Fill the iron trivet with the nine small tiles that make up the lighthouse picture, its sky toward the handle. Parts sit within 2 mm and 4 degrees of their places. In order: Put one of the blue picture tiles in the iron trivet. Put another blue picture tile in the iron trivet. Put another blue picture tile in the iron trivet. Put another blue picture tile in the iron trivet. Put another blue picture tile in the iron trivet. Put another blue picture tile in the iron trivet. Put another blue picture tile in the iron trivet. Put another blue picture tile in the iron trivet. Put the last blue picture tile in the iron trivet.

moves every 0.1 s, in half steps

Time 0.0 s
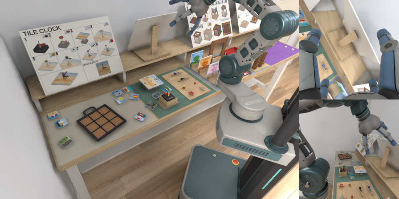C541 R546585515442568544558497582161t500407658i593500658m500593658r407500658e623561432

hold
B500500502
B499500508
B499500518
B498500527
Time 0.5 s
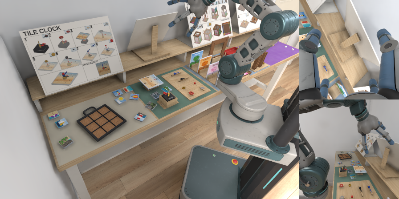C541 R544585513440568542556497583161t500407658i593500658m500593658r407500658e623561432

R499500498 B497500535
R499500498 B497500542
B496500549
B495500555
B495500561
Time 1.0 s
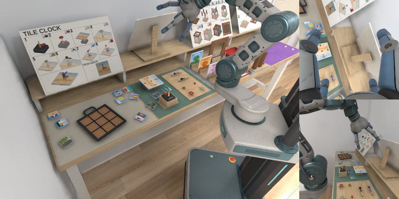C541 R529585493433568530539497592161t500407658i593500658m500593658r407500658e622561429

B495500567
R499500498 B494500572
B494500576
B494499578
B494499580
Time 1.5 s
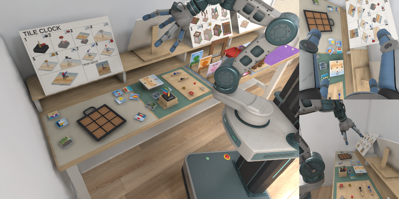C541 R515585463428568513515497599161t500407658i593500658m500593658r407500658e621561423

R499500498 B493499582
B493499582
B494499581
B494499580
B494499578
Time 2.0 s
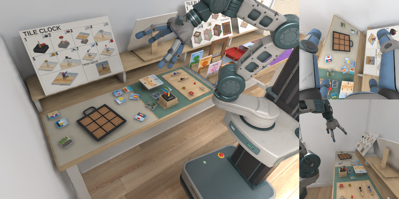C541 R510585418428568488481497598161t500407658i593500658m500593658r407500658e623561417

B494499574
B494499569
B495500564
R501500502 B496500558
R498500501 B496500552
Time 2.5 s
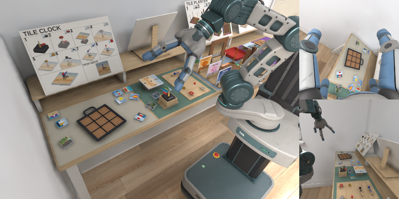C541 R515585389432568472459497591161t500407658i593500658m500593658r407500658e625561413

B496500546
B497500538
R501500502 B498500530
B498500522
R500500503 B499500514
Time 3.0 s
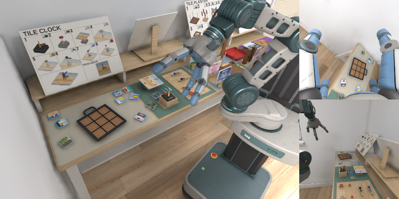C541 R521585372437568463447497585161t500407658i593500658m500593658r407500658e627561411

hold
B506500500
B517500499
B530500500
B541500501
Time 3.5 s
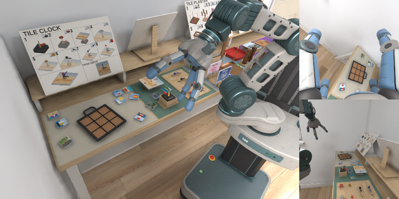C541 R515584365437568462446497584161t500407658i593500658m500593658r407500658e622561406

B549500501
B556500501
B561500501
B564500500
B564500500
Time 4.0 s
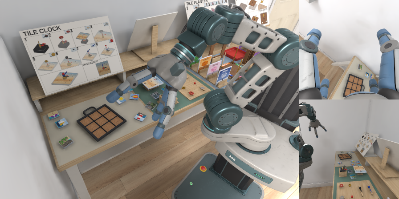C541 R492585341437568462446497584161t500407658i593500658m500593658r407500658e601561383

B561500500
B555500500
B548500500
B538500500
B527500501
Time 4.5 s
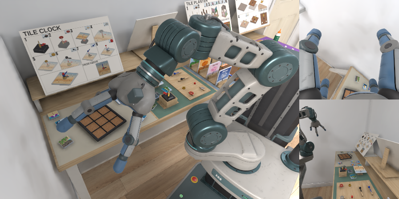C541 R475585323437568462446497584161t500407658i593500658m500593658r407500658e581561363

R502498503 B515500500
B506500498
B502500492
B504500484
B508500474
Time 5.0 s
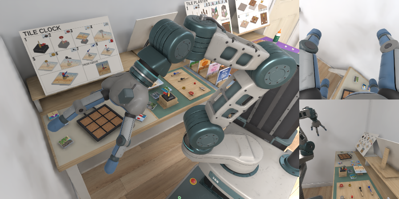C541 R470584324436568464449497586161t500407658i593500658m500593658r407500658e577561360

B511500466
R498500501 B513499458
B515499451
B517499445
B519499439
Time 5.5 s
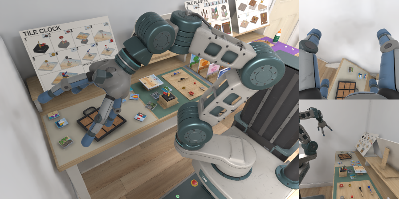C541 R458585343431568476465497594161t500407658i593500658m500593658r407500658e571561359

R500500503 B521499433
B523498428
B524498425
B525498423
B525498422
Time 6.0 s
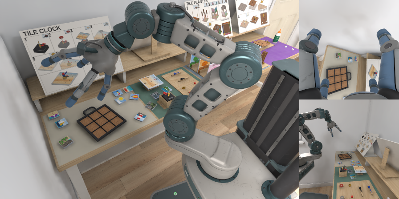C541 R447584376427568497493497600161t500407658i593500658m500593658r407500658e560561360

B525498420
B526498420
B526498421
B525498423
B523498426
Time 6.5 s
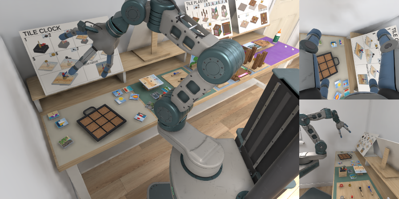C541 R446585413429568519523497597161t500407658i593500658m500593658r407500658e549561364

B522498430
B521498435
B519498440
B517498446
B515499453
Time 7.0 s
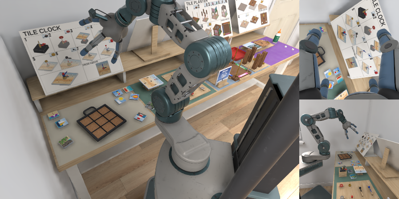C541 R452585439435568534544497590161t500407658i593500658m500593658r407500658e541561369

R499500498 B513499462
B510499469
B507499476
B504499484
R499500498 B502499492
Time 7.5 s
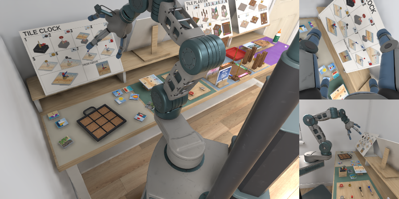C541 R457585451439568541553497585161t500407658i593500658m500593658r407500658e538561372

hold
hold
hold
B500500500
Re517500510
Re534500520
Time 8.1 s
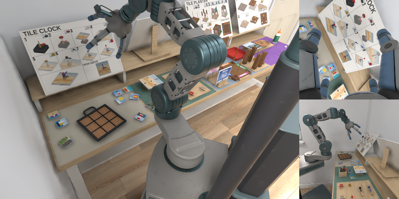C541 R457585451439568541553497584161t500407658i593500658m500593658r407500658e539561373

Re542498526
Re540498528
Re537498530
Re535498531
Re534496532
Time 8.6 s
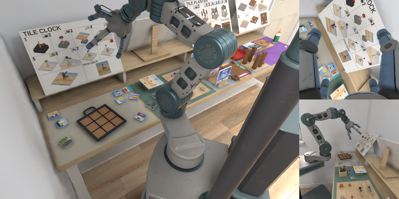C541 R457585452439568541553497584161t500407658i593500658m500593658r407500658e549561381

Re532494534
Re528492534
Re525492534
Re521492532
Re520490530
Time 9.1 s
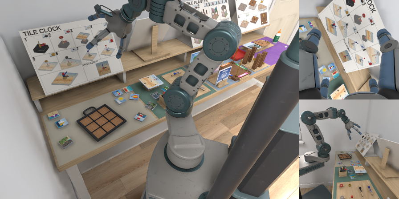C541 R457585452439568541554497584161t500407658i593500658m500593658r407500658e556559390

Re517488527
Re514488522
Re511490519
hold
Re506490508
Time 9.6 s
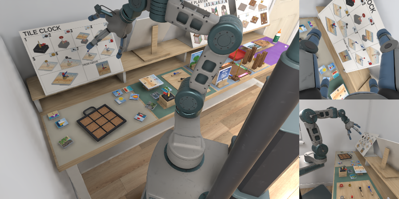C541 R457585452439568541554497584161t500407658i593500658m500593658r407500658e560556395

hold
hold
R510504503504494495500t500509500i491500500m500491500r509500500
R522510509507488490500t500512500i488500500m500488500r512500500
R539512513512480486500t500511500i489500500m500489500r511500500
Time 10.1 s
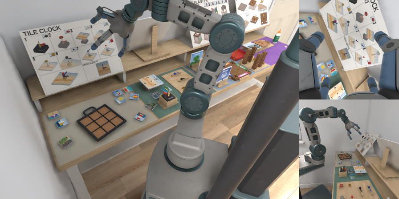C541 R460586453440570540548491587149t500417658i584500658m500584658r416500658e561555395

R549516513516474481500t500511499i490500499m500490499r510500499
R554518510516470478500t500511500i489500500m500489500r511500500e524496482
R558518505518470477500t500511500i489500500m500489500r511500500e527494483
R560520498518468477500t500512500i489500500m500489500r511500500
R556520491516468478500t500511500i489500500m500489500r511500500
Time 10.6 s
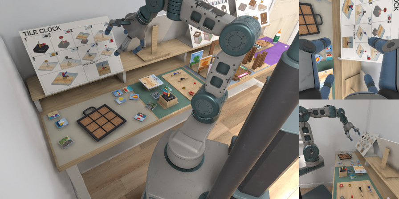C541 R475591454445575536518469593116t500434658i569500658m500569658r431500658e568554390

R553524488513468478500t500511500i489500500m500489500r511500500
R553522481513468478500t500512500i489500500m500489500r511500500
R549522476513468478500t500512500i489500500m500489500r511500500
R546524471512468479500t500512500i488500500m500488500r512500500
R542526469510468480500t500512500i488500500m500488500r512500500
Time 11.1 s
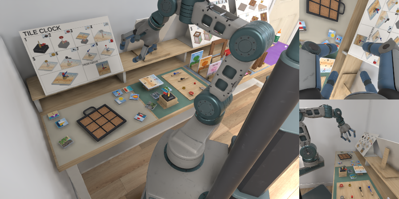C541 R489597447450581530483457589082t500452658i553500658m500553658r447500658e574555383

R538526467510470480500t500512500i488500500m500488500r512500500
R533526464509470478500t500512500i487500500m500487500r513500500
R529528461507470480500t500506500i487500500m500487500r513500500
R523530461507470482500t500504500i494500500m500494500r506500500
R519530461507472482500i498500499m500498499r502500499
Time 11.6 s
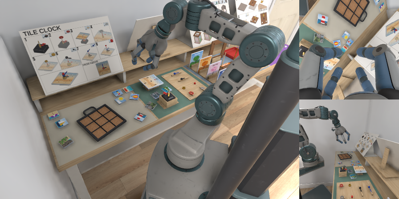C541 R497605437457587524452456576054t500465658i537500658m500537658r463500658e580557378

R513532461506474481500t500506499i493500498m500493498r507500498e518500504
R512534462504474482500t500501500i497500500m500497500r503500500
R508536464503476483500
R504536468501478484500
R500540470501478484500i501500500m500501500
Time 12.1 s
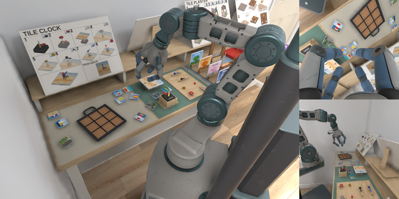C541 R499614429466592519432461563049t500466658i534500658m500534658r466500658e584557380

R499542471501480484500t500499500
R495544474499482486500
R492546479498484487500
R493550483497488485500
R492554489497490485500
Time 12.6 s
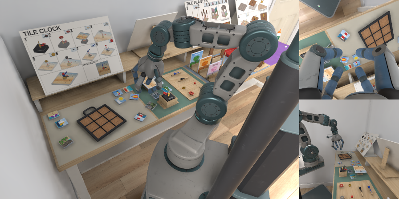C541 R498626422476596514419472551051t500465658i535500657m500535657r466500658e580556386

R490556493496492488500
R489558495495494489500
R490562500493496488500
R490566503493498488500
R491566504495500489500
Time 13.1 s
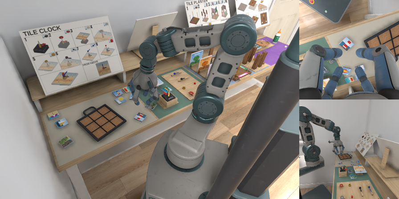C541 R495644421488599507413486548051t500465658i535500657m500535657r466500658e568554392

R492566506495500489500
R493564508495502489500
R495560506493502490500
R498552504494502492500
R500544503498502494500
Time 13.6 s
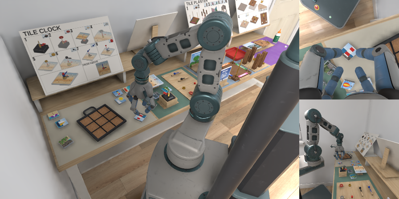C541 R494660423497600501413497550051t500465658i535500657m500535657r466500658e552555398

R501540504498504494500
R501536504496502495500
R500522503498502497500
hold
hold
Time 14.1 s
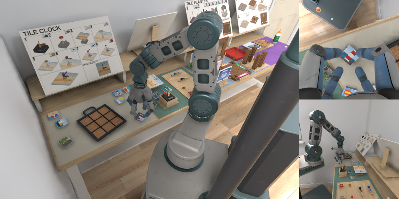C541 R495666423500600500414500552051t500465658i535500657m500535657r466500658e546556401

hold
hold
R497504502500498500500
R495508504500496500500
R495510504
R498510501
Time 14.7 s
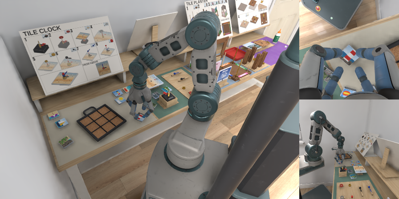C541 R494668424500600500413500550051t500465658i535500657m500535657r466500658e544556402

R500510500
R500512500
R500512500
R500512500
R500510500
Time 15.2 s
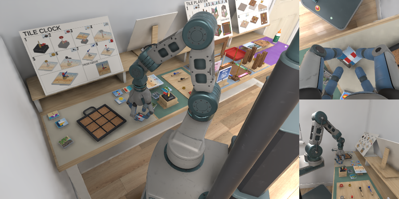C541 R494671424500600500413500550051t500465658i535500657m500535657r466500658e542556403

R500510500
R500510500
R500510500
R500508500
R500508500
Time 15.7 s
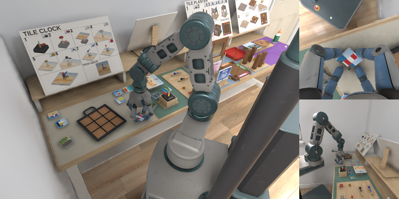C541 R494674424500600500413500550051t500465658i535500657m500535657r466500658e540557404

R500508500
R500506500
R500500500
Rr499500500
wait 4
R500498497
R500496497t500505500i495500500m500495500r505500500
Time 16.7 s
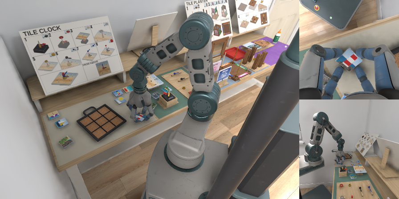C541 R494674424500600500413500550051t500465658i535500657m500535657r466500657e540557404

hold
R500498500t500505500i495500500r505500500
Rt500506500i495500500m500495500r505500500
Rt500501500i499500500m500495500r505500500
Rt500503499i496500499m500497499r504500499
Rt500506497i491500496m500492496r508500496
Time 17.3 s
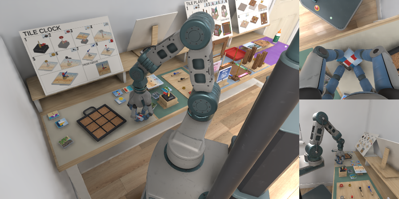C541 R494673424500600500413500550040t500471658i530500658m500529658r471500658e540557404

hold
Ri493500497m500494497
Rt500503499i495500499m500495499r505500499
Rt500503499i495500499m500495499r505500499
Rt500503499i494500498m500494498r506500498
R500502500t500504499i493500497m500493497r507500497
R500498500i492500496m500492496r508500496
R500492500t500505498i490500496m500491496r510500496
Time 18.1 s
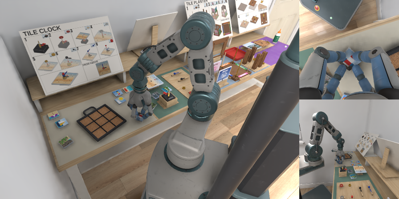C541 R494673424500600500413500550029t500476656i524500656m500524655r476500656e541557404

R500484500t500506497i489500495m500490495r511500495
R497470500500502500500t500507497i488500495m500488495r512500495
R493458500500508500500i487500494m500487494r513500494
R477458499500530500500t500508496i486500493m500486493r514500493
R460464500500556500500t500509496i484500493m500485493r516500493
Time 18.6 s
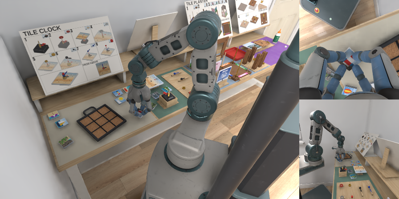C541 R492665424500600500419500558029t500476656i524500656m500524655r477500656e545556402

R441480501500580500500t500510495i484500492m500484492r516500492
R431492501500594500500
R426498500500602500500
R424500501500606500500
R423500500500606500500
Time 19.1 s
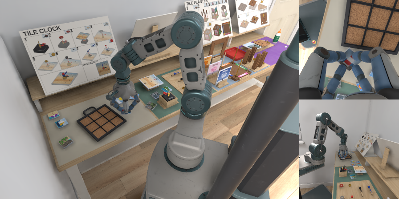C541 R474662424500600500491500600029t500476656i524500656m500524655r477500656e531557406

R426502500500602500500e439516512
R433504500501594502500e447520509
R443506500501580502500e453516507
R457508499501558502500e464510504
R473512500501538502500e475510503
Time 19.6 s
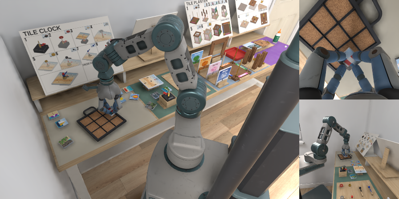C541 R458663424501600500560500580029t500476656i524500656m500524655r477500656e517561408

R488508501501518502500
hold
hold
hold
R500512497
R499522496
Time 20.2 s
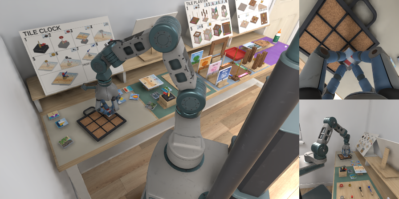C541 R456665424500600500569500572029t500476656i524500656m500524655r477500656e515562408

R499524496
R499518498
R500514500
R500510500t500510496m500484493
Rt500506497i489500495m500489495r511500495
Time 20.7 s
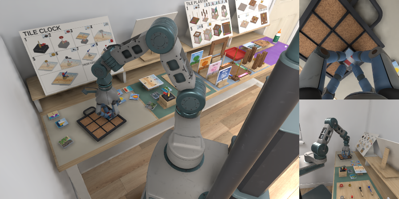C541 R456670424500600500569500572029t500476656i524500656m500524655r477500656e513564409

Rt500499500i498500499m500499499r501500499
Rt500494502i505500502m500505502r494500502
Rt500493502i506500502m500507502r493500502
Ri508500502r493500502
Rm500503501r496500501
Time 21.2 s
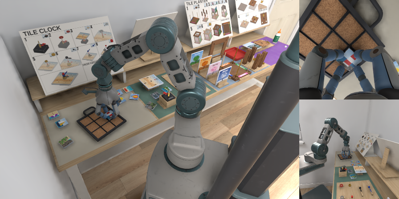C541 R456670424500600500569500572041t500470657i530500657m500530657r470500657e513563409

R500494500i502500500r499500500
R500486500
R500474500502500506500i499500500
R503464500503500515500t500497500i502500500m500503500r497500500
R509462506508496531500
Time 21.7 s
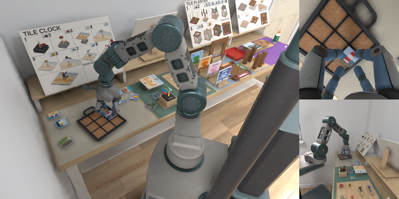C541 R456665424495600502569502572043t500469657i531500657m500530658r470500657e518561408

R515468514514494549500t500498500
R523474521521490559500
R530480530527486557500
R543488548535480544500
R554494567539474526500
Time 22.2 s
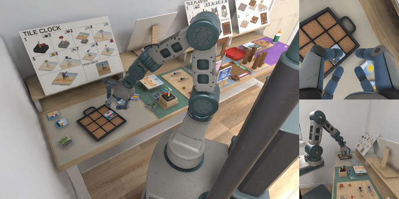C541 R463658433449583521553512584047t500467657i533500657m500533658r467500657e544556401

R565498589544470502500
R573500603545468484500
R567502597534468468500
R556506583515472457500
R537516564494478448500
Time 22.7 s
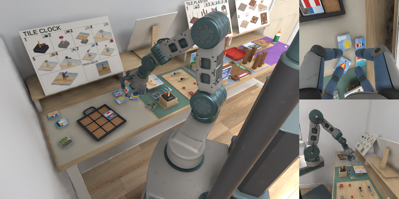C541 R480659457461587529526480595047t500467657i533500657m500533658r467500657e550556403

R524524547476482443500
R514528532467488445500e422532570
R507530520467492452500e421538568
R504530509475496466500e433532554
R499526506483498480500e451520538
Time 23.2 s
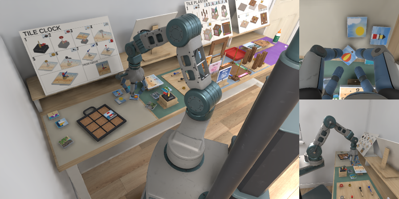C541 R484667463497600502512498599047t500467657i533500657m500533658r467500657e532563419

R498516501492500489500
hold
hold
hold
R500512500
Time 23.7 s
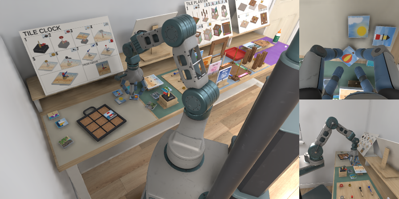C541 R484668463500600500512500599047t500467657i533500657m500533658r467500657e529564422

R502524499
R502524499500502500500
R500518500
R500512500
Rt500505500i495500500m500495500r505500500
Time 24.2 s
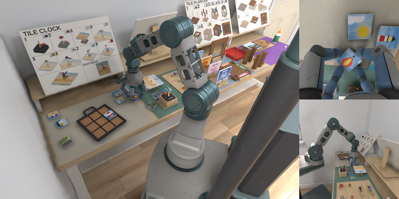C541 R484673463500600500513500599047t500467657i533500657m500533658r467500657e527566423

R500502500
Rt500505500i495500500m500495500r505500500
Rt500501500i499500500m500499500r505500500
Rt500505498i492500497m500492497r507500497
Rm500491497r508500497
Rt500505498i492500497
Rr505500498
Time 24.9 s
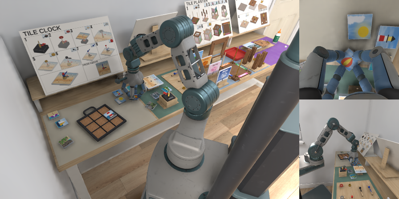C541 R484673463500600500513500599034t500474656i526500656m500526657r474500656e527566423

Rt500504499i494500498m500494498r505500498
Rt500504499i494500498m500494498r506500498
Ri493500497m500493497r507500497
R500500500t500504499i492500497m500491497r508500497
R500494500t500505498i490500496m500490496r509500496
R500486500t500506497i489500495m500489495r511500495
R499470498500498500500t500507497i488500495m500488494r512500495
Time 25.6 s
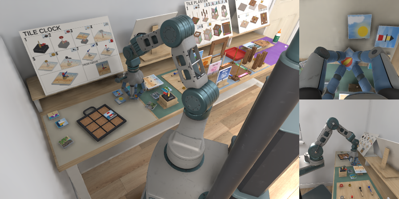C541 R484671463500600500512500599029t500476656i524500656m500524656r476500656e527565423

R495458496500492500500i487500494m500487494r513500494
R481456484500472500500t500508496i486500493m500486493r514500493
R466462470500448500500t500509496i484500493m500484493r515500493
R451476457500424500500t500510496i483500492m500483492r516500492
R439486448500408500500
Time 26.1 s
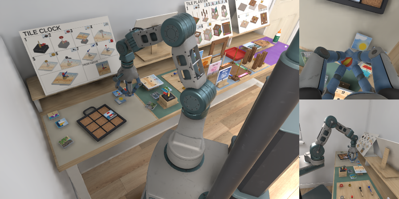C541 R478662457500600500477499597029t500476656i524500656m500524656r476500656e527562418

R434496444500402500500
R433498443500400500500
R434500444500398500500e465512489
R434500444499398498500
R434500444500398500500
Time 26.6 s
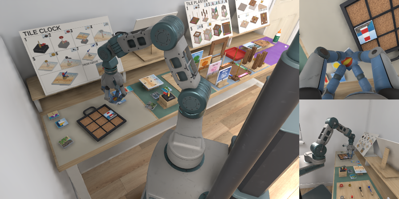C541 R458661441500600500405500531029t500476656i524500656m500524656r476500656e518564415

R432500441498398501500
R433502443498398501500
R437502445500400500500
R442504451501410502500
R452508458501424502500
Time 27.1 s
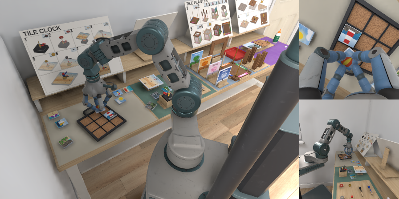C541 R441662427500600500416500445029t500476656i524500656m500524656r476500656e505566411

R466512470500446500500
R479516481500466500500e479514495
R488510491498484501500e493512500
hold
hold
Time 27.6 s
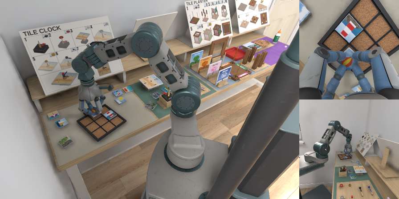C541 R437665423500600499430500428029t500476656i524500656m500524656r476500656e501568410

hold
R502510499
R503520500
R501522502
R500518500
R500514500
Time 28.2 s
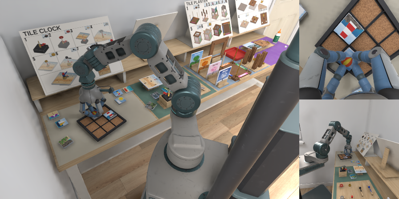C541 R437668423500600499430499428029t500476656i524500656m500524656r476500656e500569410

R500508500
R500504500t500506497i488500495m500488494r512500495
Rt500499500i498500499m500498499r502500499
Rt500495501i505500501m500505501r495500501
Rt500494502i506500502m500506502r494500502
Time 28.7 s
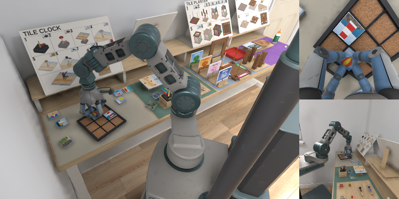C541 R437670423500600499430499428032t500474656i525500656m500525656r475500656e499570410

R500494500t500494502i506500502m500507502r493500502
R500486500t500497501i503500501m500504501r497500501
R500474500502500506500t500499500m500501500
R502464499504500512500t500497500i504500500m500504500r496500500
R500464497506500528500
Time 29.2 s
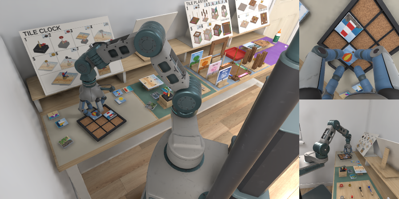C541 R437664423493600501430496428044t500468658i531500658m500531658r469500657e503567409

R496468498509500546500m500503500r497500500
R492472496511502559500
R484478492511502566500
R475484489507502564500
R465490486504502556500
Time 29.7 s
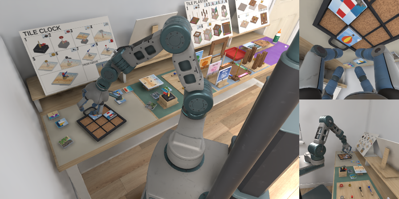C541 R431658422444582510439467428047t500467658i533500658m500533658r467500657e524561404

R437494479498504538500e487514492
R410498472493504520500e450526497
R395502468489504505500
R396504470487504492500
R419506478488504474500
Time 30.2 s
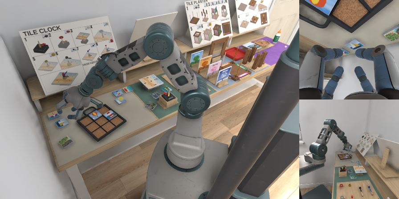C541 R410657415436576507441456432047t500467658i533500658m500533658r467500657e510566404

R442512485490504455500
R458518491492502442500
R464526492493502436500
R472528493495502439500
R482530496497500448500
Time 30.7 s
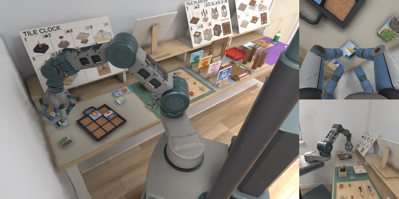C541 R399664412485599501423489437047t500467658i533500658m500533658r467500657e480576405

R492528499498500464500
R497526500501500477500
R500514500502500489500
hold
hold
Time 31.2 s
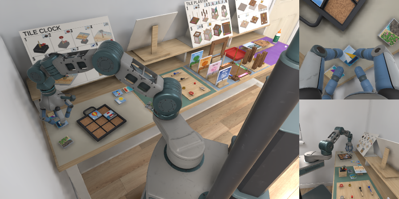C541 R399668412500600500423500437047t500467658i533500658m500533658r467500657e468583404

hold
R500512497500498500500
R500524497500496500500
R500526500
R500520500
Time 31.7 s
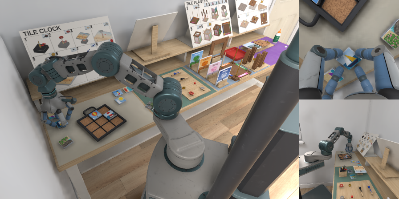C541 R399672412500600500424500435047t500467658i533500658m500533658r467500657e467584404

R500512500
Rt500506500i495500500m500494500r505500500
R500502500
Rt500506500i495500500r505500500
Rt500500499i495500500m500499500r500500499
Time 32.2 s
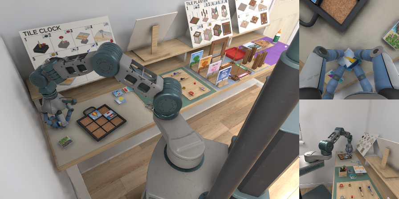C541 R399673412500600500424500435041t500471658i529500658m500530658r470500658e467584404

Rt500506497i492500497m500491496r508500497
Rt500507497m500490496r509500497
Rt500506498
hold
Rt500502499i496500498m500495498r504500498
Rt500503499i495500498m500494498r506500498
R501504502t500504499i494500498m500493497r507500497
R501500502t500505499i493500498m500491497r508500497
R500494500t500506498i492500496m500490496r509500496
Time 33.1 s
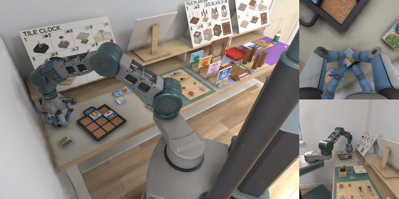C541 R399673412500600500424500435029t500476656i523500656m500524656r476500656e467584404

R500486500i491500496m500489496r511500496
R500470500t500507497i489500495m500488495r512500495
R506458501500494500500t500508496i488500494m500487494r513500494e516488501
R524456502499474498500t500509496i487500494m500485493r514500493e531480505
R547462503499454498500i486500493m500484492r515500492e548472507
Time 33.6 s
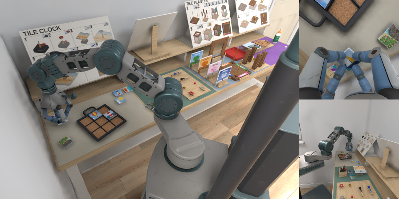C541 R400666412500600500426500432029t500476656i523500656m500524656r476500656e470581404

R571474505500430500500t500510495i485500492m500483492r516500492
R588488505500414500500
R596496506499404498500
R599498507499400498500
R601500505500400500500
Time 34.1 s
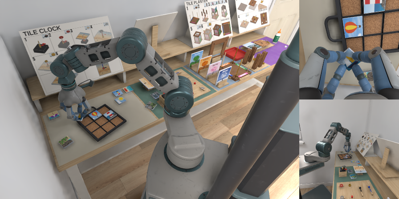C541 R421662413500600500490500401029t500476656i523500655m500524656r476500656e491571406

R598500505500402500500
R588502505499410498500
R574506506499424498500e558484502
R552512504500446497500e542492499
R534514502500468497500e520498497
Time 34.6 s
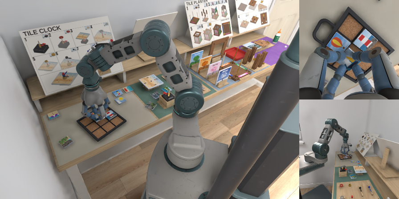C541 R444663414499600500564500423029t500476656i523500655m500524656r476500656e508565406

R514508499500484500500e507500500
hold
R500500500
hold
hold
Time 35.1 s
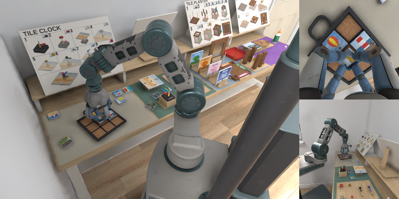C541 R447665414500600500572500431029t500476656i523500655m500524656r476500656e510564406

R501508502
R500518503
R500522503
R498518501
R500514500
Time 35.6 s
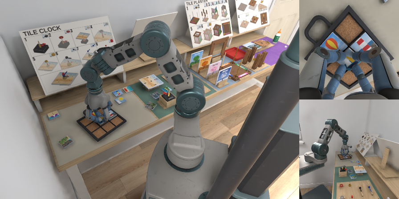C541 R447669415500600500572500431029t500476656i523500655m500524656r476500656e508566406

R500510500
Rt500507497i489500495m500488494r512500494
Rt500499500i499500500m500498499r502500499
R500494500t500495501i505500501m500505501r496500501
R500486500t500494502i507500502m500506502r494500502
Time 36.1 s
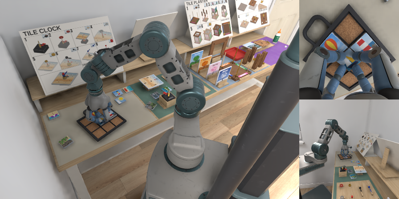C541 R447669415500600500572500431030t500475656i524500656m500524656r476500656e507566406

R500472500500500507500
R500462497502500516500t500494501i507500501m500507501r493500501
R501460494504500536500
R495466489506500555500
R490474483507498567500
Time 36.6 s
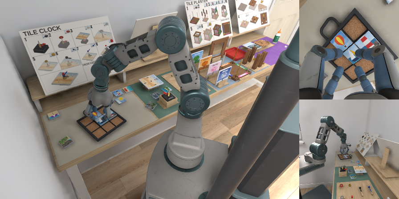C541 R446661414475597503569520431047t500467658i533500657m500533658r467500658e523560403

R478480474507498570500
R463486460502498560500
R445492446497496547500e499510481
R421498429493494528500
R406502415490492507500
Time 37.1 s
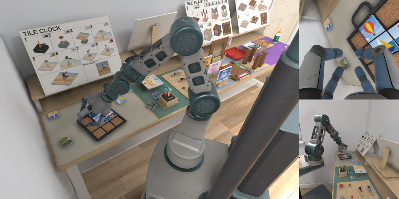C541 R432657402434575503555550433048t500467658i533500657m500533658r467500658e529560398

R406506420491492484500
R424508437494494468500
R444514454498496450500
R458522466501498434500
R469528478505498432500
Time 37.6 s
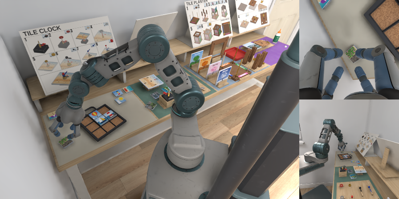C541 R415661387464593496571524434048t500467658i533500657m500533658r466500658e501566397

R479530485507498438500
R490532493507500455500
R494530495504500472500e436536487
R499518498502500486500e468522494
Re492512499
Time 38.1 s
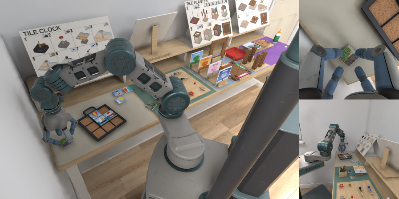C541 R412668384500600499576500434048t500467658i533500657m500533658r466500658e479576393

hold
R501500502
R498502501
R498512501
R501522502
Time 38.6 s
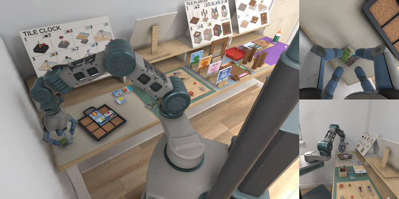C541 R412669385500600500575500434048t500467658i533500657m500533658r466500658e478577394

R501524502
R500520500
R500512500
Rt500506500i495500500m500494500r505500500
R500500500
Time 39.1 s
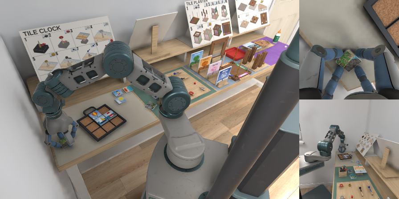C541 R412673385500600500575500434048t500467658i533500657m500533658r467500658e477578393

R500502500t500506500r505500500
Rt500501500i495500500m500499500r501500500
Ri495500500
Rt500504498i497500499m500494498r505500498
Rt500508497i493500497m500489496r510500496
Rm500490496
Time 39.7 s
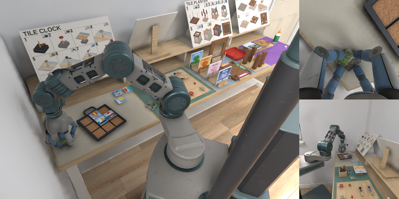C541 R412673385500600500576500434036t500473657i527500657m500528657r472500657e477578393

Rt500506498r509500497
Ri495500498
R501502502t500503499i496500498m500494498r506500498
R501500502i495500498m500493498r507500498
R500494500t500504498i494500497m500491497r508500497
R500486500t500505498i493500497m500490496r509500496
R501468502500504500500t500506498i491500496m500489495r510500496
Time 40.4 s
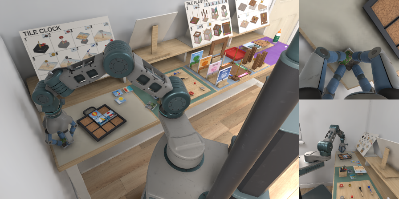C541 R412672385500600500575500434029t500477656i523500655m500524656r475500656e478577394

R508456504500512500500t500507497i490500495m500488494r512500495
R521456512500536500500i489500495m500487494r513500494
R538464522502564499500t500508496i488500494m500485493r514500493
R550476530500590500500t500509496i487500494m500484493r515500493
R558486535500604500500t500510496i485500493m500483492r516500492
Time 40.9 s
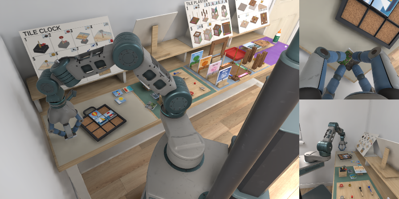C541 R420662389499600500540500408029t500477656i523500655m500524656r475500656e487570396

R562494537499608498500t500511495i484500492m500482491r517500491e557480520
R562498537499610498500e557484520
R563500535499610498500e552484517
R563500535500610497500e552482514
R562500537500610497500e549484513
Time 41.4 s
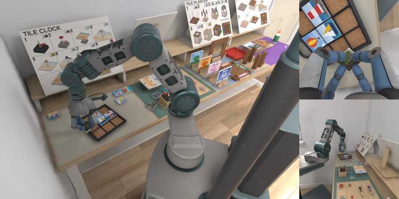C541 R436661398499600500444500417029t500477656i523500655m500524656r475500656e502565400

R562500537499610498500e552484514
R562498537500610500500e553486511
R563500535500610500500e556488509
R562500537500612500500
R562502537499610498500
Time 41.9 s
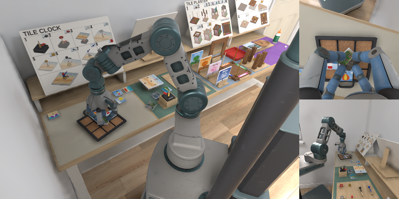C541 R453662408499600501400499505029t500477656i523500655m500524656r475500656e516561403

R556506533499600498500
R549508529499586498500
R535512521499562498500
R522514513500538500500
R509508506500518500500
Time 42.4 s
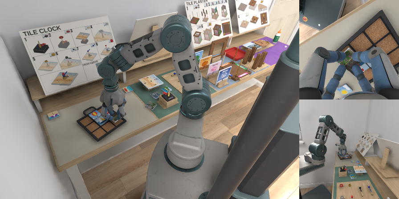C541 R464664414500600500426500567029t500477656i523500655m500524656r475500656e524560404

R503502500
hold
hold
R500508500
R502518499
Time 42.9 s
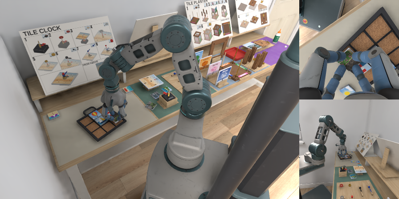C541 R465666415500600500428500569029t500477656i523500655m500524656r475500656e524560404

R502520499
R502518499
R500514500
R500510500t500510495i485500492r517500492
Rt500507497i489500495m500487494r512500495
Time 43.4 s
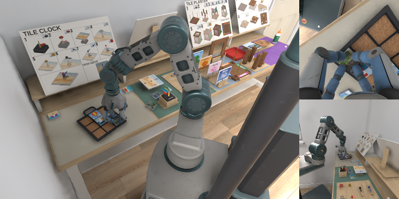C541 R465670414500600500428500569029t500477656i523500655m500524656r475500656e522561405

Rt500499500i499500500m500497499r503500499
R500494500t500495502i506500502m500504501r496500502
R500486500501500502500t500494502i507500502m500506501r495500502
R501474502502500506500
R501464502503500515500t500493501i507500501m500508501r493500501
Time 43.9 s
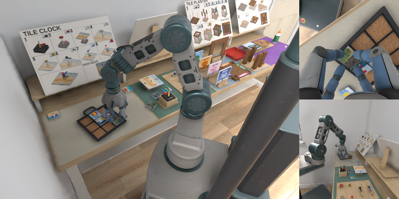C541 R465667415498600501428498569038t500471658i528500657m500528657r472500658e524560404

R504464505506500532500t500486500i514500500m500514500r486500500
R505470511508498548500
R507478520514496559500
R507482530519494560500i504500500
R506488548525492551500
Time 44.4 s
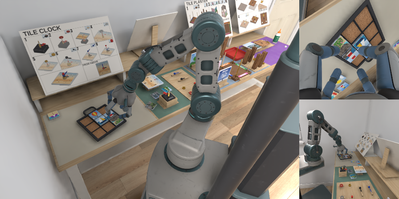C541 R465659419457590511435461565066t500458658i542500657m500542657r458500658e547555399

R504494566529492536500
R501498593532490514500e498508504
R500500612531486495500
R500504604519486476500
R496510585504490462500
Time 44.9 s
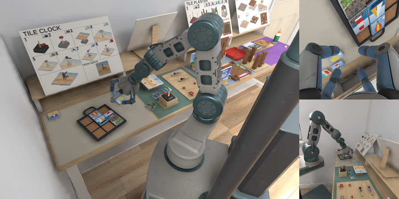C541 R466658443448582525431443545066t500457658i542500657m500542657r458500658e546557402

R492516560489492451500
R495522544479494444500
R494526529474496445500
R494528519473498450500
R497528510480498463500
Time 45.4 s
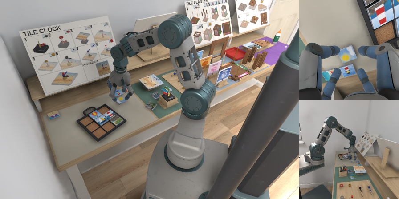C541 R465665454489599506412488546066t500457658i542500657m500542657r458500658e525563416

R498526504488500477500
R500516500495500489500
hold
hold
R499500498
hold
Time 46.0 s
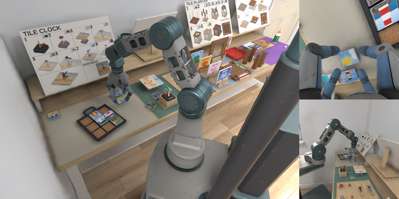C541 R466668454500600500411500546066t500457658i542500657m500542657r458500658e517566420

hold
R500512500
R500524500
R500528500
R499522498
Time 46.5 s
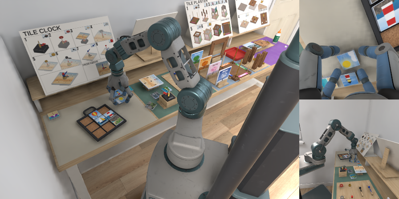C541 R465672454500600500411500546066t500457658i542500657m500542657r458500658e516567421

R500512490
R501504482
R502500476
R502498479
R501490487
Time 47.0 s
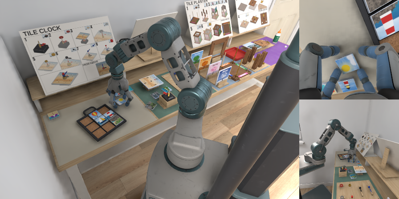C541 R466674450500600500411500546066t500457658i542500657m500543657r458500658e516567419

R500482497e515500494
R498478501e514500495
R501478502500502500500
R499482506500516500500
R500488510500528500500t500505500i495500500m500495500r505500500
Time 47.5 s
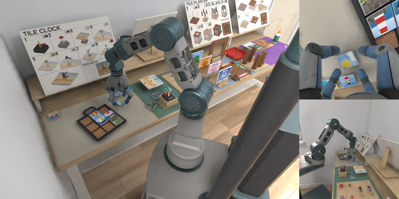C541 R466669450500600500414500550066t500457658i542500657m500542657r458500658e519566418

R499494513500534500500m500491500
R498500511500532500500t500505500i495500500m500496500r505500500
R500502507500518500500t500505500i495500500m500496500r505500500
R500500503500506500500t500505500i495500500m500497500r505500500
Rt500504499i495500499m500494499r506500499
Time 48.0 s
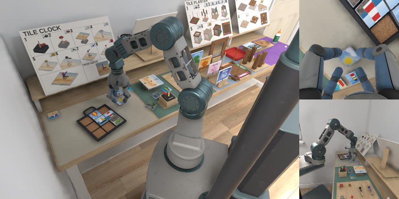C541 R466668452500600500426500567053t500464658i536500657m500536657r464500658e518566419

Rt500502500i498500500m500498500r502500500
R500502500500502500500
R501506502500512500500
R501510502500520500500
R501514502500516500500
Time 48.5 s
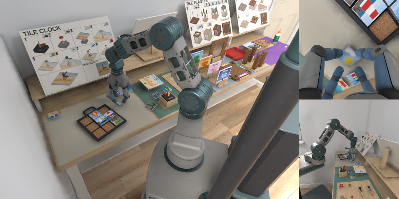C541 R466669452500600500432500573047t500467658i533500657m500533657r467500658e518566420

R500516500
R500516500
R499516498
R500512500
Rt500505500i495500500m500496500r505500500
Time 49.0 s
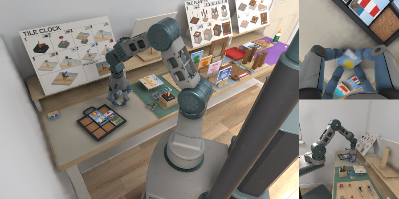C541 R466673452500600500434500575047t500467658i533500657m500533657r467500658e516567421

R500502500
Rt500505500m500496500r505500500
Rt500501500i495500500m500496500r501500500
Rt500504498i495500498m500496498r506500497
Rt500506497i492500497m500493497r509500496
Ri493500497
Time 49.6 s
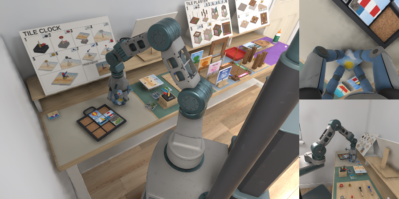C541 R466673452500600500434500575036t500473657i528500657m500528656r472500657e516567421

Rt500504499r506500498
Ri496500498m500496499r504500499
Rt500502499i496500498m500496499r506500498
R500502500t500503499i495500498m500495498r507500498
R500500500t500504499i494500498m500494498r508500497
R500494500t500504499i492500497m500493497r509500497
R500484500t500505498i491500496m500491496r510500496
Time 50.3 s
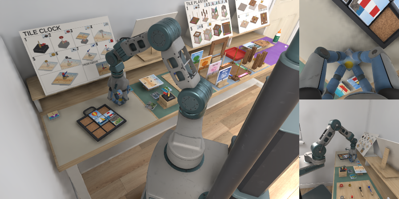C541 R466673452500600500434500575029t500477656i523500655m500524655r476500656e516567420

R499470498i490500496m500490496r511500495
R496460495500494500500t500507497i489500495m500489495r513500494
R484458482500476500500i488500494m500488494r514500493
R467462465500456500500t500508496i486500494m500487494r515500493
R444474444500434500500t500509496i485500493m500485493r516500492
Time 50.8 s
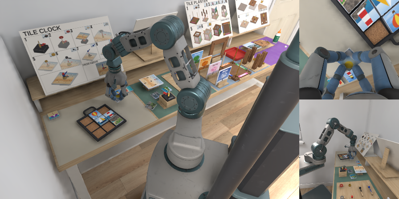C541 R462663448500600500422499562029t500477656i523500655m500524655r476500656e518564417

R431488429500416500500r517500492
R426496423500404500500
R424500420500400500500e453514477
R422500418500400500500
R424502420500404500500
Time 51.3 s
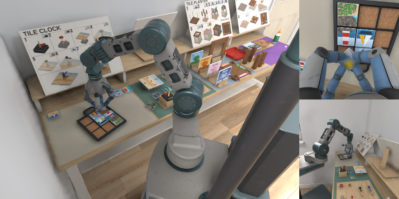C541 R444662431500600500400500490029t500477656i523500655m500524655r476500656e506566411

R429504428500414500500
R443508440500426500500
R462512458500446500500
R475514473498468501500
R489510488498486501500
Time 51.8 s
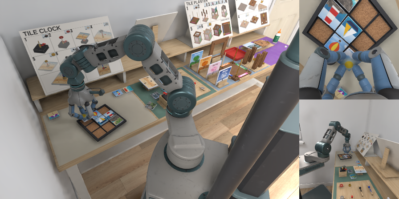C541 R429664415500600500428500431029t500477656i523500655m500524655r476500656e494569406

hold
hold
R500508500501498502500
R503518500
R503520500
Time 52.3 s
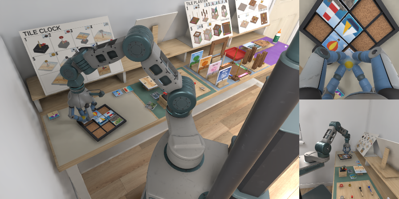C541 R429666414499600500431500427029t500477656i523500655m500524655r476500656e493570406

R501516502
R500514500
R500510500
Rt500506498i490500496m500490496r512500495
Rt500499500i499500500m500498500r502500499
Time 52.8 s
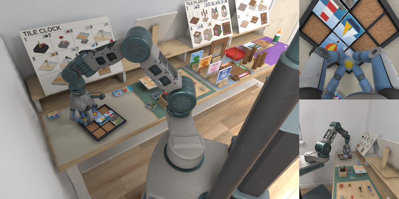C541 R429670414500600500431500428029t500477656i523500655m500524655r476500656e492571406

R500494500t500494502i505500502m500505502r495500502
R500486500t500493502i507500502m500506502r494500502
R500474500501500504500
R500466500501498512500t500494501i508500501m500507501r493500501
R498464501503496528500t500485500i516500500m500516500r484500500
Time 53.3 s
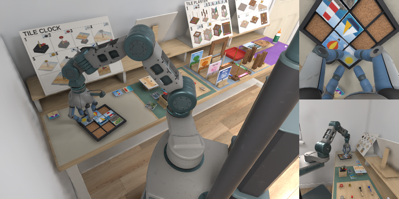C541 R429665414495600501431497427042t500470658i530500657m500530657r470500658e496568406

R494468502505494544500m500514500e582476497
R484476505508490548500e578484492
R470484507509482543500
R444494511513470525500
R423500517515464507500
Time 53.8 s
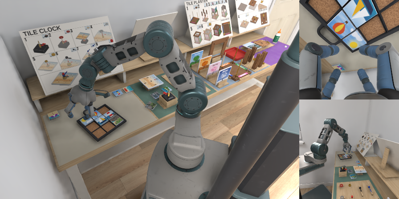C541 R421659416461592505447482417070t500456658i544500657m500544657r456500658e509565405

R427508516510468483500
R447512512504476465500
R466518508500486456500
R478524504497492455500
R487524502497496465500
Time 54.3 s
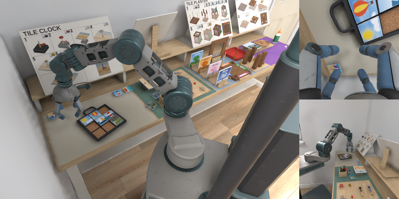C541 R409662419485599501461496408070t500456658i545500657m500544657r455500658e483575408

R493522500498498477500
hold
R500504500500500497500
hold
hold
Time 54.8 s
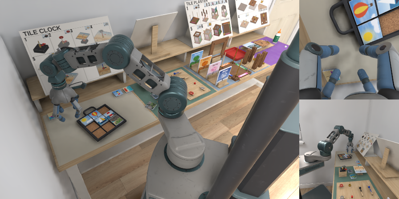C541 R408666419500600500462500407070t500456658i545500657m500544657r455500658e476579408

Rt500499500m500501500
Rt500488502i512500502m500512502r488500502
Rt500463501i538500501m500538501r462500501
Rt500440491i559500492m500557492r443500492
Rt500441482i560500483m500564480r436500480
Rt500458480i545500480m500546480r454500480
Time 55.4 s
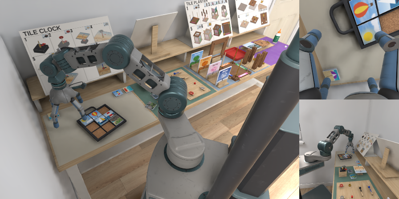C541 R408666419500600500462500407159t500408656i587500657m500586657r414500657e476579408

hold
hold
hold
R491508502499500488500
R485516503498500477500i502500499
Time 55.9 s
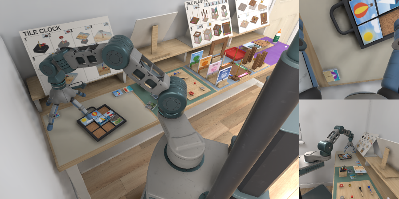C541 R408666419503600499462500407161t500378639i620500640m500621640r379500640e474580408

R478522504496500471500
R482520506497500472500
R490520503498500484500
R497520500501500494500
R505512496
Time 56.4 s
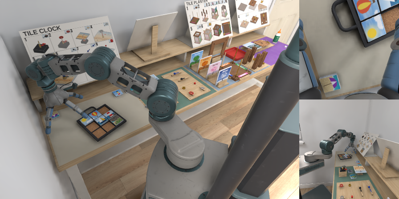C541 R404671420521598497463505407161t500378639i622500639m500621640r378500640e459590407

R507504492
R510500490
R513498488
R518500484
R519500481
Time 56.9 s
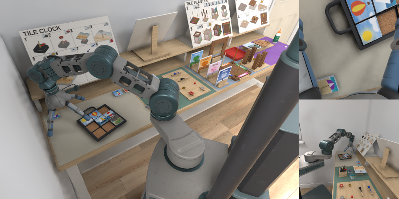C541 R408672417521598497463505407161t500378639i622500639m500621640r378500639e462588406

R520500480
R520500480
R520500480e520494497
R520500480e518494497
R517500483
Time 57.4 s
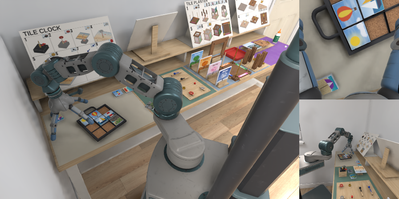C541 R413672412520598498463506407161t500378639i622500639m500621640r378500639e467585405

R514500485500502500500
R511500487
R507498492
R503490498
R500482500498500501500
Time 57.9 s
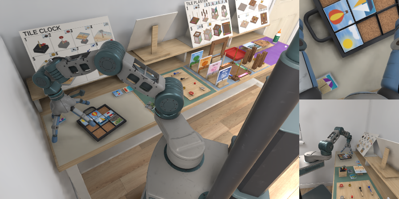C541 R415672409520598498462506408161t500378639i622500639m500621640r378500639e469583404

R501478502501500512500
R503480500503500520500
R504480499503500528500
R503480500502500526500
R510476507502502516500
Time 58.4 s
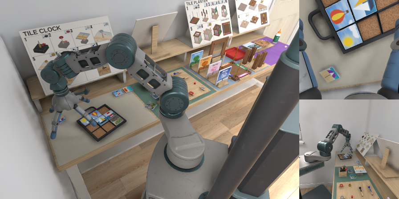C541 R415667409505600499461501408161t500378639i622500639m500621640r378500639e481575404

R521474515502508506500
R545480531500516500500
R572488547500524500500
R595494562500532500500
R607498568499538498500
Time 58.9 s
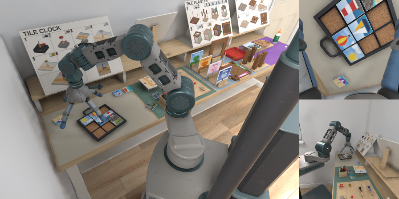C541 R430662419499600501446500416161t500378639i622500639m500621640r378500639e496568408

R611498570499540498500
R612498571499540498500
R613500573499538498500e586486519
R609502571499538498500
R599504564500534500500
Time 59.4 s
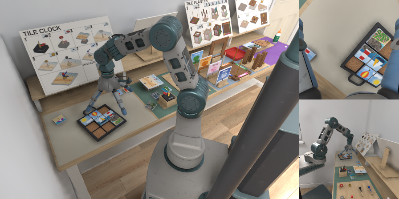C541 R460662438499600500419499441161t500378639i622500639m500621640r378500639e519563413

R582510551500528500500
R556514536500520497500
R534516522500512497500
R515512511
R505504504500502500500
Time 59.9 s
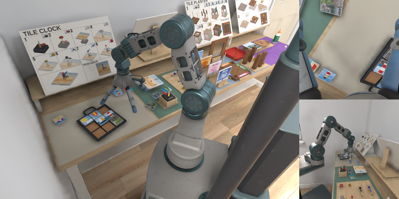C541 R474665446500600500411500455161t500378639i622500639m500621640r378500639e526562415

hold
hold
R493500508488500494500
R489498518476500488500
R485500526471500484500
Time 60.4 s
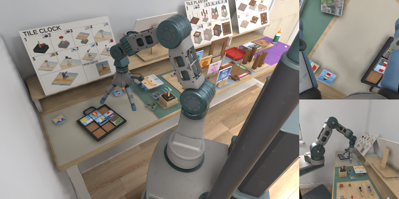C541 R473665448504600491411500455161t500378639i622500639m500621640r378500639e522564419

R486500525471500484500
R486500525469500485500
R486504528472500486500
R493512520483500490500
R498518504
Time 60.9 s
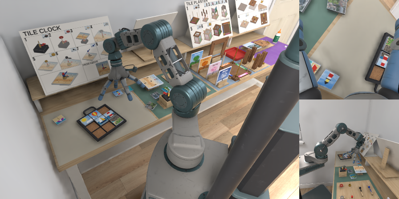C541 R470665454516594469411500455161t500378639i622500639m500621640r378500639e509574435

R505510486
R508504477
R507500472
R509500471
R509500471
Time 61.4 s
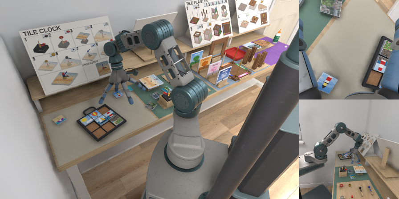C541 R471667448516593468411500455161t500378639i622500639m500621640r378500639e511572432

R509500471
R509500471
R507498475
R504490485
R504484495501500502500
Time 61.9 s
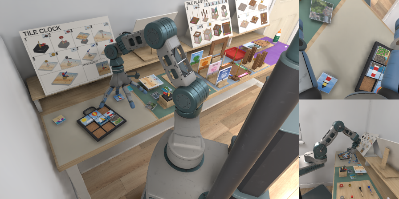C541 R473666442516594469411500455161t500378639i622500639m500621640r378500639e513569428

R504488492510500507500e529486476
R507496485521500512500e546476454
R509498481528500514500e550472443
R508500484531500515500
R508502487531500515500
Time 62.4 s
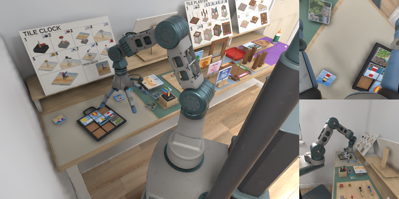C541 R474665439508598484411500455161t500378639i622500639m500621640r378500639e523564417

R507500490528500514500
R508492501517500510500
R512484513
R522488533
R531494549
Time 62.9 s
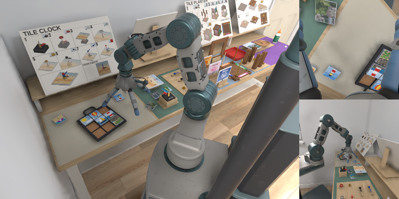C541 R478663442499600500411499455161t500378639i622500639m500621640r378500639e531560411

R533500555
R532502554
R524508539502500499500
R515512524
R505508511
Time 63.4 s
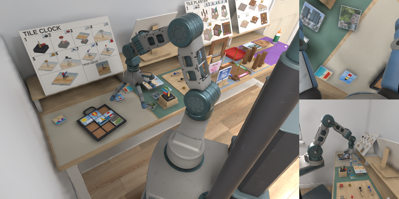C541 R485665453500600500411500455161t500378639i622500639m500621640r378500639e533561415

hold
hold
hold
R496504508496500491500
R490510517489500481500
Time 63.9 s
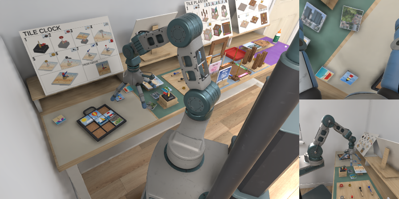C541 R485665454502600499411501455161t500378639i622500639m500621640r378500639e531562417

R484512522486500478500
R485512521486500478500
R487510522488500477500
R485512521489500478500
R489518513494500485500
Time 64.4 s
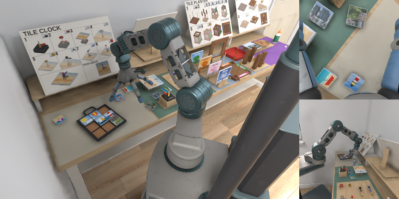C541 R482668460522597486412514454161t500378639i622500639m500621640r378500639e515570427

R498520501498500494500
R509512488
R517504480
R523500473
R523498473
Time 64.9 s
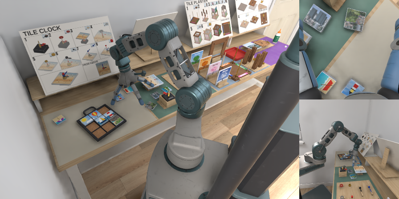C541 R485671456525596486413516454161t500378639i622500639m500621640r378500639e515570427

R523498473
R521498475e527496485
R512492486e520496490
R505484496501500502500
R501484494504500509500
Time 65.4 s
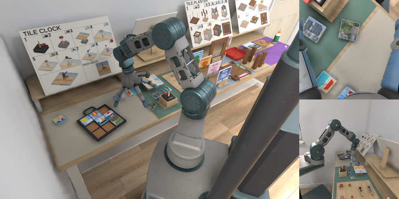C541 R489669452524596486412515454161t500378639i622500639m500621640r378500639e520567423

R506488488509500518500
R511488487512500523500
R509488488512500523500t500507504i493500504m500493504r507500504
R507486490512500523500t500513509i486500509m500487509r514500509
R506484491513500521500t500513509m500487509r512500508
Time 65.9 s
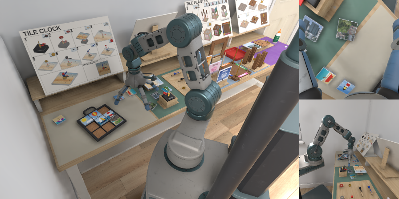C541 R490666449508600495411505455161t500382642i619500642m500618642r381500642e534561415

R505490494507500512500t500512508i489500507m500488508r511500507
R500496497t500512508i490500507m500490507r511500507
Rt500514509i487500509m500486509r514500509
Rt500512506i488500507m500487507r512500507
Rt500514503i486500505m500486504r512500505
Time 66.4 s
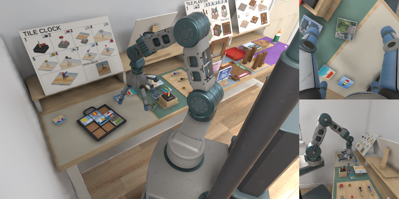C541 R490665448500600500411500455161t500405657i599500655m500597656r402500655e538559412

Rt500513501i486500503m500486502r512500503
Rt500512500i489500501m500487500r511500501
Rt500512500i488500500m500488500r513500500
Rt500511500i489500500m500488500r512500500
Rt500511500i489500500m500488500r512500500
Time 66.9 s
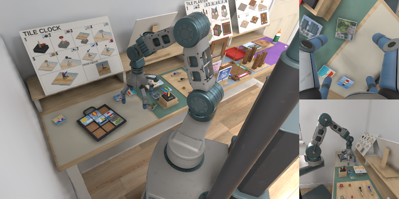C541 R490665448500600500411500455138t500423658i581500658m500579657r418500658e538559412

Rt500511500i489500500m500488500r512500500
Rt500511500i489500500m500488500r512500500
Rt500511500i489500500m500488500r512500500
Rt500512500i489500500m500488500r512500500
Rt500512500i489500500m500488500r512500500
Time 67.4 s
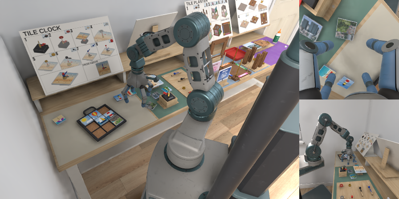C541 R490665448500600500411500455099t500442658i564500658m500560657r437500658e538559412

Rt500512500i489500500m500488500r512500500
Rt500512500i488500500m500488500r512500500
Rt500512500i488500500m500488500r512500500
Rt500513500i488500500m500488500r512500500
Rt500511500i488500500m500488500r512500500
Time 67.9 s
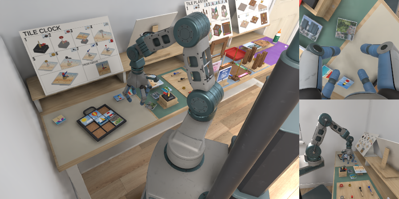C541 R490665448500600500411500455067t500459658i549500658m500545658r453500658e538559412

Rt500506500i487500500m500489500r513500500
Rt500503500i488500500m500495500r507500500
Ri494500500m500495500r506500500
Ri495500500r504500500
R485502506500498500500i498500500m500498500r503500500
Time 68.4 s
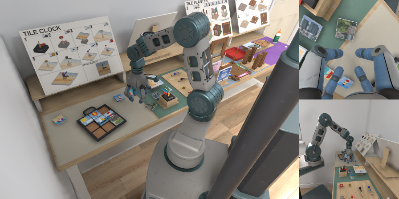C541 R490665448500600500411500455046t500468658i533500658m500532658r467500658e538559412

R466506515500494500500i499500500m500500499r501500500
R441512524500490500500t500499500i501500500m500501500r499500500
R420516529500486500500
R410514536500488500500
R412510540501492502500m500501500
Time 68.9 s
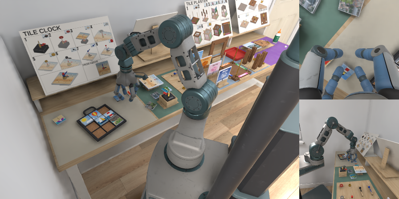C541 R474667455500600499415500447047t500467658i533500658m500532657r467500658e523565420

R432504533503496500500
R455502523503496500500
R475500513
hold
hold
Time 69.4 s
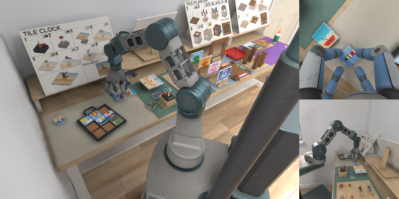C541 R463668461500600500417500445047t500467658i533500658m500533657r467500658e514568424

hold
R500512500
R500522500500498500500e496514505
R502524499
R500518500
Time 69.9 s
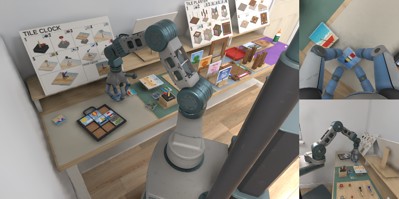C541 R463671461500600500417500444047t500467658i533500658m500533657r467500658e514570425

R500512500
Rt500506500i494500500m500495500r506500500
R502502499
Rt500506500i494500500r506500500
R500502500t500502499i498500499m500499500r502500499
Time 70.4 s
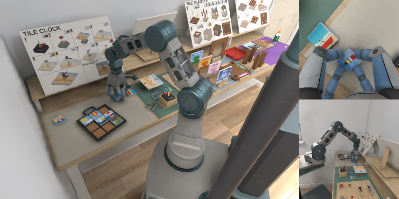C541 R463673461500600500417500444040t500472658i529500658m500530658r471500658e513571425

Rt500506497i491500496m500492497r510500496
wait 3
Rt500503499i495500498m500496498r505500498
Ri493500498m500495498r506500498
R500502500t500504499i492500497m500493497r508500497
R500500500i491500497m500492497r509500497
R500494500t500505498i490500496m500491497r510500496
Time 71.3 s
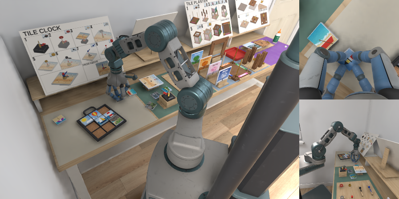C541 R463673461500600500417500444029t500477656i524500656m500524655r476500656e513571425

R499486498t500506497i489500495m500490496r511500495
R499470498t500507497i487500494m500489495r512500494
R496458495t500506498i489500495m500490496r511500495
R489456478500496500500
R475464456500490500500
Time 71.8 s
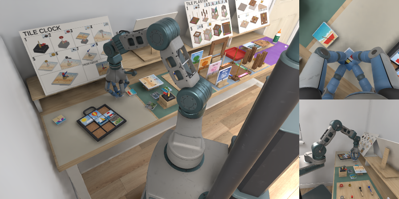C541 R462666460500600500417500444029t500477656i524500656m500524656r476500656e515568423

R459478428500484500500
R448492409500480500500
R447500407499480498500
R451504417500482500500
R465510439498486501500
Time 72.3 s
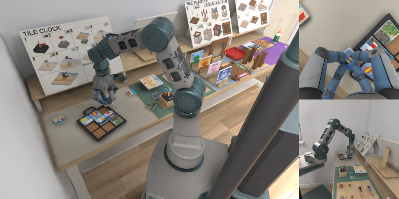C541 R449663438500600501428500431029t500477656i524500656m500524656r476500656e510565414

R479512461498492501500e486510491
R491510482t500507497i488500495m500489495r512500495
hold
hold
Rt500506497i489500495m500490495r511500495
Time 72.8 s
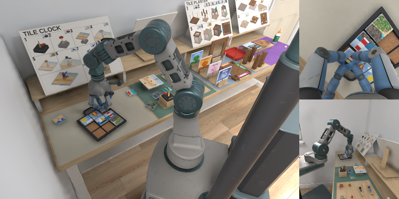C541 R447664432500600500430500428029t500477656i524500656m500524656r476500656e508566413

hold
hold
R500510503
R500518503
R498520501
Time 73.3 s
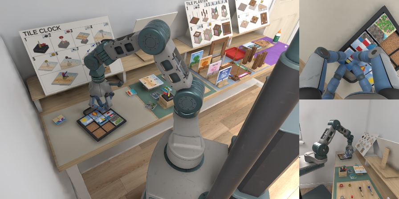C541 R447667433500600500430500428029t500477656i524500656m500524656r476500656e507567413

R500518500
R500514500
R500510500m500490496
Rt500503499i493500497m500493498r507500497
R500500500t500498501i499500500m500499500r500500499
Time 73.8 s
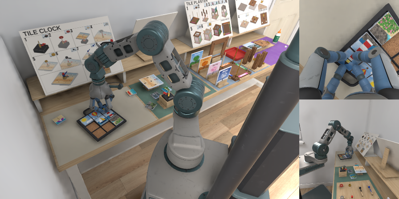C541 R447670433499600500430500428029t500477656i524500656m500524656r476500656e506568414

R500494500t500495501i504500501m500504501r495500501
R500486500t500494502i505500502m500505502
R500476500502500506500r495500502
R499470498506500515500t500496501i506500501m500505501r495500501
R494472495509500526500t500497500i504500500
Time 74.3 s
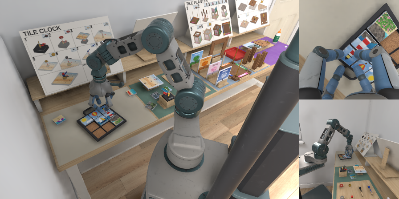C541 R446665433494600502430498428040t500471658i529500658m500529658r471500657e510565412

R478478491508498531500
R445488483505498526500
R411496474501498514500
R387502464499496506500
R376500462498494501500
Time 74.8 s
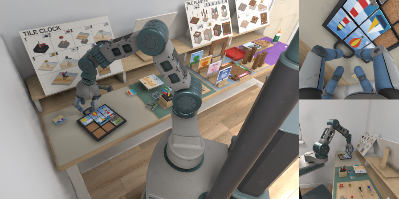C541 R428662428477597505433488427044t500469658i531500658m500531658r469500658e506566410

R373500462498496497500e394546494
R373504462497496492500
R385514465497496482500
R404520471497496472500
R437526482497498472500
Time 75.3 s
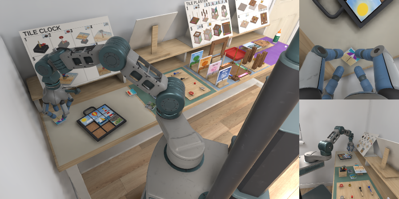C541 R396665418493600500435496424044t500469658i531500658m500531658r469500658e473580407

R468524491497500480500
R490514497500500490500
hold
R500500500
hold
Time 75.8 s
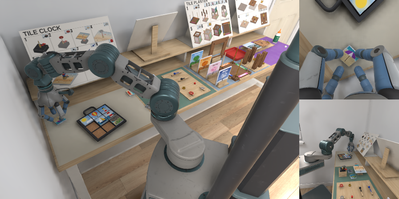C541 R394668417500600500435500424044t500469658i531500658m500531658r469500658e463586406

hold
hold
R500512500500502500500
R500524500500504500500
R500526500500504500500
R500518500
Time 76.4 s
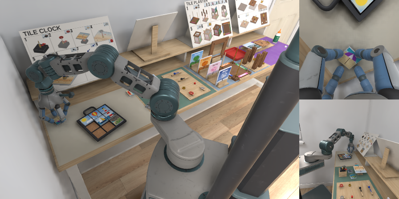C541 R394672417500600500433500426044t500469658i531500658m500531658r469500658e463588406

R500510500
R500506500t500506500i495500500m500494500r505500500
hold
R500502500t500503500i498500500m500494500r505500500
Rt500504498i495500498m500494498r504500498
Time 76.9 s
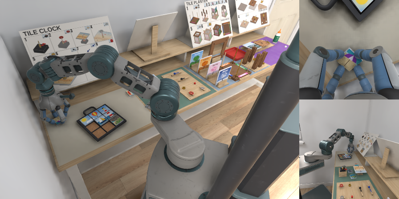C541 R394673417500600500433500426039t500471658i530500658m500529659r472500658e462588406

Rt500506497i491500496m500490496r508500497
hold
hold
R500502500t500504499i494500498r505500498
R500500500t500503499i494500498m500495498r505500498
R500494500t500504498i493500497m500493497r506500497
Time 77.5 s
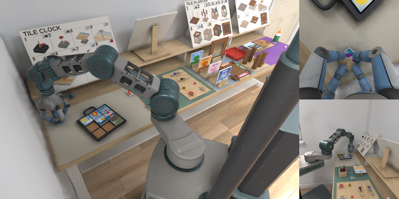C541 R394673417500600500433500426029t500476656i524500656m500523656r477500656e462588406

R502486499t500505498i492500497m500492497r507500497
R503468500500504500500t500506498i491500496m500491496r508500496
R506456498500512500500i489500496m500490496r510500496
R521456492500536500500t500507497i488500495m500489495r511500495
R538464484500564500500t500508496i487500494m500487494r512500494e542466496
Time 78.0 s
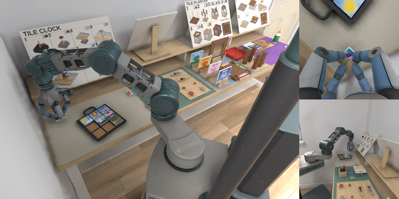C541 R396665417500600500424500434029t500476656i524500656m500523656r477500656e465583405

R555476480500588500500t500509496i486500493m500486493r513500493e549462496
R561486478500602500500t500510496i485500493m500485493r514500493e554464495
R563494474499608498500i484500492m500484492r515500492e555462494
R563498474497610500500t500511495i482500491m500483491r517500492e551464495
R564500475497610500500e549468496
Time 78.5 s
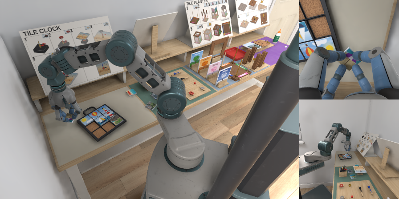C541 R413662410499600500405499530029t500476656i524500656m500523656r477500656e480573404

R564500475499610498500
R564498475499610498500
R564498475499610498500
R564498475499612498500
R564500475500610500500
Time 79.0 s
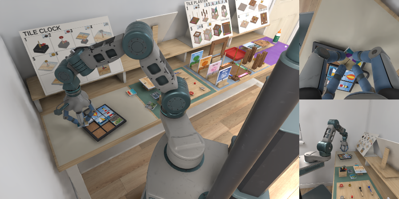C541 R430661403500600500476500597029t500476656i524500656m500523656r477500656e493565401

R565502474500610500500
R564502475499608498500e552486497
R558504477499600498500
R550508480499586498500
R534512485499562498500
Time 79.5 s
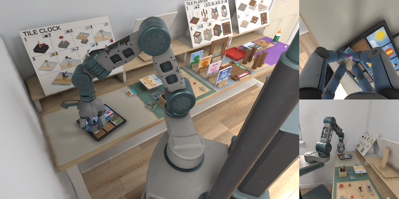C541 R444663397500600500555500584029t500476656i524500656m500523656r477500656e506560400

R521512492499540498500
R512508496500520500500
hold
hold
hold
R498510501
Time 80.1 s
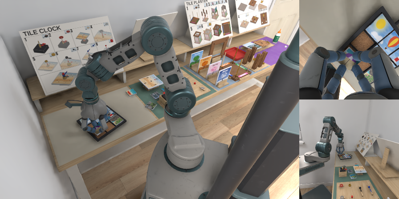C541 R447664396500600500570500572029t500476656i524500656m500523656r477500656e507560399

R500520500
R500522500
R500518500
R500514500
R500510500500502500500i483500492r516500492
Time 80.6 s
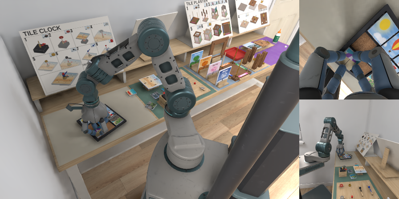C541 R447669396500600500569500572029t500476656i524500656m500523656r477500656e505561399

Rt500507497i488500495m500488495r511500495
Rt500500499i497500499m500498499r502500499
R500494500t500495501i504500501m500505501r495500501
R500486500i505500502m500506502r494500502
R500472500499500508500t500495502i506500502m500507502r493500502
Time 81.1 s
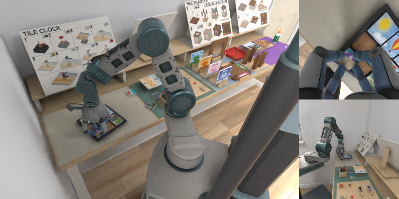C541 R447669396500600500570500571035t500473657i526500657m500526657r474500656e505561399

R503462500499500518500t500493501i509500501m500509501r491500501
R508462504498500534500t500490500i511500500m500511500r489500500
R511470512499500546500t500491500r491500500
R520480535500504547500
R532488564504506539500
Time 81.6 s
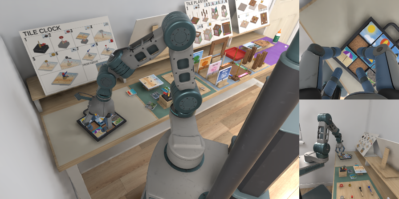C541 R448661398473596500568519571057t500462657i538500658m500538658r462500657e527556401

R543494595507510522500
R550498619510514507500
R553500630512516499500
R556502630512516496500
R556500630512516493500
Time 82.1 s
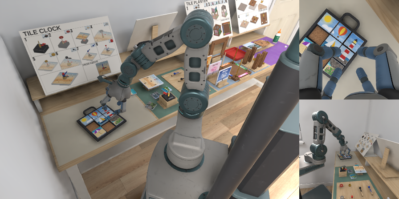C541 R462659430462591513573522565059t500461657i539500658m500539658r461500658e540555403

R554502631510516490500
R553506633501516482500
R552512628494514472500e464520556
R544522614483512463500e442534577
R536530593473510460500
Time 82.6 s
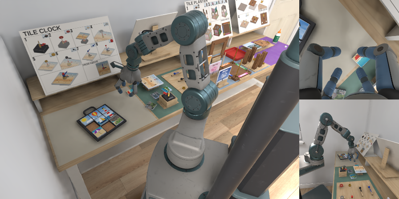C541 R476661461479597516583509555059t500461657i539500658m500539658r461500658e534559415

R517532560476506468500
R506530528485502479500
R503516508492502489500
hold
R499500498
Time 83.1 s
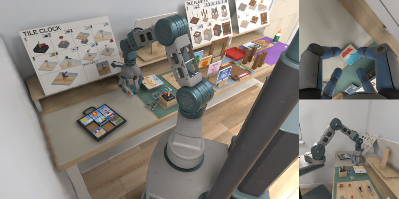C541 R480668472500600499586500551059t500461657i539500658m500539658r461500658e523566427

hold
hold
hold
R500512500
R500524500
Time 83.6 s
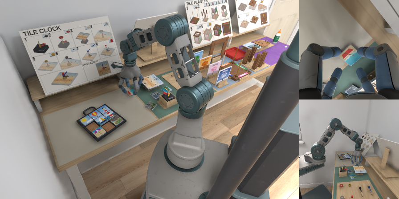C541 R480669471500600500586500551059t500461657i539500658m500539658r461500658e522566427

R500526500
R500520500
R500510500
R498504501t500505500i495500500m500495500r505500500
R500502500
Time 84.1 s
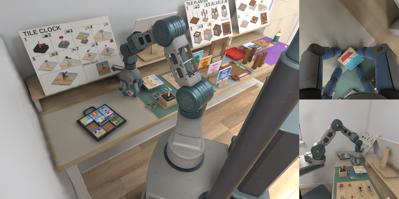C541 R480673471500600500586500551055t500463657i537500657m500537658r463500658e521567429

R500502500t500505500i495500500m500495500r505500500
Rt500505500i495500500m500495500r505500500
Rt500505500i495500500m500495500r505500500
Rt500505500i501500500m500495500r505500500
Rt500505500i502500500m500495500r505500500
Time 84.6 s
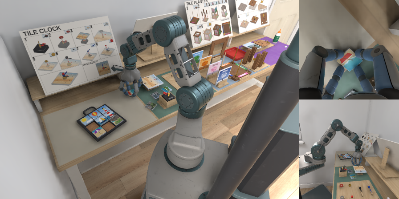C541 R480673471500600500586500551042t500470658i533500658m500531658r470500657e521568429

Rt500501500m500499500r505500500
Rt500499500r505500500
Rt500504499i495500499m500494498r504500499
Rt500507497i491500497m500489496r507500496
Rm500490497r507500497
Rt500506498r506500497
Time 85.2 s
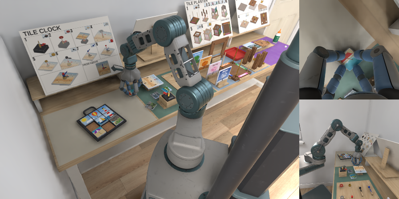C541 R480673471500600500586500551033t500474656i529500656m500526657r476500656e521567429

Ri496500499m500494498r504500498
R500502500500498500500t500503499i496500499m500495498r504500498
R500500500i496500499m500494497r505500498
R500494500t500504499i495500498m500492497r506500498
R499484498t500505498i494500497m500491496r507500497
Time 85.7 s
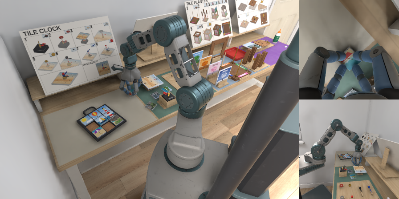C541 R480673471500600500585500552029t500476656i526500655m500524656r478500655e521567428

R499468498t500506498i492500497m500490496r508500497
R497456492500494500500t500507497i491500496m500489495r510500495
R489454468500474500500i490500496m500488495r511500495
R478460437500450500500i491500497m500489496r509500496
R466474403500424500500i490500496m500488495r510500495
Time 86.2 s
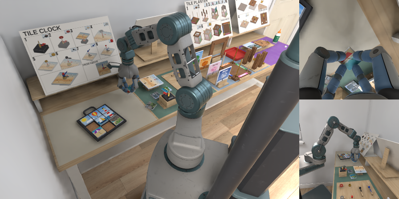C541 R478663465500600500574500567029t500476656i526500655m500524656r478500655e524563422

R458488382500404500500t500508496i488500495m500486493r512500494
R454496370499396498500t500510496i486500494m500484492r514500493
R453498366499392498500t500510495i485500493m500483491r515500492
R454500363499392498500e492496459
R456502366497394500500
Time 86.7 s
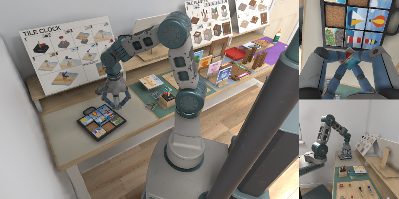C541 R464661427500600501479499598029t500476656i526500655m500524656r478500655e523559409

R461504380497404500500
R464508397498416501500
R474514427498440501500
R484516455500464500500
R493512480499484498500
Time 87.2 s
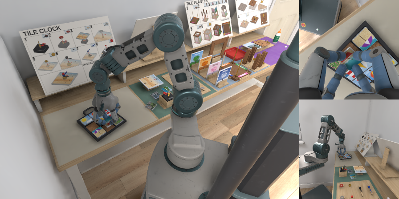C541 R457664407500600501430499571029t500476656i526500655m500524656r478500655e517559403

hold
R501500502
hold
R500502500
R498510497
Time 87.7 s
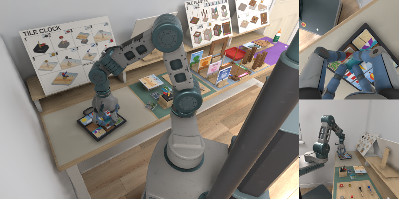C541 R457665406500600500429500570029t500476656i526500655m500524656r478500655e516559403

R496518495
R495520496
R497518500
R500514500
R500510500m500483492r515500493
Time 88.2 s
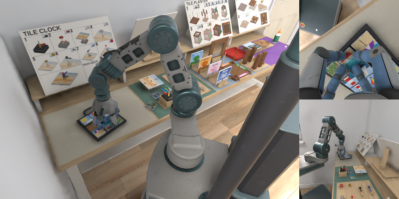C541 R456669406500600500429500570029t500476656i526500655m500524656r478500655e513560403

R500504500t500507497i490500495m500488494r510500495
Rt500499500i498500500m500498499r500500499
R500494500t500495502i504500502m500505501r493500502
R500486500t500494502m500507501r492500502
R500470500t500494502i505500502m500507502
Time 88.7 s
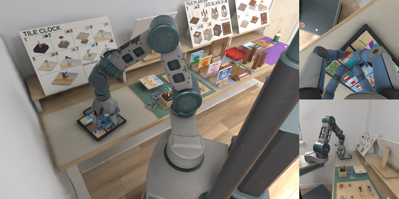C541 R456668406500600500429500570038t500471657i528500657m500528657r472500657e514560403

R500454500501500504500t500493500i507500501m500508501r492500501
R505432504502500516500t500492500i509500501m500509501r491500501
R514416509503500530500i507500500m500507500
R533416525504502546500
R551430542507502557500r498500500
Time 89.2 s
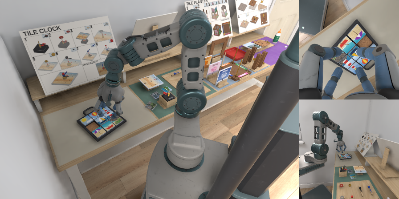C541 R460649410473596504432479570055t500463658i537500658m500537657r463500658e537555401

R573450563514504557500
R588468579521508549500e658504441
R596484586524510529500e611502428
R600494588523512511500e565498430
R595500592520512497500e538498447
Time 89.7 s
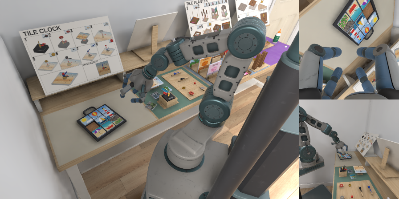C541 R484642432448582525448447567056t500463658i537500658m500537657r463500658e572554387

R595500596520514490500e520498460
R597500595521514487500e510498470
R598500592519514486500
R596500593515514484500
R594502595510516480500
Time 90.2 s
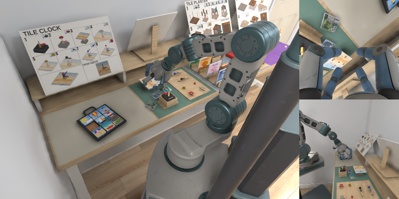C541 R510642457463582543448443564056t500463658i537500658m500537657r463500658e575554380

R594510595501514474500
R590522592486512468500
R582544588467508465500
R570564578450508465500
R550578558446506470500
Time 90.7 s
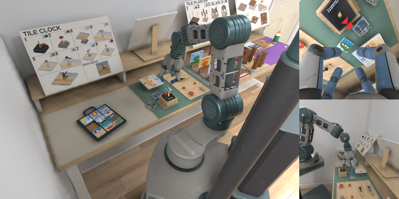C541 R533653478491598520442478579056t500463658i537500658m500537657r463500658e564556401

R530582537452502476500
R513568518469502485500
R502548506485502493500
R499524498
hold
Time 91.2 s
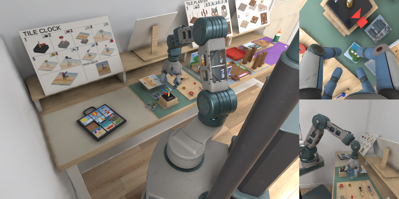C541 R536667481499600500442500581056t500463658i537500658m500537657r463500658e556564423

hold
hold
R498502504491500494500
R496504508480500490500
R491508512473500487500
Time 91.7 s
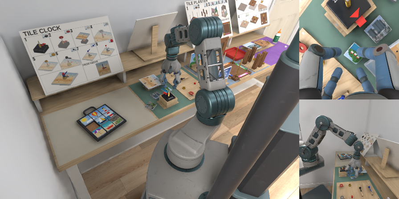C541 R536667482503600493442507581056t500463658i537500658m500537657r463500658e554566427

R493508510473500487500
R493508510475500486500
R494510509476500488500e468542551
R495514506484500492500
R501518502
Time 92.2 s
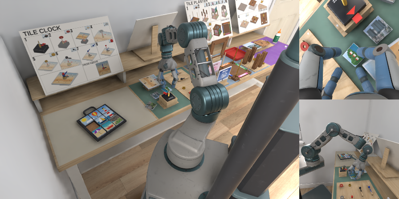C541 R535670484513595471444531577056t500463658i537500658m500537657r463500658e545575440

R509512496
R517506493
R521500495
R521500492
R520500493
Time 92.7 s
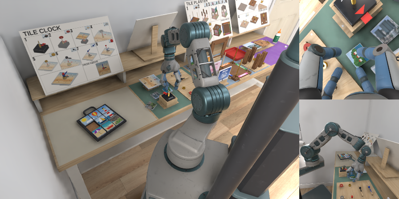C541 R539671482513595472444530577056t500463658i537500658m500537657r463500658e547575440

R518498491
R512490496
R503482500501500502500
R500486500511498505500
R502492496522500509500
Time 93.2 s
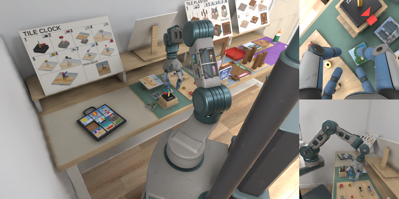C541 R541669482511597477443525578056t500463658i537500658m500537657r463500658e550572436

R504494492525500511500
R502494493525500514500
R499496496525500514500
R501496494524500512500
R500496497515500507500
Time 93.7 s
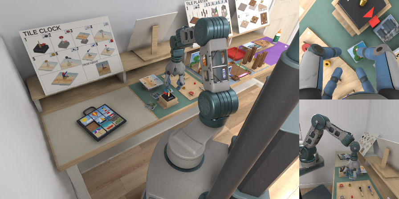C541 R541668480501600500442501581056t500463658i537500658m500537657r463500658e558565423

hold
hold
R502500499
R502496499t500504500i496500500m500496500r504500500
R500480500t500504498i494500498m500494498r506500498
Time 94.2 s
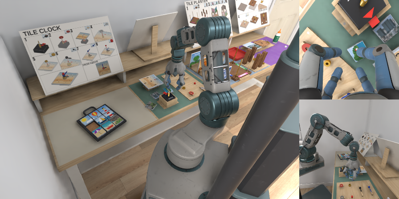C541 R541667481500600500442500581055t500463658i537500658m500537657r463500658e558564422

R500460500t500503500i497500500m500497500r503500500
R499436498500502500500t500505499i493500498m500493498r507500498
R494422499500504500500t500498501i501500501m500501501r499500501
R483434497500512500500t500504499i492500498m500493498r508500498
R474462495498522501500t500498501i503500501m500503501r498500501e497498490
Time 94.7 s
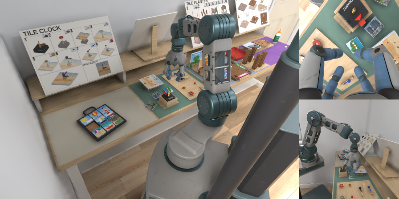C541 R539651480500600501447499585043t500468657i529500656m500530656r470500656e559560416

R471500494498526501500
R475534493500522500500
R483562497500514500500m500502501
R490578497500508500500
R497568500r499500500
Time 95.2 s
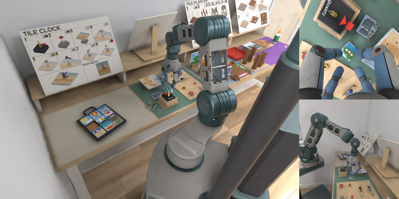C541 R534664479500600500460500592049t500466658i533500657m500534658r467500657e556562419

R497546500500500500500
R499524498
R500508500
hold
hold
R500512500
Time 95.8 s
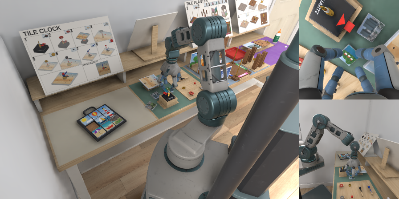C541 R534668479500600500460500592049t500466658i533500657m500534658r467500657e555564422

R502522499500502500500
R502524499
R500518500
R500512500
Rt500506500i496500500m500495500r505500500
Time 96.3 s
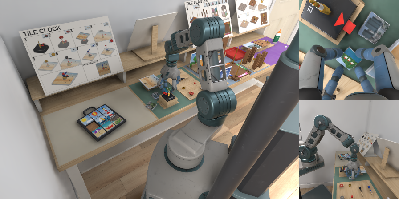C541 R534673479500600500461500592049t500466658i534500657m500534658r467500657e554566424

R500502500
Rt500506500i495500500m500495500r505500500
R500502500t500501500i499500500m500495500r505500500
Ri501500500m500499500r505500500
Rr502500500
Rt500508497i491500497m500491496r507500497
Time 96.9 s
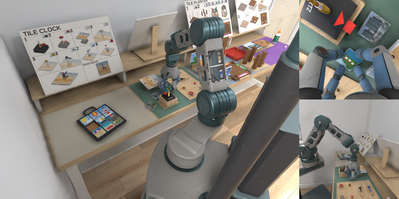C541 R534673479500600500461500592040t500471658i531500658m500530658r473500658e554566425

Ri490500497
hold
R500502500m500493498r506500498
R500502500t500503499i495500498m500494498r504500498
R500500500t500504499i494500498m500493498r505500498
R500494500i493500497m500492497r506500497
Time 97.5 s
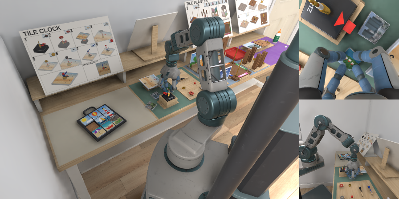C541 R534673479500600500461500592029t500477656i525500656m500524656r478500656e554565424

R500484500t500505498i491500497m500491497r508500497
R500468500t500506497i490500496m500490495r509500496
R500452500t500507497i489500495m500488495r510500495
R494432495500496500500t500508497i488500495r511500495
R483418487500490500500t500509496i486500494m500486493r512500494e510482463
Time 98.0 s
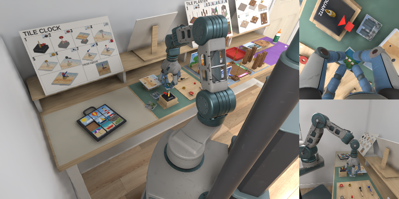C541 R534665479500600500461500592029t500477656i525500656m500524656r478500656e556562420

R460420470500478500500m500485493r513500494
R436432450500464500500t500510495i484500493m500484492r515500493
R411454434499448498500t500511495i483500492m500483492r516500492
R398474421499440498500
R391488416497436500500
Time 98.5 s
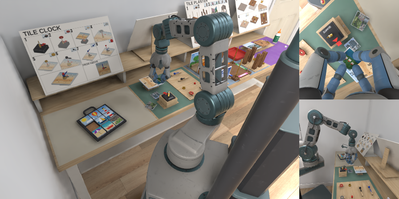C541 R516647465500600501430499571029t500477656i525500656m500524656r478500656e553557408

R389496413498436501500
R390500415498436501500
R390500415500436500500
R390500415500436500500
R390500415498436501500
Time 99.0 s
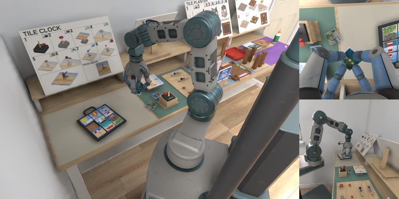C541 R486647443500600501402500519029t500477656i525500656m500524656r478500656e543556406

R390500415498436501500e440510502
R391500416498436501500e433512500
R393502415500438500500e425516496
R393508415500438500500
R394522417498438501500
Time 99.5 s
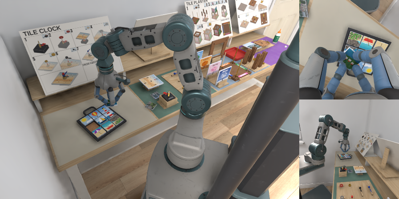C541 R457648420500600501408501462029t500477656i525500656m500524656r478500656e523560405

R398538421498440501500
R417554434498452501500
R437564452500464503500
R467558475500480503500
R488544491
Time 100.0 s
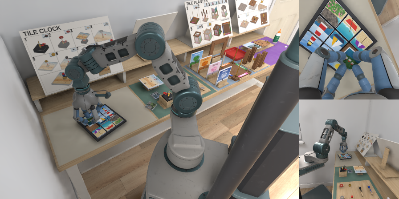C541 R437661405501600500430500428029t500477656i525500656m500524656r478500656e503566403

R500524500501500502500
R501508502
hold
hold
R501500502
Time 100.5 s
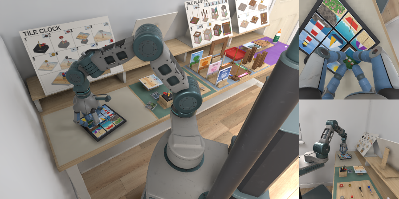C541 R437664405500600500430500428029t500477656i525500656m500524656r478500656e502567402

R501502502
R502510503
R504518505
R504520502
R501518502
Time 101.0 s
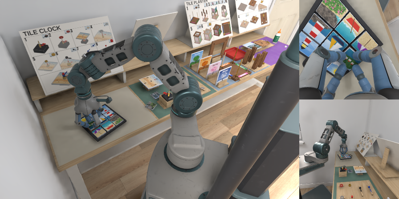C541 R438667405500600500430500428029t500477656i525500656m500524656r478500656e501568403

R500514500
R500510500
Rt500507497i488500495m500488495r511500495
Rt500500499i496500499m500497499r501500500
R500494500t500495501i503500501m500504501r494500502
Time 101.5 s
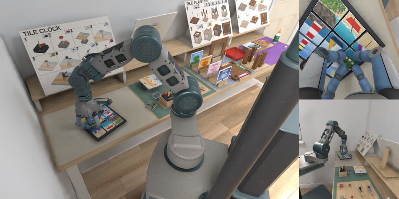C541 R438670405500600500430500428029t500477656i525500656m500524656r478500656e500568403

R500486500t500494501i504500501m500505501r493500502
R500468500500500503500t500495502i505500502m500506502r493500502
R504452499499500506500t500493501i508500501m500508501r491500501
R514442499499500516500t500483500i518500500m500518500r482500500
R527440500500500527500t500483500i517500500m500517500r483500500
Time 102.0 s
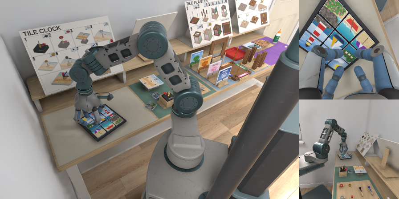C541 R438662405496600500430497428044t500468658i532500658m500531658r468500658e508564403

R540438500501500539500m500513500
R550438498502500546500
R555438497503500548500
R558442497503500548500e651480473
R553450498503500545500
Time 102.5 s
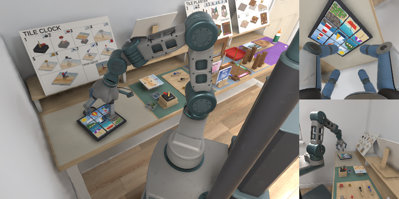C541 R450644405455589503437471428075t500453658i547500658m500547658r453500658e545555398

R548460497504500539500
R532474499505500526500
R519484499503502515500
R507492500500500507500
R503498500500500503500
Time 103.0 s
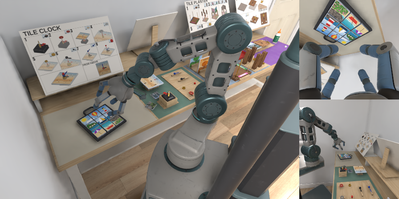C541 R458637404436576506445460427075t500453658i547500658m500547658r453500658e563554393

hold
hold
hold
hold
hold
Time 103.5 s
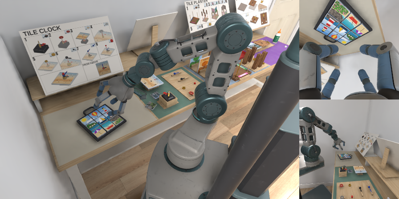C541 R458637405436576506445460427075t500453658i547500658m500547658r453500658e563554393

hold
hold
hold
hold
hold
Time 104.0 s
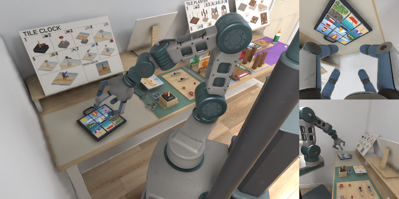C541 R458637405436576506445460427075t500453658i547500658m500547658r453500658e563554393

done
